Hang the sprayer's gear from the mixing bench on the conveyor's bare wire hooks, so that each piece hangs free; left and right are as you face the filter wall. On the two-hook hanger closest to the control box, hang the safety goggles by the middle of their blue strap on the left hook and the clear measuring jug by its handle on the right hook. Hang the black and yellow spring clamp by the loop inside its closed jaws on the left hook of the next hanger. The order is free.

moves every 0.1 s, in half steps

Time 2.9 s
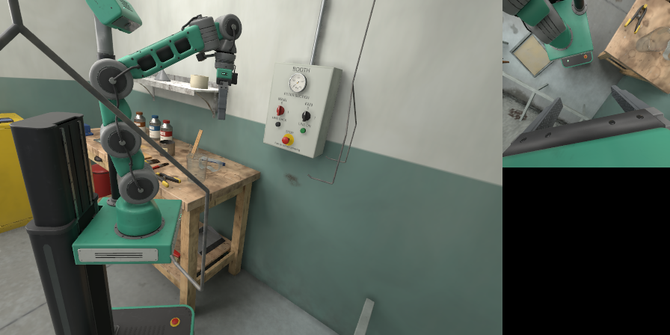C521 R478539463500600500485500599110e408516421

R500500500500500500460
R499504508502500498460
R499508520502500496460
R498518544507502495500
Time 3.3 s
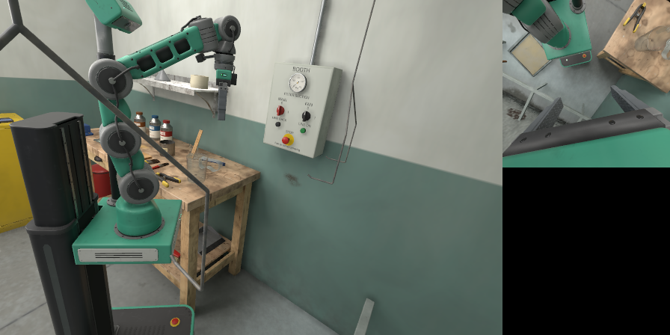C521 R478540465502600501485499599104e408516421

R497530572511502491460
R495544598516502488460
R493552616520502484460
R492548610520504486464
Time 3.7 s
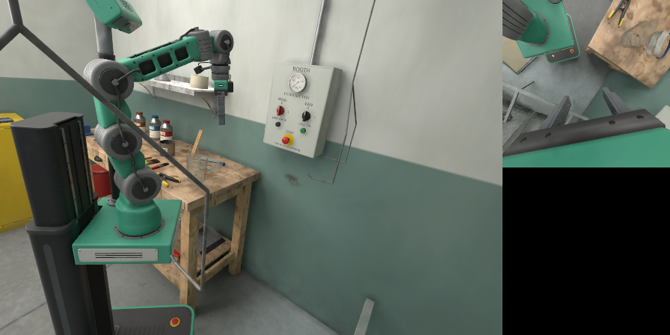C521 R477549485510599511487491599068e408516418

R492540590518502488500
R493530572517502490500
R493528566515502492500
R491526565515502492500
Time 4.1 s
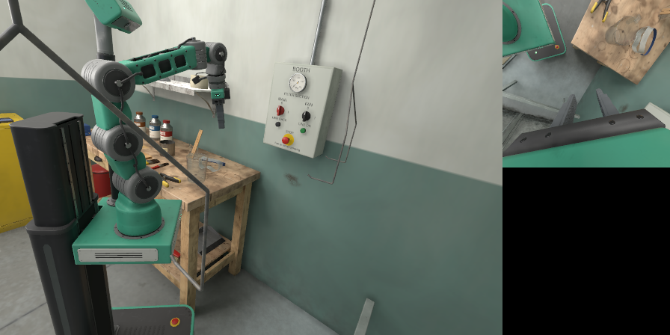C521 R476556499516597520488482598046e409516416

R489528567513500494500
R488526565515500492500
R488528563515500494500
R486534573515502492500
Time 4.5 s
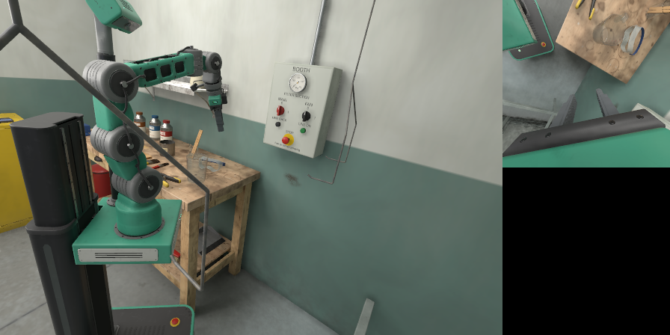C521 R474561511521594528487474596046e411517415

R480548594515504490500
R468560609514506486500
R458566609510510485500
R447570598500514484500
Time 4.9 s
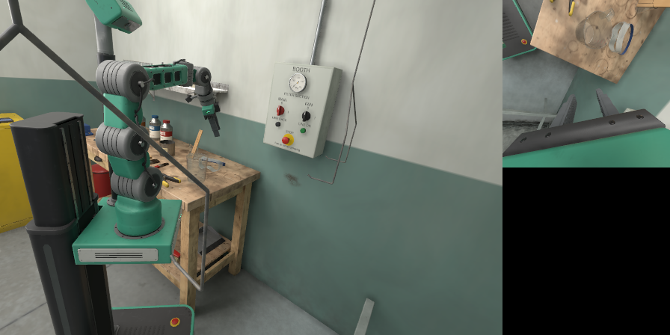C521 R468573531530589533490469594046e417516421

R434572586492518483500
R421574577484520482500
R413572563480522485500
R409570551477522491500
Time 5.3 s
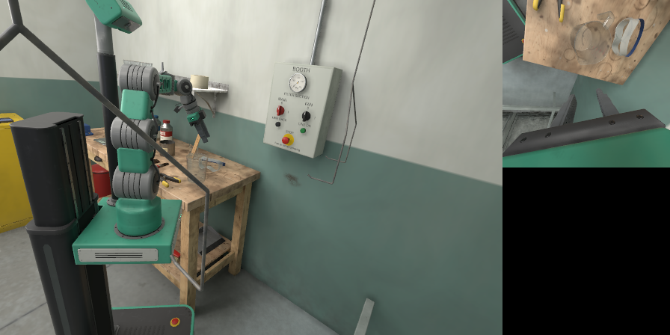C521 R452587545543588518501480598046e417518444

R406570538476524497500
R410568527477524505500
R424560514480524512500e461574614
R443546505486522516500e475558583
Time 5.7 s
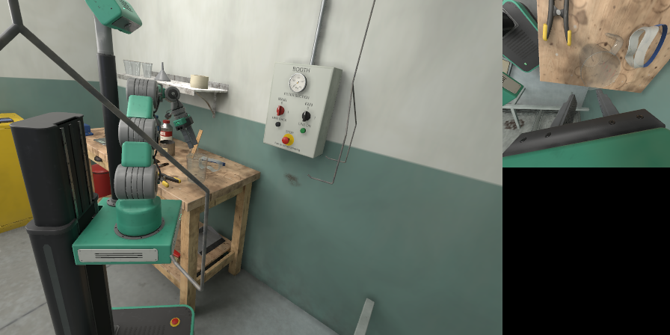C521 R435599550541591498517495598046e408529470

R462532499492518515500e489532551
R478518497494512513500e499508522
R489512494497508510500e502502512
R494506497e503502504
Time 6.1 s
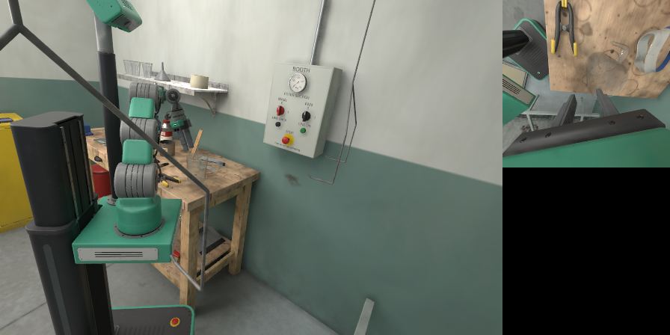C521 R431603549534594492525499597046e407533477

R496504498500502502500e502502502
Re502500500
hold
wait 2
R506508501e505492493
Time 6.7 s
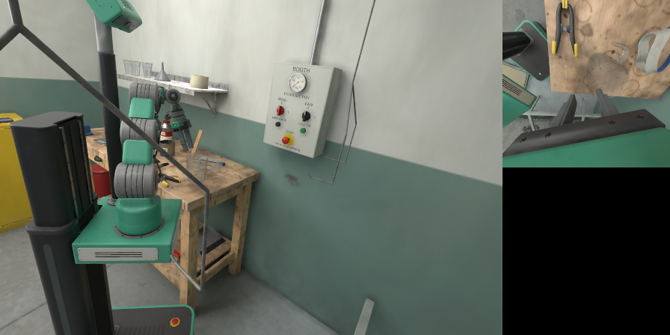C521 R431603549533594492525500597046e407533477

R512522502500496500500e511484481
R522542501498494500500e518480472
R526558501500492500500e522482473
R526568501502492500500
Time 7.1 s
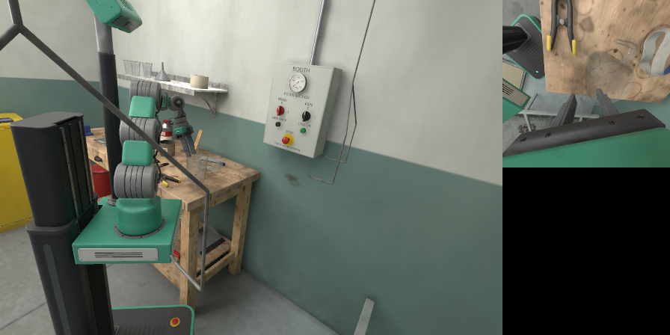C521 R435613550534594492522501598046e410530473

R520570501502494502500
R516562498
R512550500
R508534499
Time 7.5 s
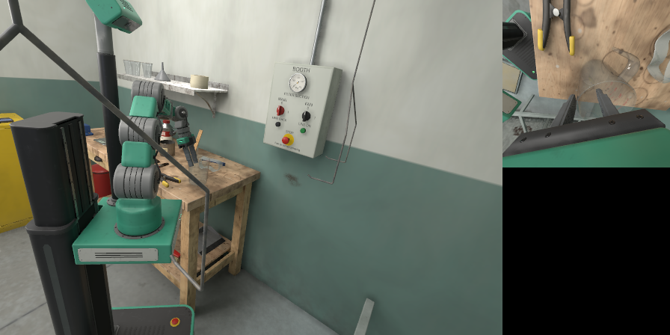C521 R438624549534594492520501598046e412531472

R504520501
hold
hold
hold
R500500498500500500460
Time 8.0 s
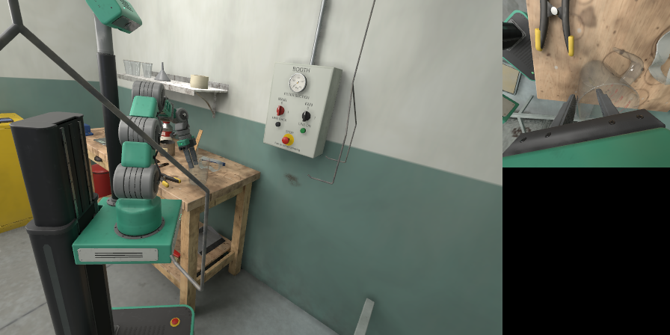C521 R438626549533594493520500598046e413531471

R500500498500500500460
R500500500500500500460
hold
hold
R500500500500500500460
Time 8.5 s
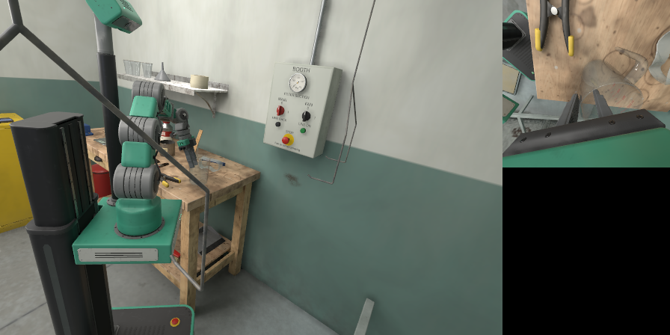C521 R438626549533594493520500598028e413531471

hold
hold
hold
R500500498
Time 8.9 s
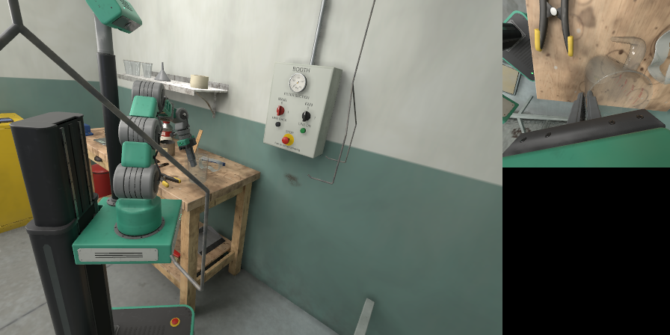C521 R438626550533594494520500598007e413531471

hold
hold
R500492498
R500478498
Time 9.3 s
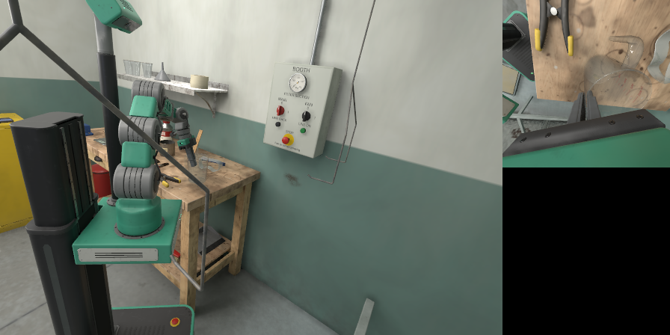C521 R438625550533594494520499598006e413530471

R507456495500500498500
R517442492502504496500
R539432481509510493500
R563440466513516492500
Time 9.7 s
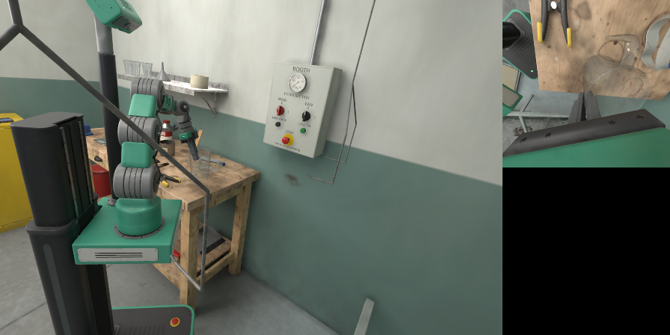C521 R443614547536593495524496597006e414528468

R589454449519524492500
R605468435523528495500
R611478424524532501500
R607480419526532505500
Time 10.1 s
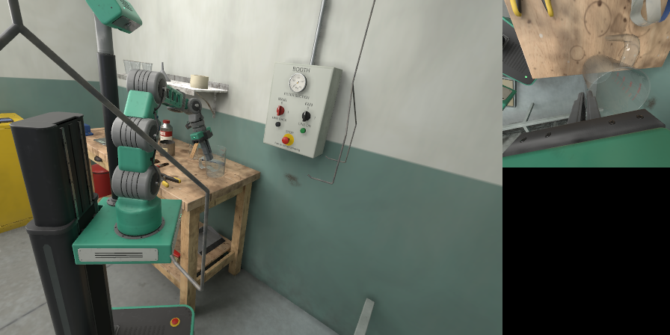C521 R464608534536593502542482589006e420521452

R604480415527532510500
R598480410527532512500
R595480405526532514500
R591478403526532514500
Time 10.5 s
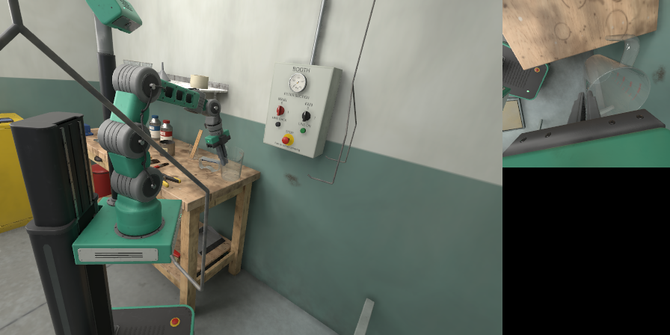C521 R484605516529595512562472573006e421518432

R588478398524532513500
R582478394524534513500
R577480391525534511500
R573478387525534509500
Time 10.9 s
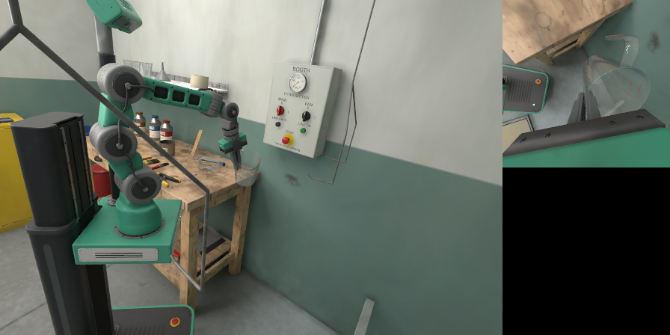C521 R500601496524594523579467552006e414518423

R566478382523534509500
R560478377523534509500
R553480374521534507500
R545478373522534505500
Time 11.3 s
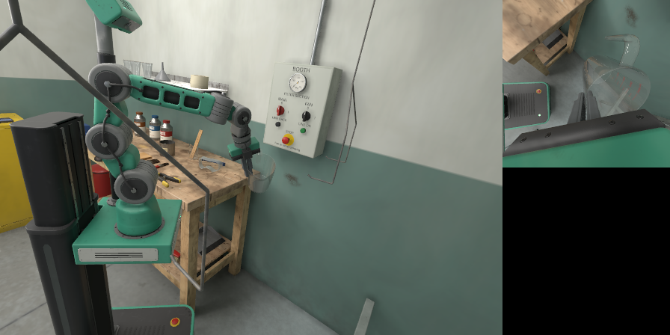C521 R511597471525591532590466527006e408518425

R535478369524536505500
R527480368524536503500
R519480369524534503500
R512480377522532501500
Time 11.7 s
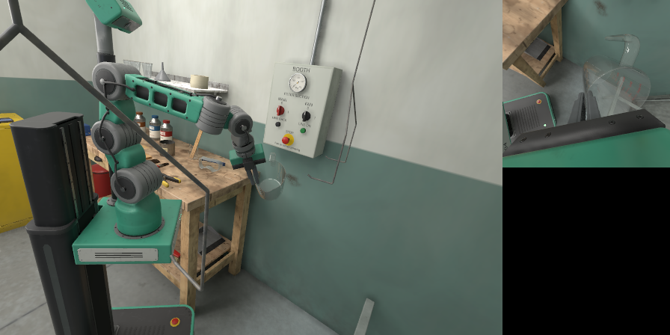C521 R516592446532586541594466499006e408518430

R508484394518528500500
R505488412514524500500
R504490436510518499500
R504492456508512499500
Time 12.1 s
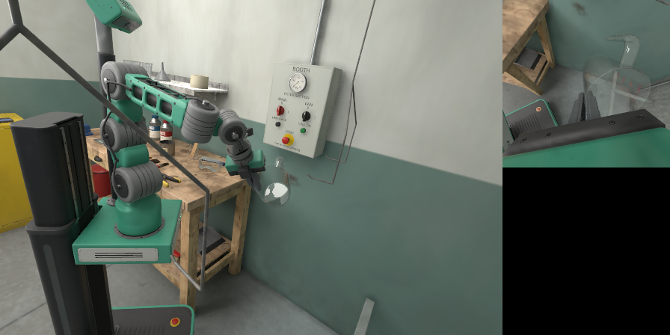C521 R517590430538581543592466482006e413517431

R501496474
R500498484502504498500
hold
hold
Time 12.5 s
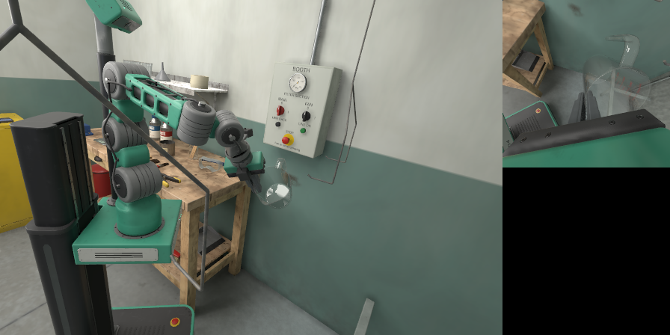C521 R517589427540581544592466479006e414517431

R500498500502500500500
hold
hold
R500500500
hold
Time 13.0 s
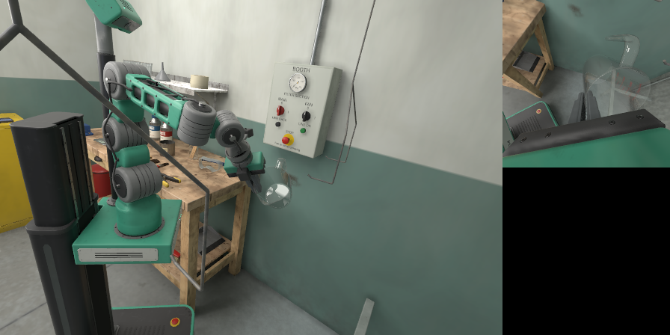C521 R517589427539581544592467479006e414517431

hold
hold
R510498497502502498500
R523498493506504499500
R542498485510508499500
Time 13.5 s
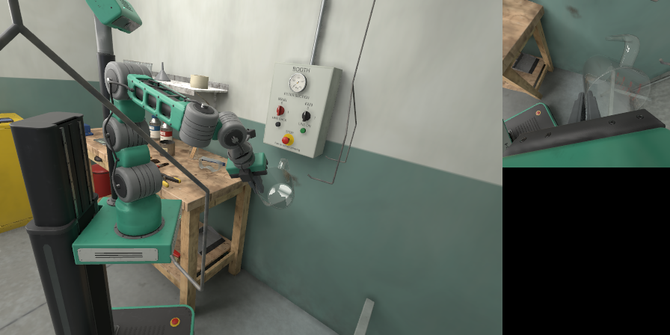C521 R520589426540579545591467476006e416517429

R555498479512510500500
R564500472508508499500
R569500467504504499500
R569502465502502498500
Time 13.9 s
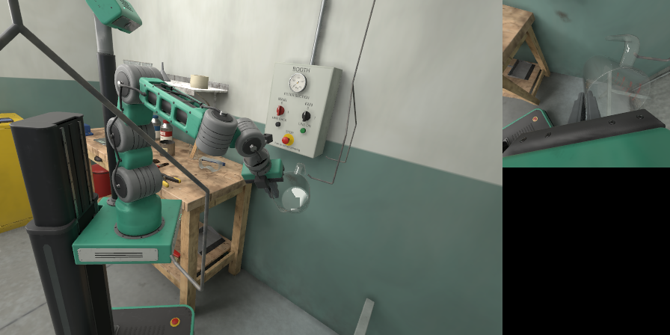C521 R533589421541578548591469471006e427517422

R567504466
R558512473
R549516478
R538520487
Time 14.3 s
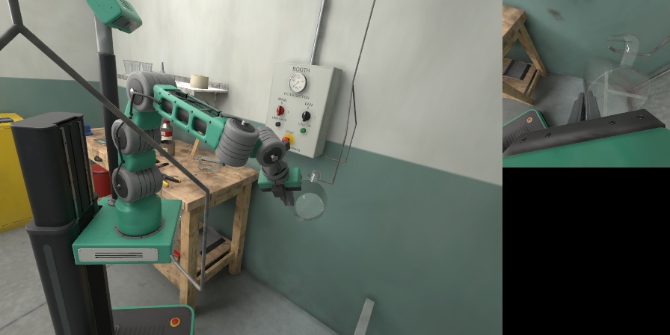C521 R544592416542577548591469471006e438520414

R525520493
R514516498
R508510501
hold
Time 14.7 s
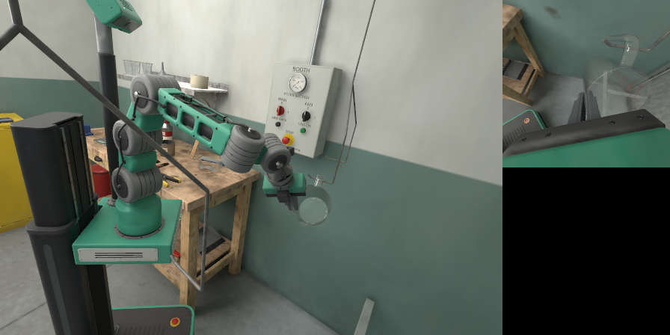C521 R547595415542577548590469470006e441521413

hold
hold
R500500500500500500530
hold
R500500500
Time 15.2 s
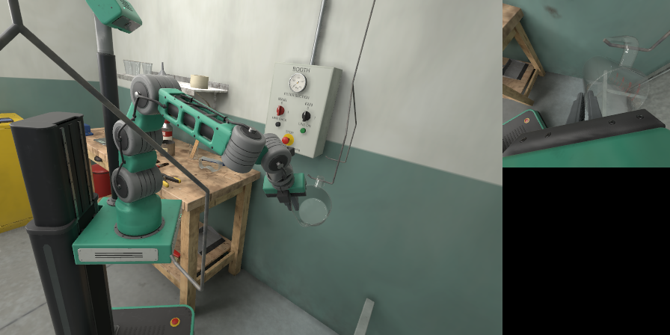C521 R547595415542577548590469471014e441521413

hold
hold
hold
hold
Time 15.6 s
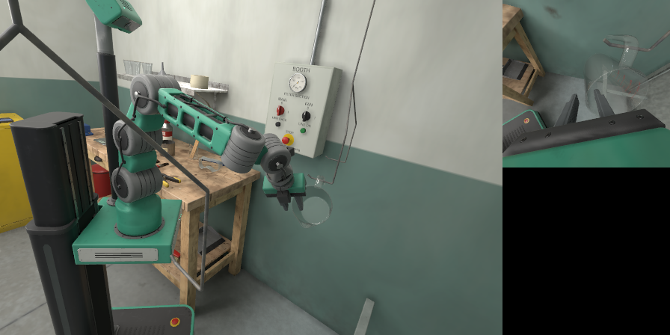C521 R547595415542577548590469470036e441521413

hold
R495492493
R490484487
R481468473
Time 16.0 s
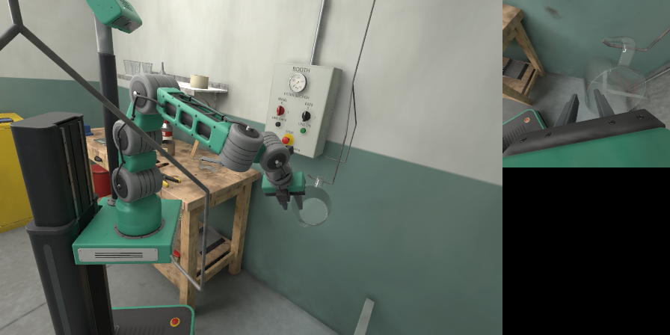C521 R545593414542577548590469470036e441521413

R474456464
R465444461498498500500
R457436470496496499540
R451434502494492499500
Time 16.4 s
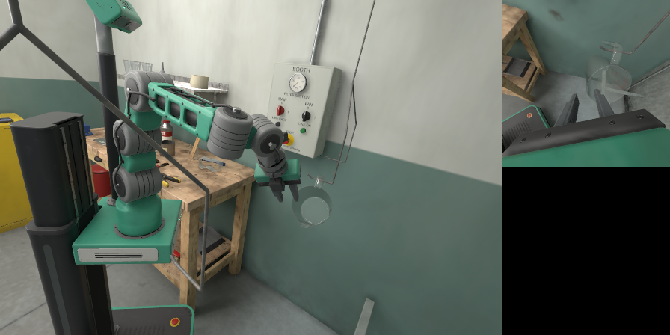C521 R538582407542578547590468472036e437520412

R449438538492488497500
R449452578490482499500
R452466609490476501500
R459488626493472505500
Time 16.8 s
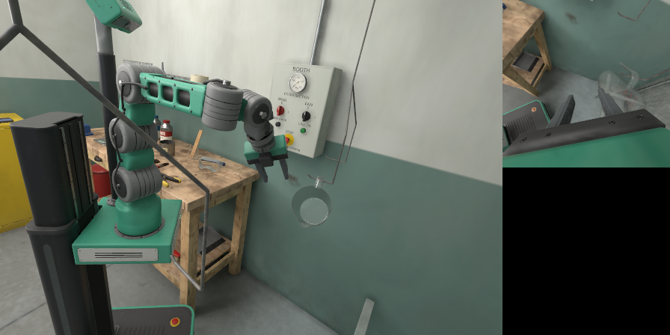C521 R528573423537580546593465486058e429517420

R465504633497470508500
R470520637499468510500
R472528640499466510500
R470532639499466510500
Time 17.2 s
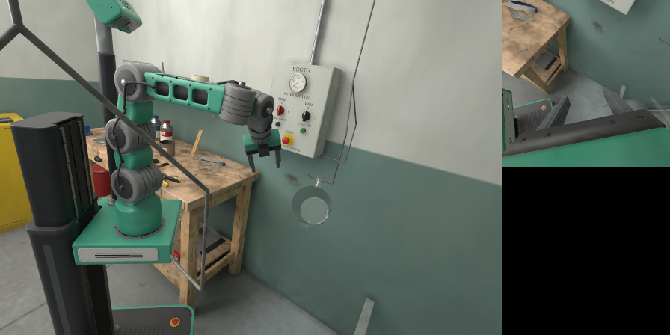C521 R522577450522583551595471507076e426516424

R468534639501468508500
R466534637501470508500
R464534637499470508500
R462534634499470508500
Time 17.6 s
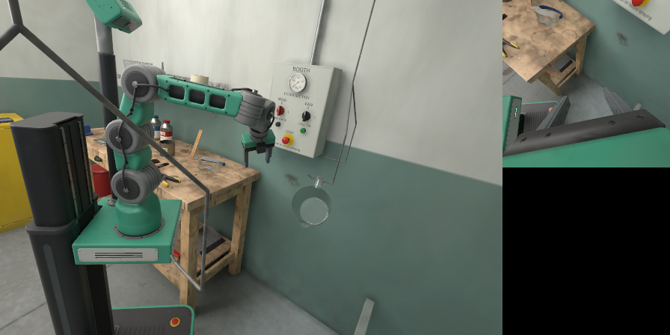C521 R515584476506585552594477527076e429516427

R458534634499470506500
R457534632499470504500
R453536631498472504500
R451536631498474504500
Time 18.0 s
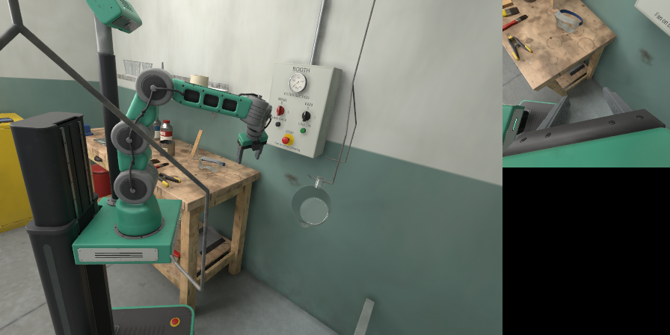C521 R506591502493586550587481545076e435518431

R449536628498474502500
R447536628500474500500
R445536626500474500500
R441538625498476498500
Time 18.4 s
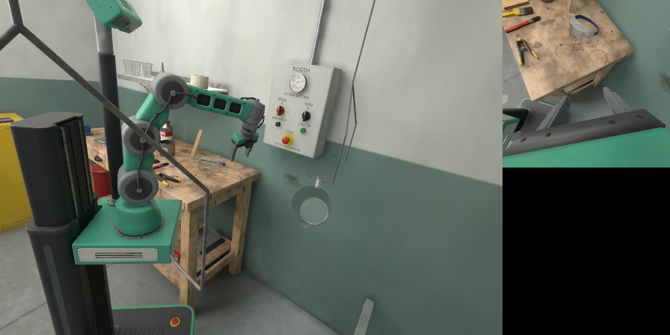C521 R496598526483587546578483560076e441520439

R442538623499478496500
R438538623499478496500
R436540623501478494500
R436540621501480494500
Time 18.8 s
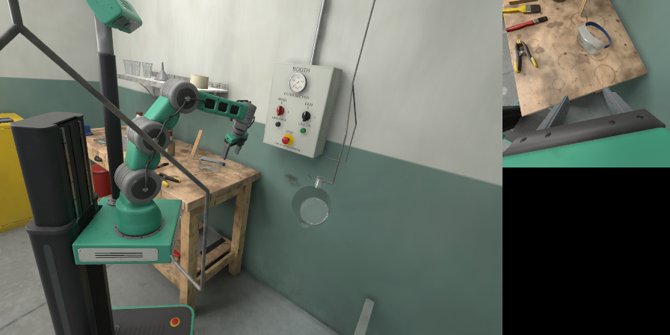C521 R483605550479589542567482572076e445525451

R434540618501480492500
R430542618501480490500
R430544618501480490500
R426542615504480488500
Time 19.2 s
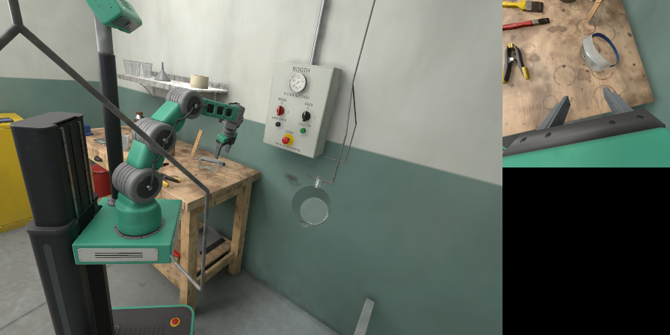C521 R470613573479590538555479581076e446532466

R429542612506482489500
R428540606506484489500
R433538598506486489500
R441534583505488491500
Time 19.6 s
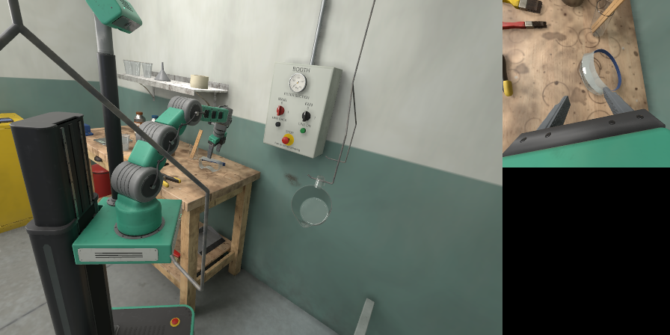C521 R456621592482591538544473586076e443541480

R451526566505490491500
R466518548505492493500
R475514535505494495500
R485510524
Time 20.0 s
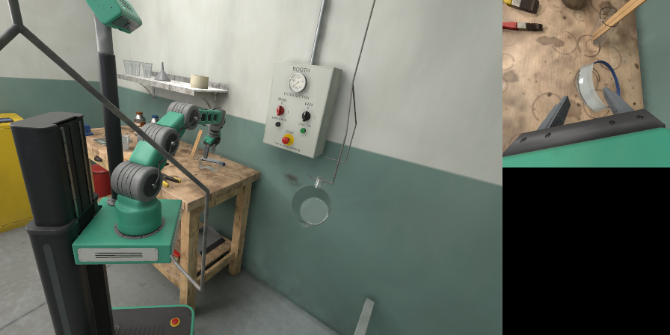C521 R449625601483591539539470587076e440547487

R490506515502498498500
hold
hold
hold
hold
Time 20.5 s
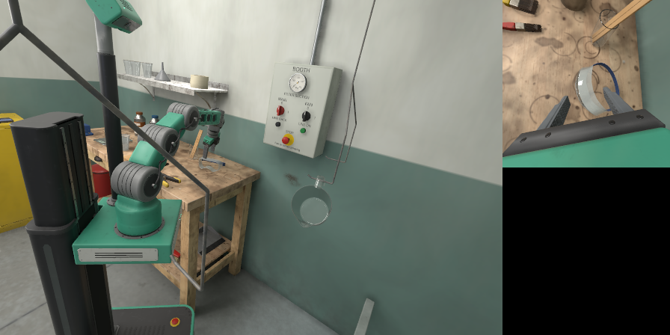C521 R448625602484590539538469587076e439549488

hold
R499510504
R501522508500498500500
R500544516500494500500
R501558522500492502500
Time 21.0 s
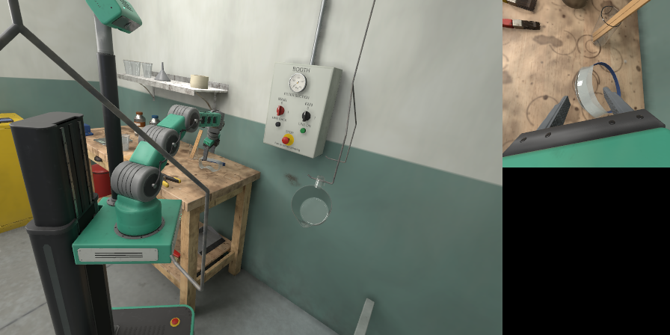C521 R448629604483590539536469588076e440552490

R499566526500494502500
R494564528500496500500
R491554523
R491542519
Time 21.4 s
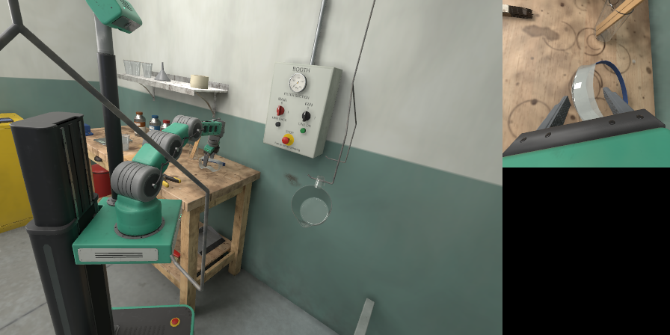C521 R447642609481591538534470589076e441563496

R496528514502500500500
R497516508
hold
R500502500
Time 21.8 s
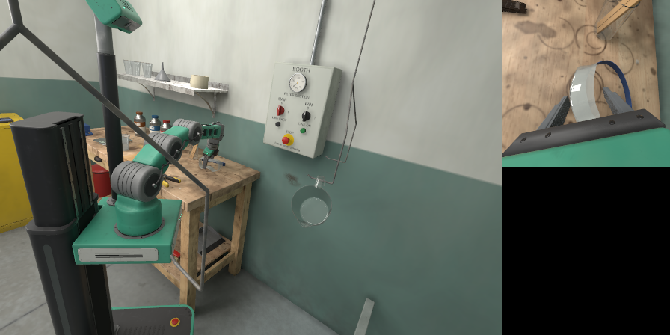C521 R447646611481590538533469589076e441566497

R500500500
R500500500500500500460
R500500500500500500460
R500500500500500500460
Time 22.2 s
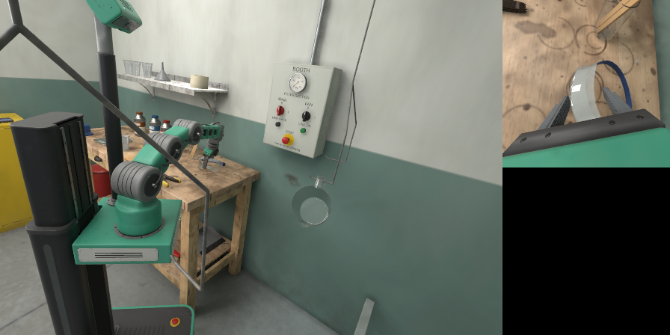C521 R447646611481590538533469589070e441566497

R500500500500500500460
R500498500500500500460
R500498500500500500460
R500500500500500500490
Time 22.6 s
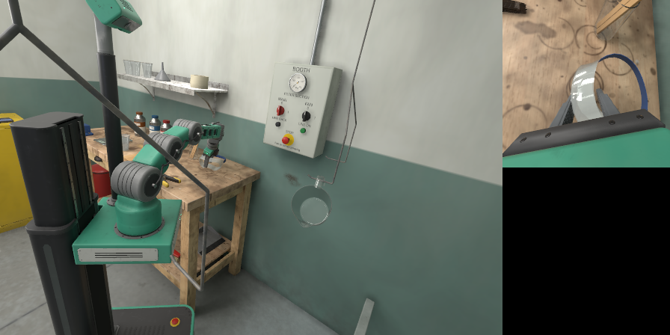C521 R447646611481591538533469589047e441566497

R500502500500500500490
R500500500500500500490
R500500500500500500490
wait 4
R499490496
R499478490
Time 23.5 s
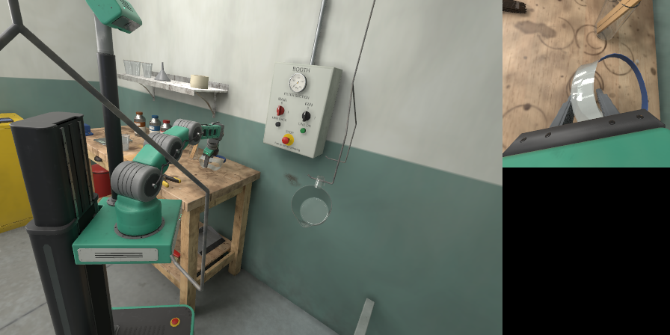C521 R447645611481591538533470589046e441566497

R503458478
R508444467500502498500
R526436455502508496500
R548440444503512492500
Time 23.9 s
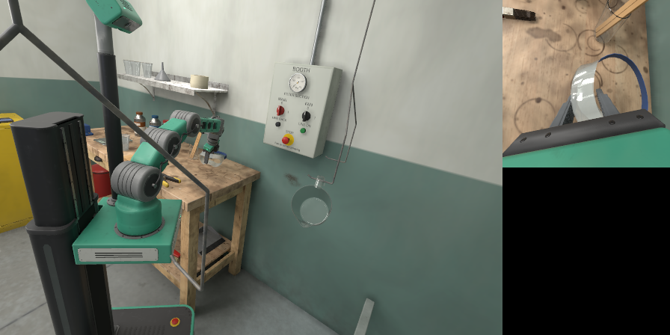C521 R449636605483590540535468588046e440554491

R574454431504518486500
R593466423505524480500
R604474415505528476500
R608476411508530473500
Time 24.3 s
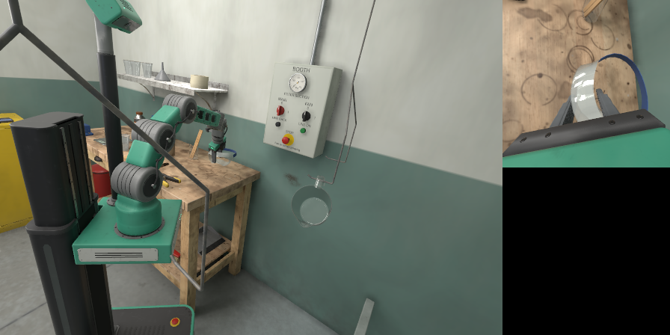C521 R465628591499589545544460580046e438538477

R607476407510530471500
R603476403510530469500
R600476398510530467500
R598476396510532467500
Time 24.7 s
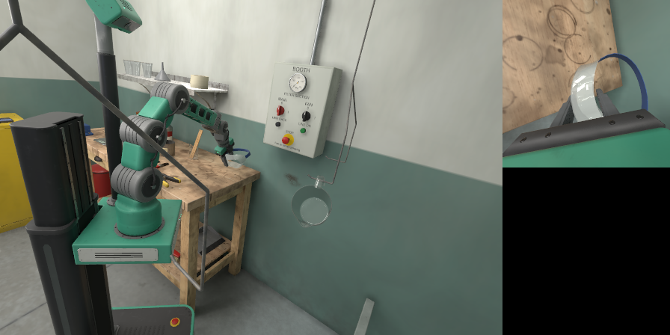C521 R486623572525583549549445567046e434528461

R597476394511532465500
R593476391511532465500
R591478389513532465500
R591476389515530466500
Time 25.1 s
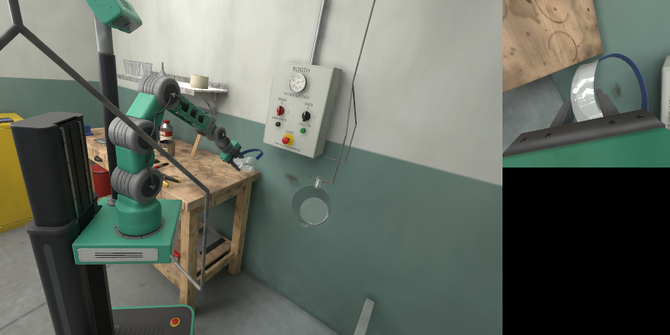C521 R504619551553570548547429552046e429523450

R595474391515530464500
R596472396515530462500
R601468402517528460500
R603466407519526460500
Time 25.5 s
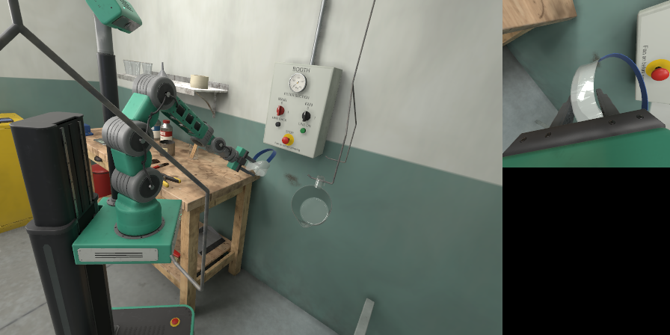C521 R523614531576549542536414535046e428523445

R607466407521524460500
R607466407521522460500
R605466407519520460500
R601466406519520462500
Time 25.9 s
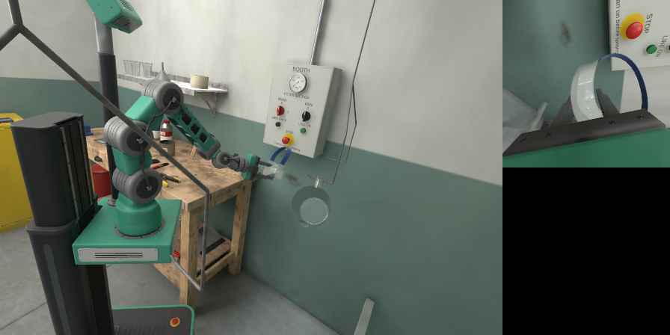C521 R544607512591522535517403518046e434527447

R593470407519516464500
R584472412518514468500
R569476422516510474500
R555480437513508479500
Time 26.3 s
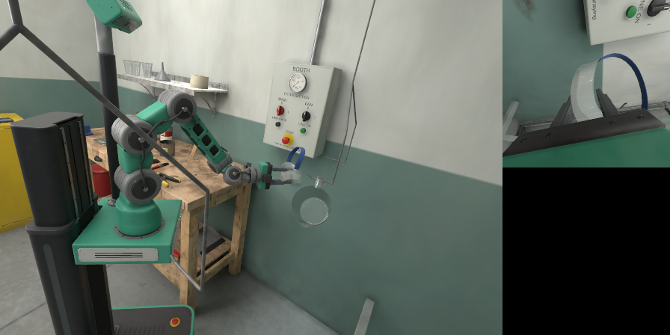C521 R560601495596499527497400506046e445534450

R538486455510506485500
R528490469507504489500
R516494482503502492500
R509496489
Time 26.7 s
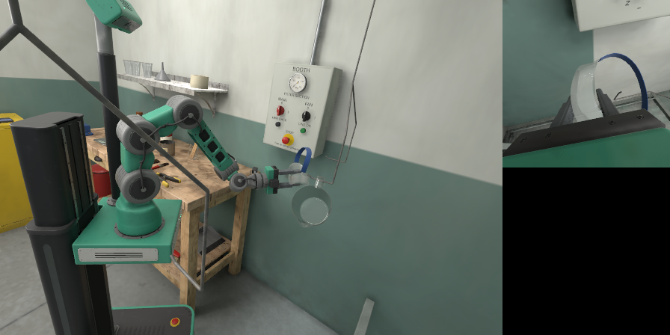C521 R566599489596490524489401501046e450537450

R505498495
Re487512488
Re487512490
hold
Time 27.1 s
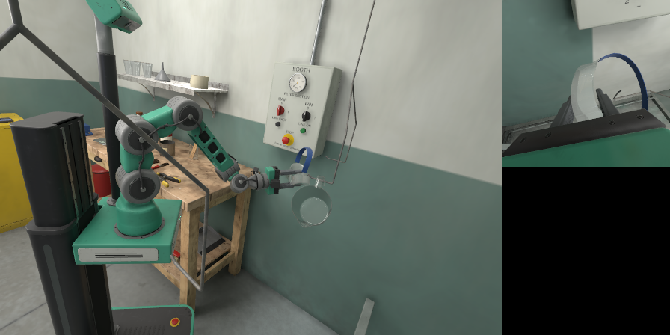C521 R567599488596489524488401501046e449538450

hold
hold
hold
R510498497502500498500
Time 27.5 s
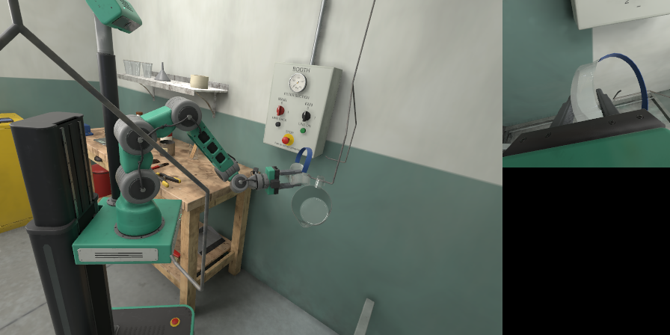C521 R567599488596489524488401501046e449538449

R525498493504502497500
R548496486506502497500
R567496482506504497500
R579498478
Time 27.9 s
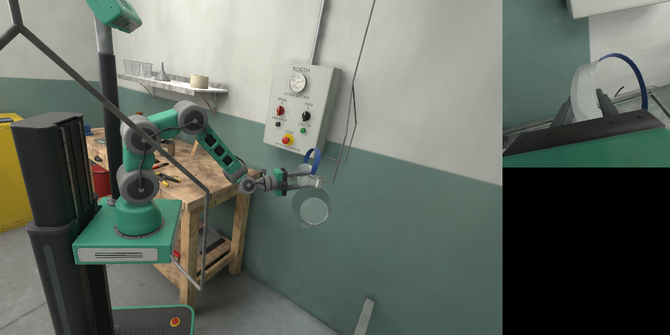C521 R577598485597485522486401497046e454541450

R579504478
R571512479
R561518482
R546524486
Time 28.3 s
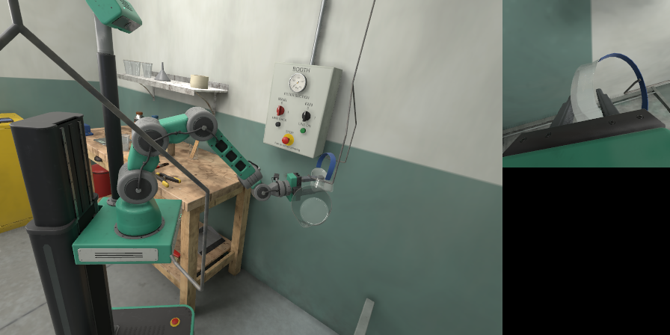C521 R591601482597485521486401497046e463545448

R532524490
R517518496
R508512499
hold
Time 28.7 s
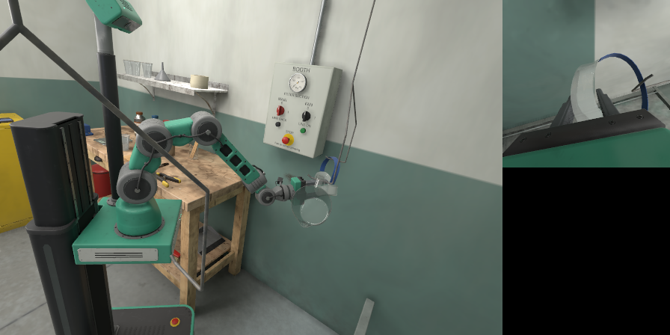C521 R595604481596485521485401497046e467548448

R500504500500500500500
hold
hold
R500506500500500502528
hold
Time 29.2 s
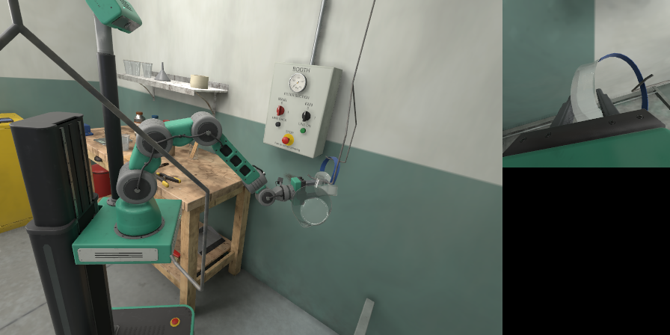C521 R595604481596485521485401497046e468548448

hold
hold
R498500500
hold
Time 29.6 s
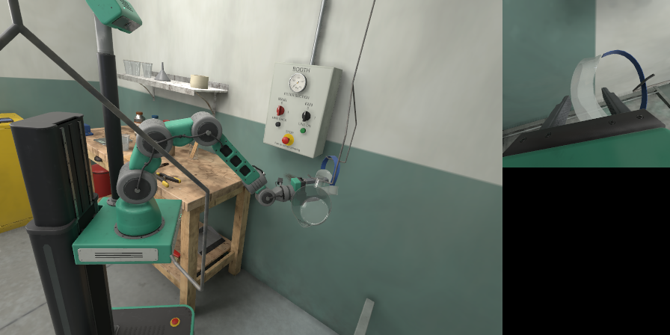C521 R594605481597485521486401497074e468548448

hold
hold
hold
hold
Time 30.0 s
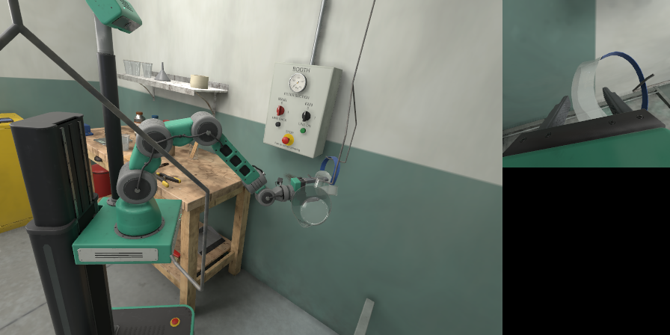C521 R594605481597486521486401497074e467548448

R492502497
R478502495
R459504491500500498500
R441506490
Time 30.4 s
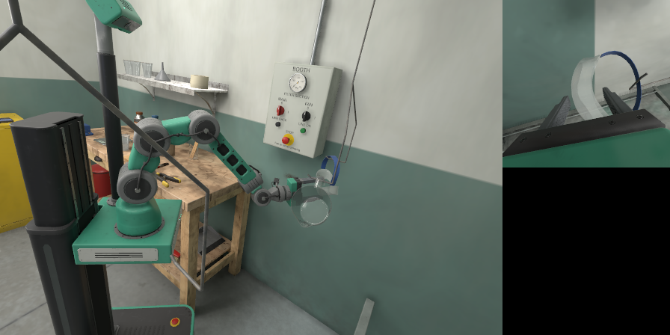C521 R589605479596485522485401497074e465547447

R424512494500500502500
R413512505497500506500
R408514526491502511500
R405518548486502516500
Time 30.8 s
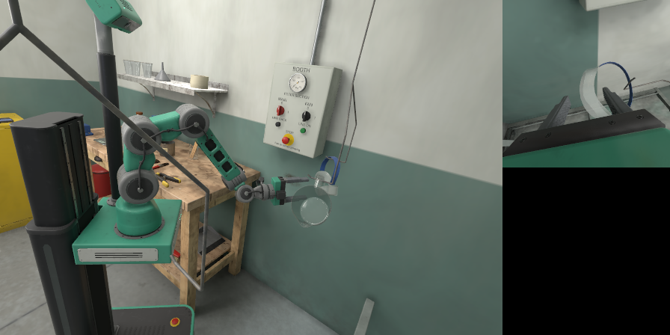C521 R572608482597491522491400501074e456543449

R404520570483502522500
R401520582481502526500
R396522587478500527500
R394522587478498527500
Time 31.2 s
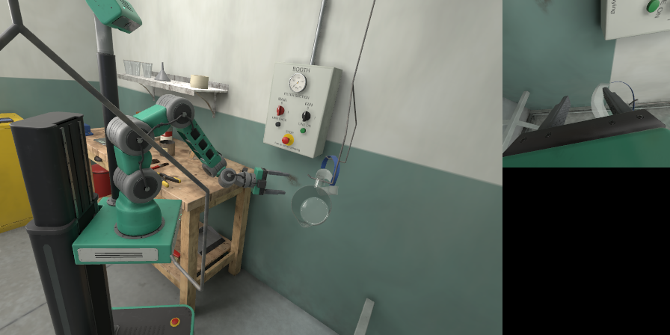C521 R552612498597511522508401514074e442538452

R392524585478498529500
R391522581478498529500
R385522578478496531500
R381522575480494532500
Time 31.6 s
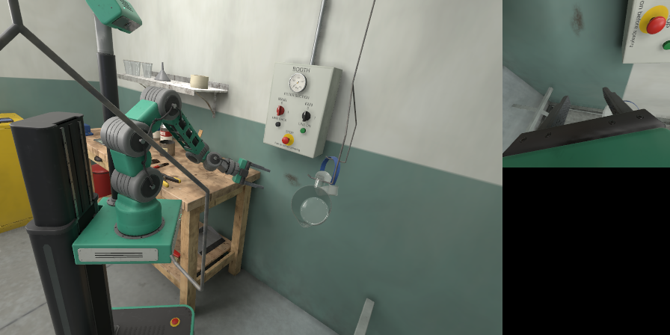C521 R530617513592532521526408529074e430532452

R380522571480494532500
R378522569479492534500
R374522566479492534500
R373522560479490534500
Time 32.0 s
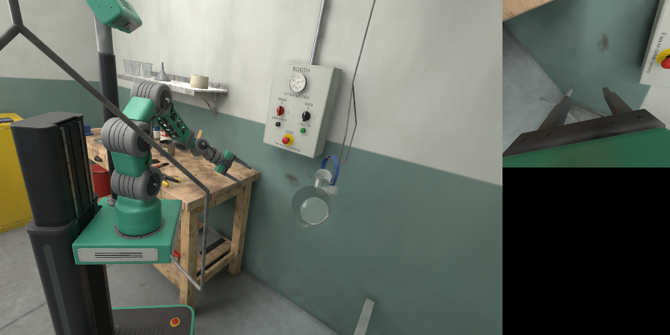C521 R506621525582553519542420542074e424529451

R369524558479490536500
R368522555481490536500
R366520551481490534500
R364520551481488534500
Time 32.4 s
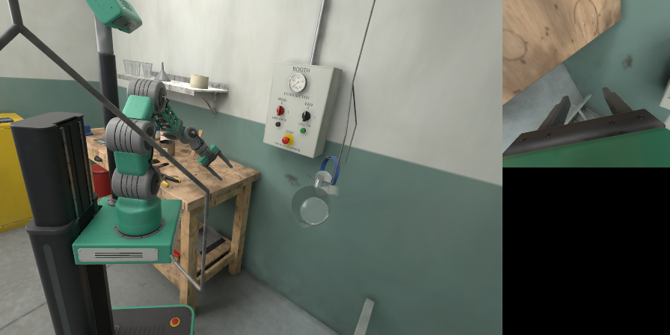C521 R480625536567572517554437555074e419528452

R363520547481488536500
R363518543481488536500
R362518538481488534500
R360518538482486532500
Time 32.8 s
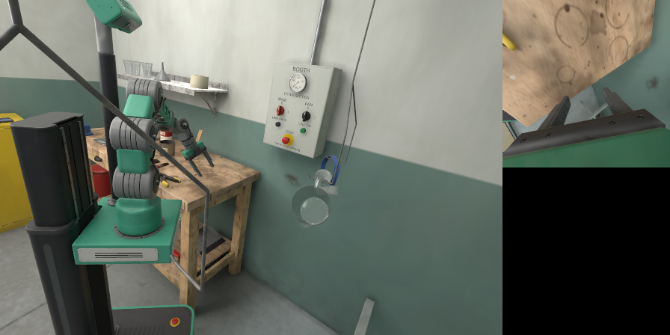C521 R453629543549587511561457566074e416528456

R358516536482486532500
R359514532482488532500
R359512530480488530500
R361510526480488528500
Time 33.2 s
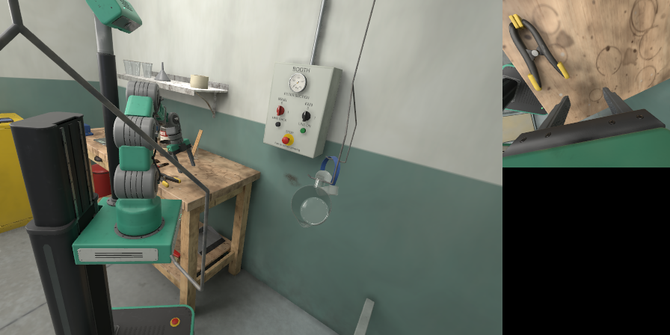C521 R426631549531595503562478575074e412531463

R368510521481490524500
R379512515481490520500
R398512511484492516500
R418512508486494512500
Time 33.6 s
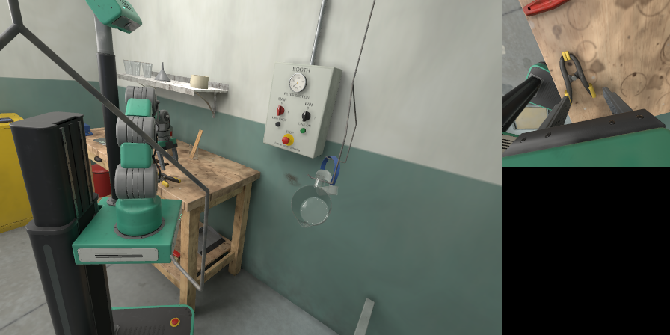C521 R404633552520598493559494581074e406536471

R443508505491496507500
R459506503493496505500
R474506501
R486504500498498504500
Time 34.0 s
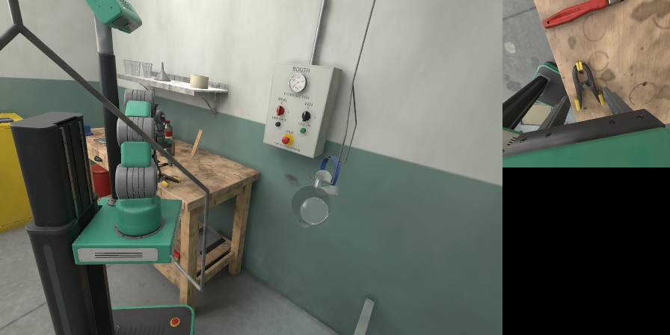C521 R397635552518598489557498582074e403539475

R492502501
hold
hold
hold
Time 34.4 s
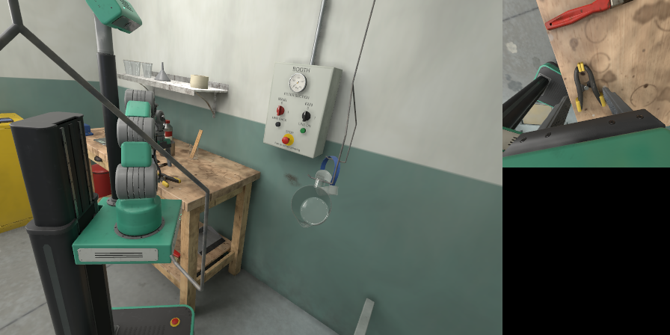C521 R396635552517598489557499582074e403539475

hold
hold
R502510498
R504526499
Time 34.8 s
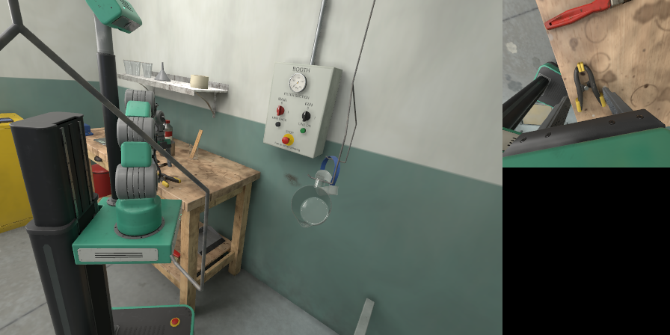C521 R396636552517598489557499582074e403539475

R504548499498500500500
R504562501
R502564500
R502556500
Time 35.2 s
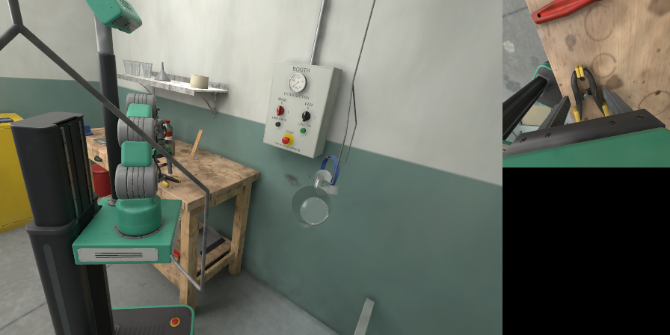C521 R397648552518598488557500582074e403543478

R500536500
R500522500
R500510500
hold
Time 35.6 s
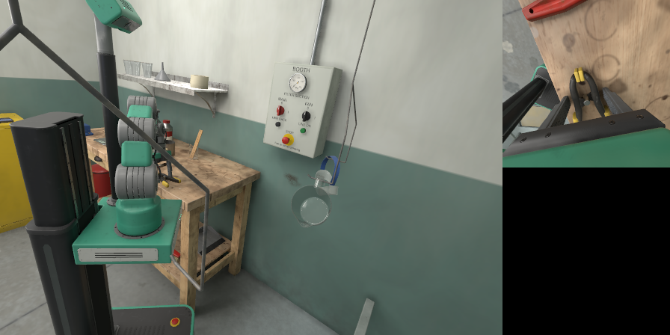C521 R397652552517598488557500582074e403545479

hold
R500498500500500500460
R500500498500500500460
R500500500500500500460
hold
R500498500500500500460
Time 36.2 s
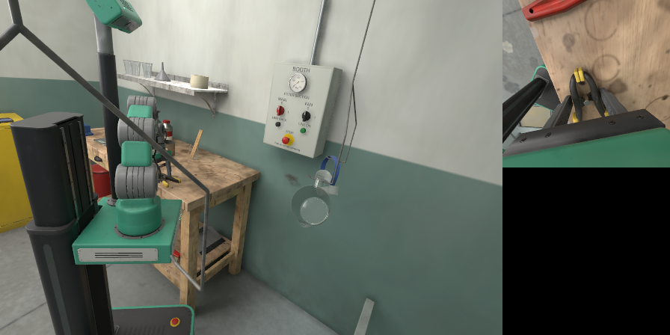C521 R397652552517598488557500582060e403545479

R500500500500500500460
R500500500500500500490
R500500500500500500490
R500500500500500500490
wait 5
R500488498
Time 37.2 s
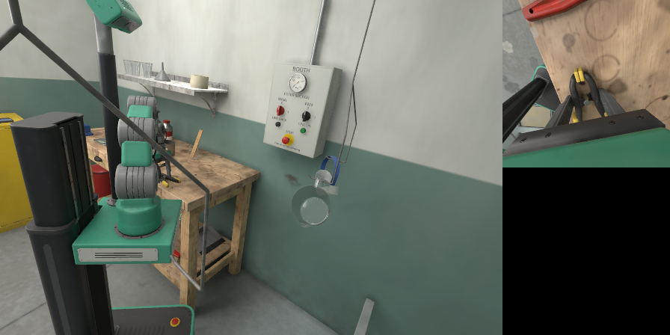C521 R397652552517598488557500582058e403545479

R502474498
R506454497502502500500
R517440492502504500500
R539432483504510501500
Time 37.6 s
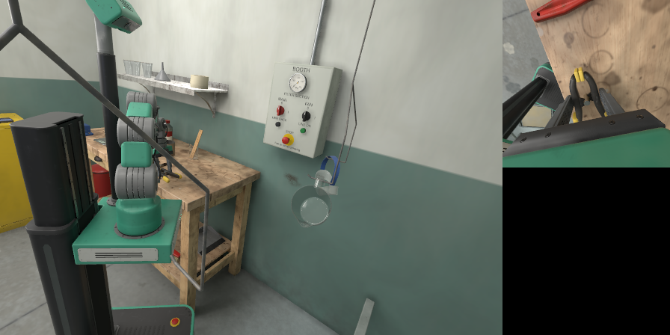C521 R399643551517598489558499581058e404541476

R564436472508516501500
R592448460510522503500
R608458447511526506500
R617466441513530508500
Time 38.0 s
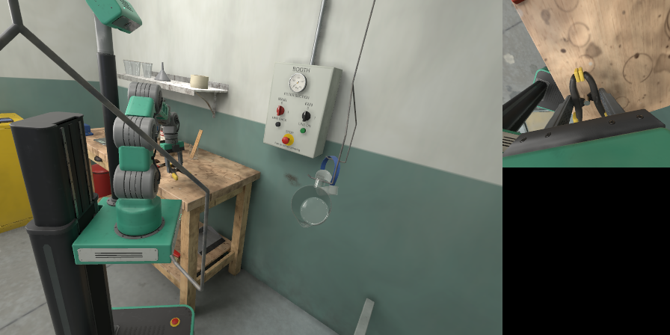C521 R417633543512599495570495571058e413531464

R617470437513530510500
R616476432513532512500
R614480430512532514500
R611480426514532516500
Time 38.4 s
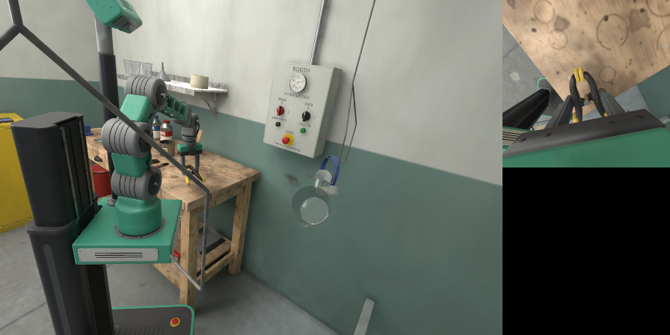C521 R440628530503600503584496554058e421525446

R607482421514532518500
R606482417514532518500
R604480417512532516500
R600478414512532516500
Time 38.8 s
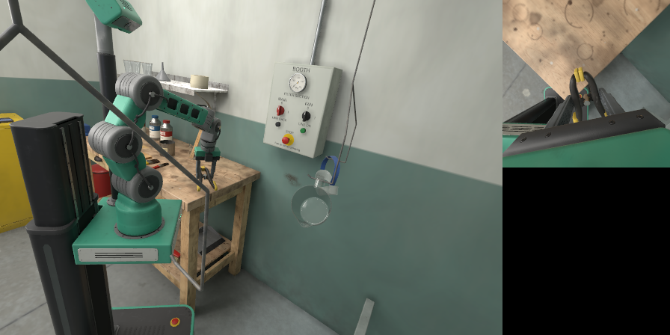C521 R461625514492599513594503534058e422523432

R597478408512532514500
R593478403515532512500
R590476401515532512500
R586476396515532510500
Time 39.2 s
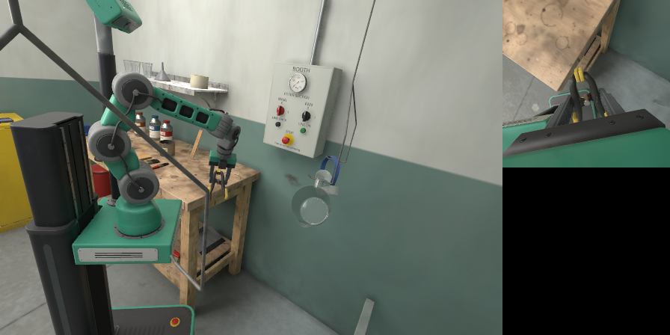C521 R479620495488596527599509513058e419522428

R581476392515532510500
R575476387515534506500
R570476382514534504500
R560476379514536502500
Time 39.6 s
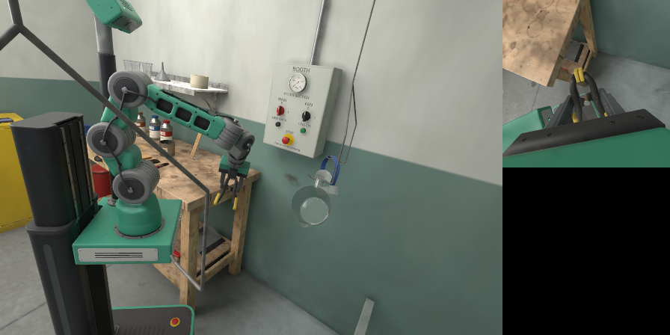C521 R493615473492591540599513492058e419521427

R552476376514536500500
R547476373514538498500
R541474368513540496500
R533474367513540494500
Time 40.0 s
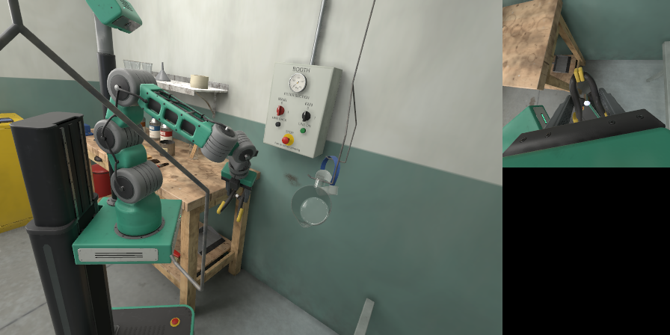C521 R502610448506586550594513467058e420520427

R524474366511542489500
R516474363512544487500
R510474362510546487500
R504474361510548487500
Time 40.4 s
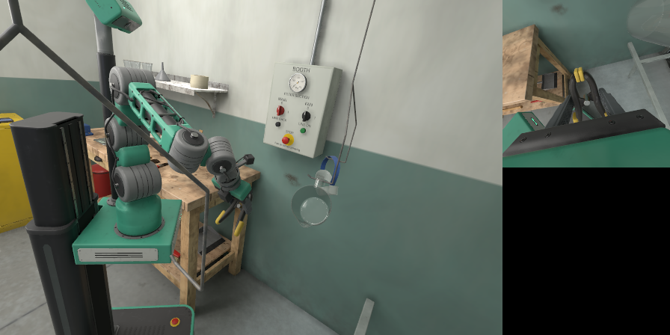C521 R505604421529580552580509441058e420519427

R500474361508550485500
R490474360506552483500
R484474359507556481500
R476474362505558480500
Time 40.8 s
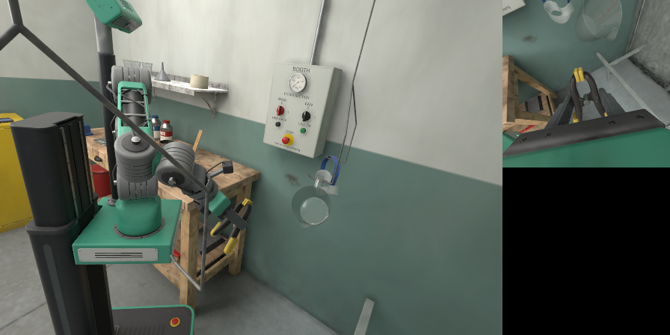C521 R503599393556572541555505417058e420519426

R467474365503560480500
R458472374501562480500
R451472381499562480500
R443474392497562479500
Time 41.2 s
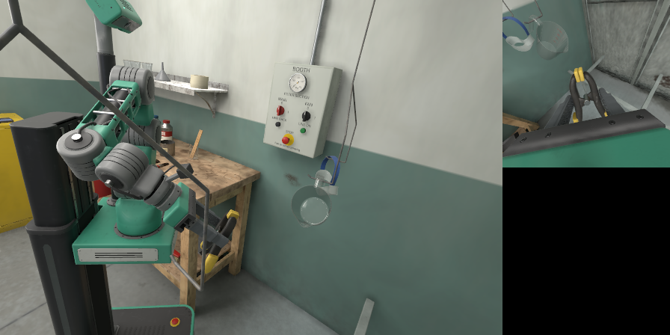C521 R494593369577562514517500402058e419519430

R438478401497562479500
R433478409497562479500
R432480415496560481500
R436476415494560481500
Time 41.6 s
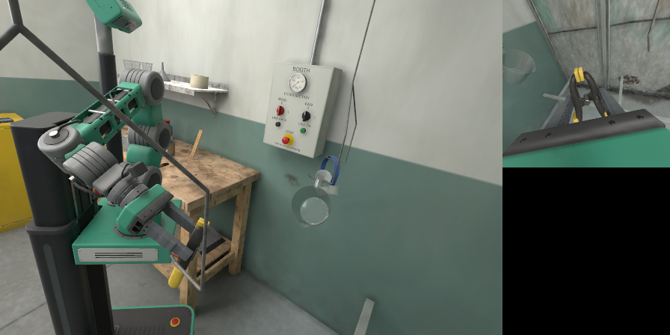C521 R481589351584550479476499403058e421520439

R446474418492556481500
R459470426492548483500
R470470436492538487500
R478474449493530491500
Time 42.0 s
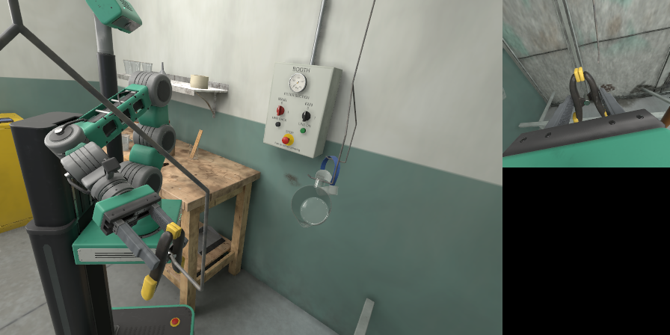C521 R473583338578539452448499414058e424522446

R485482464495522493500
R491488477497516496500
R496492485497510496500
R497494494498504498500
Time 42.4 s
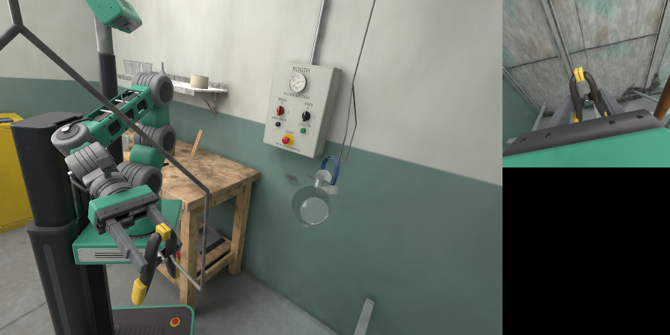C521 R472581333575535444440499420058e425522449

R498498498
hold
Re499508506
hold
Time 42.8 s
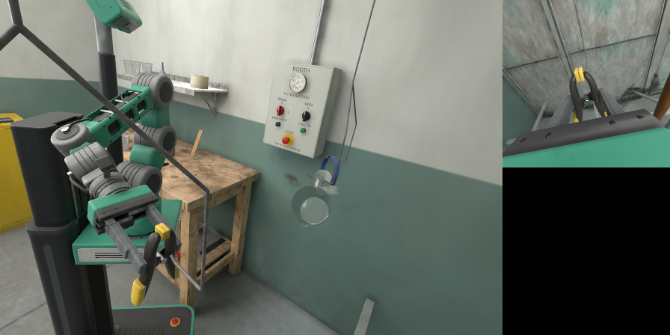C521 R471581333575535444440499420058e425523449

hold
hold
R503494494
R507490489
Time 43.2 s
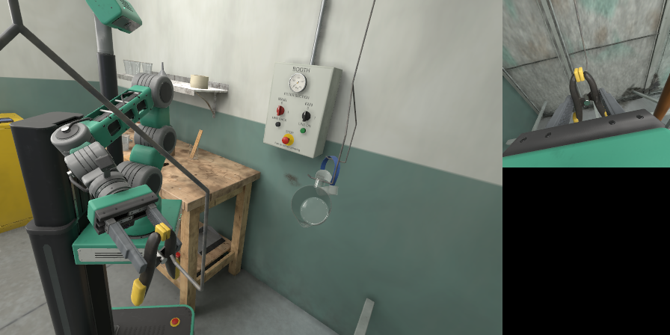C521 R472580333575535444440499420058e425523449

R515486478500500498500
R522484471501500496500
R528484467
R531490466
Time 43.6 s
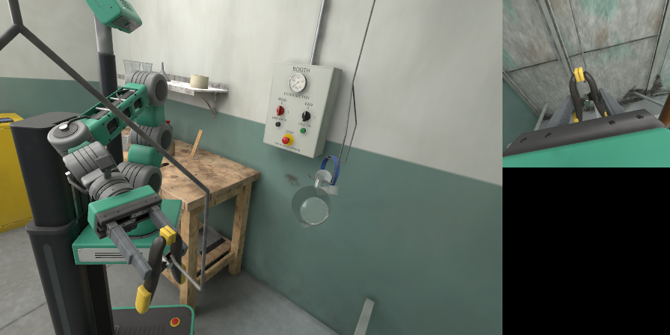C521 R477577327575535444441500420058e422521445

R533496466
R535502466
R532508468
R530512474
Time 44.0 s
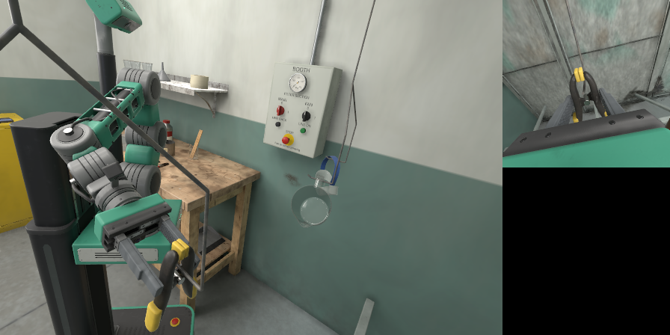C521 R483578320575535444441500420058e419520439

R523516479
R516518484
R509516489
R507510495
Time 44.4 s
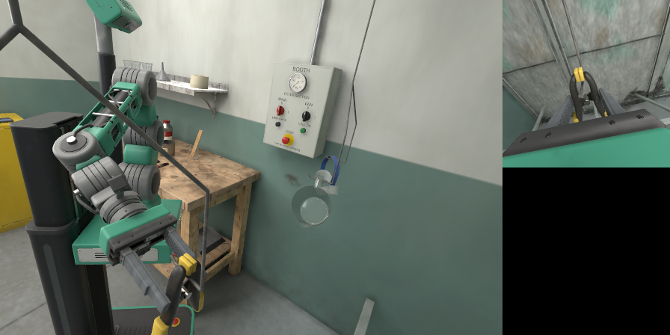C521 R486581317575534444440500420058e419520434

R502504500
hold
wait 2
R500500500500500500520
hold
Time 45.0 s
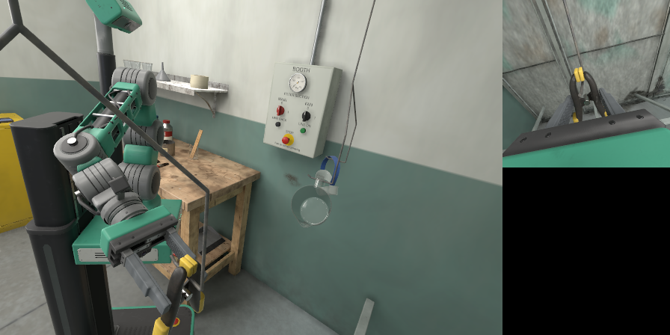C521 R486582317575534444440500420058e419520433

hold
hold
hold
hold
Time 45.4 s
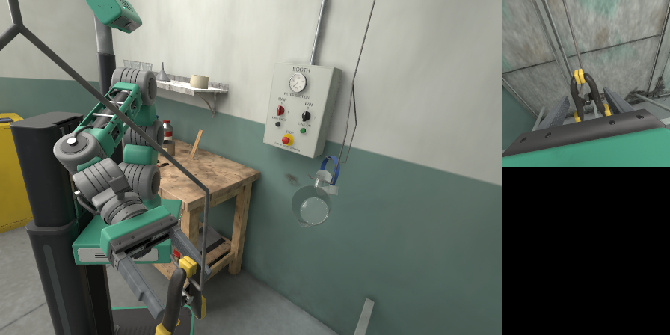C521 R486582317575534444440500420078e419520433

hold
R495498505
R487496510
R473494523
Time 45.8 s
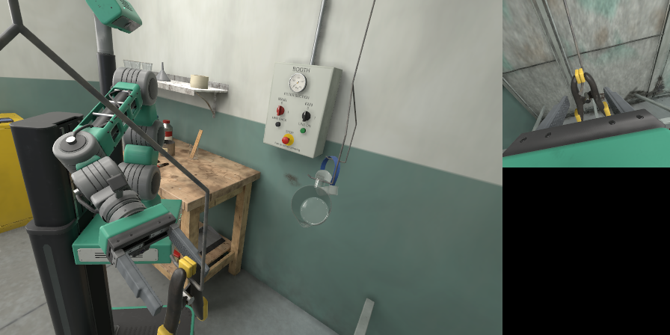C521 R485581319575534444440500420078e419520434

R462492531
R452490542
R445488547
R448488546
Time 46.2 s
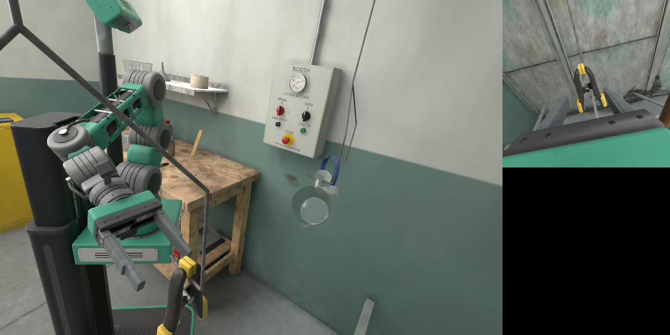C521 R475579327575534443440500420078e421521443

R455490538
R468492528
R478496517
R489498509
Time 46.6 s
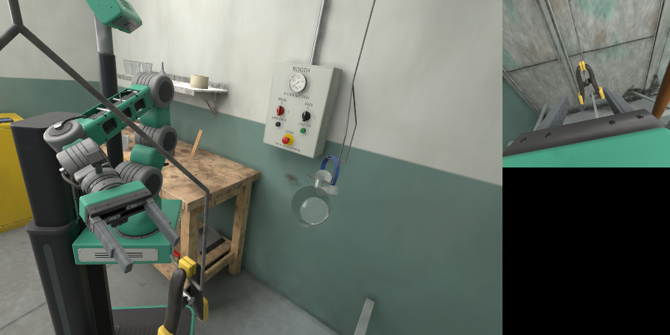C521 R469578332575534444440500420078e426522448

hold
hold
hold
hold
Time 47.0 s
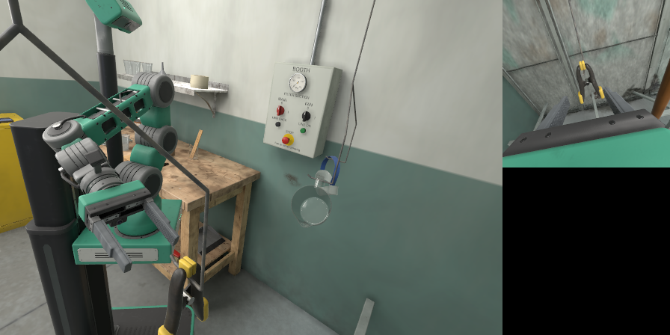C521 R469578332575534444440500420078e426522447

hold
hold
hold
hold
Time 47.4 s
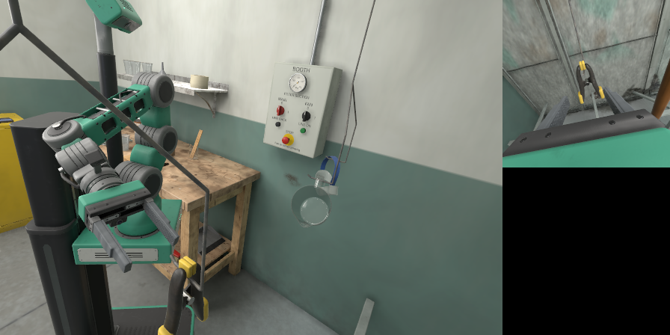C521 R469578332575534444440500420078e426522447

done
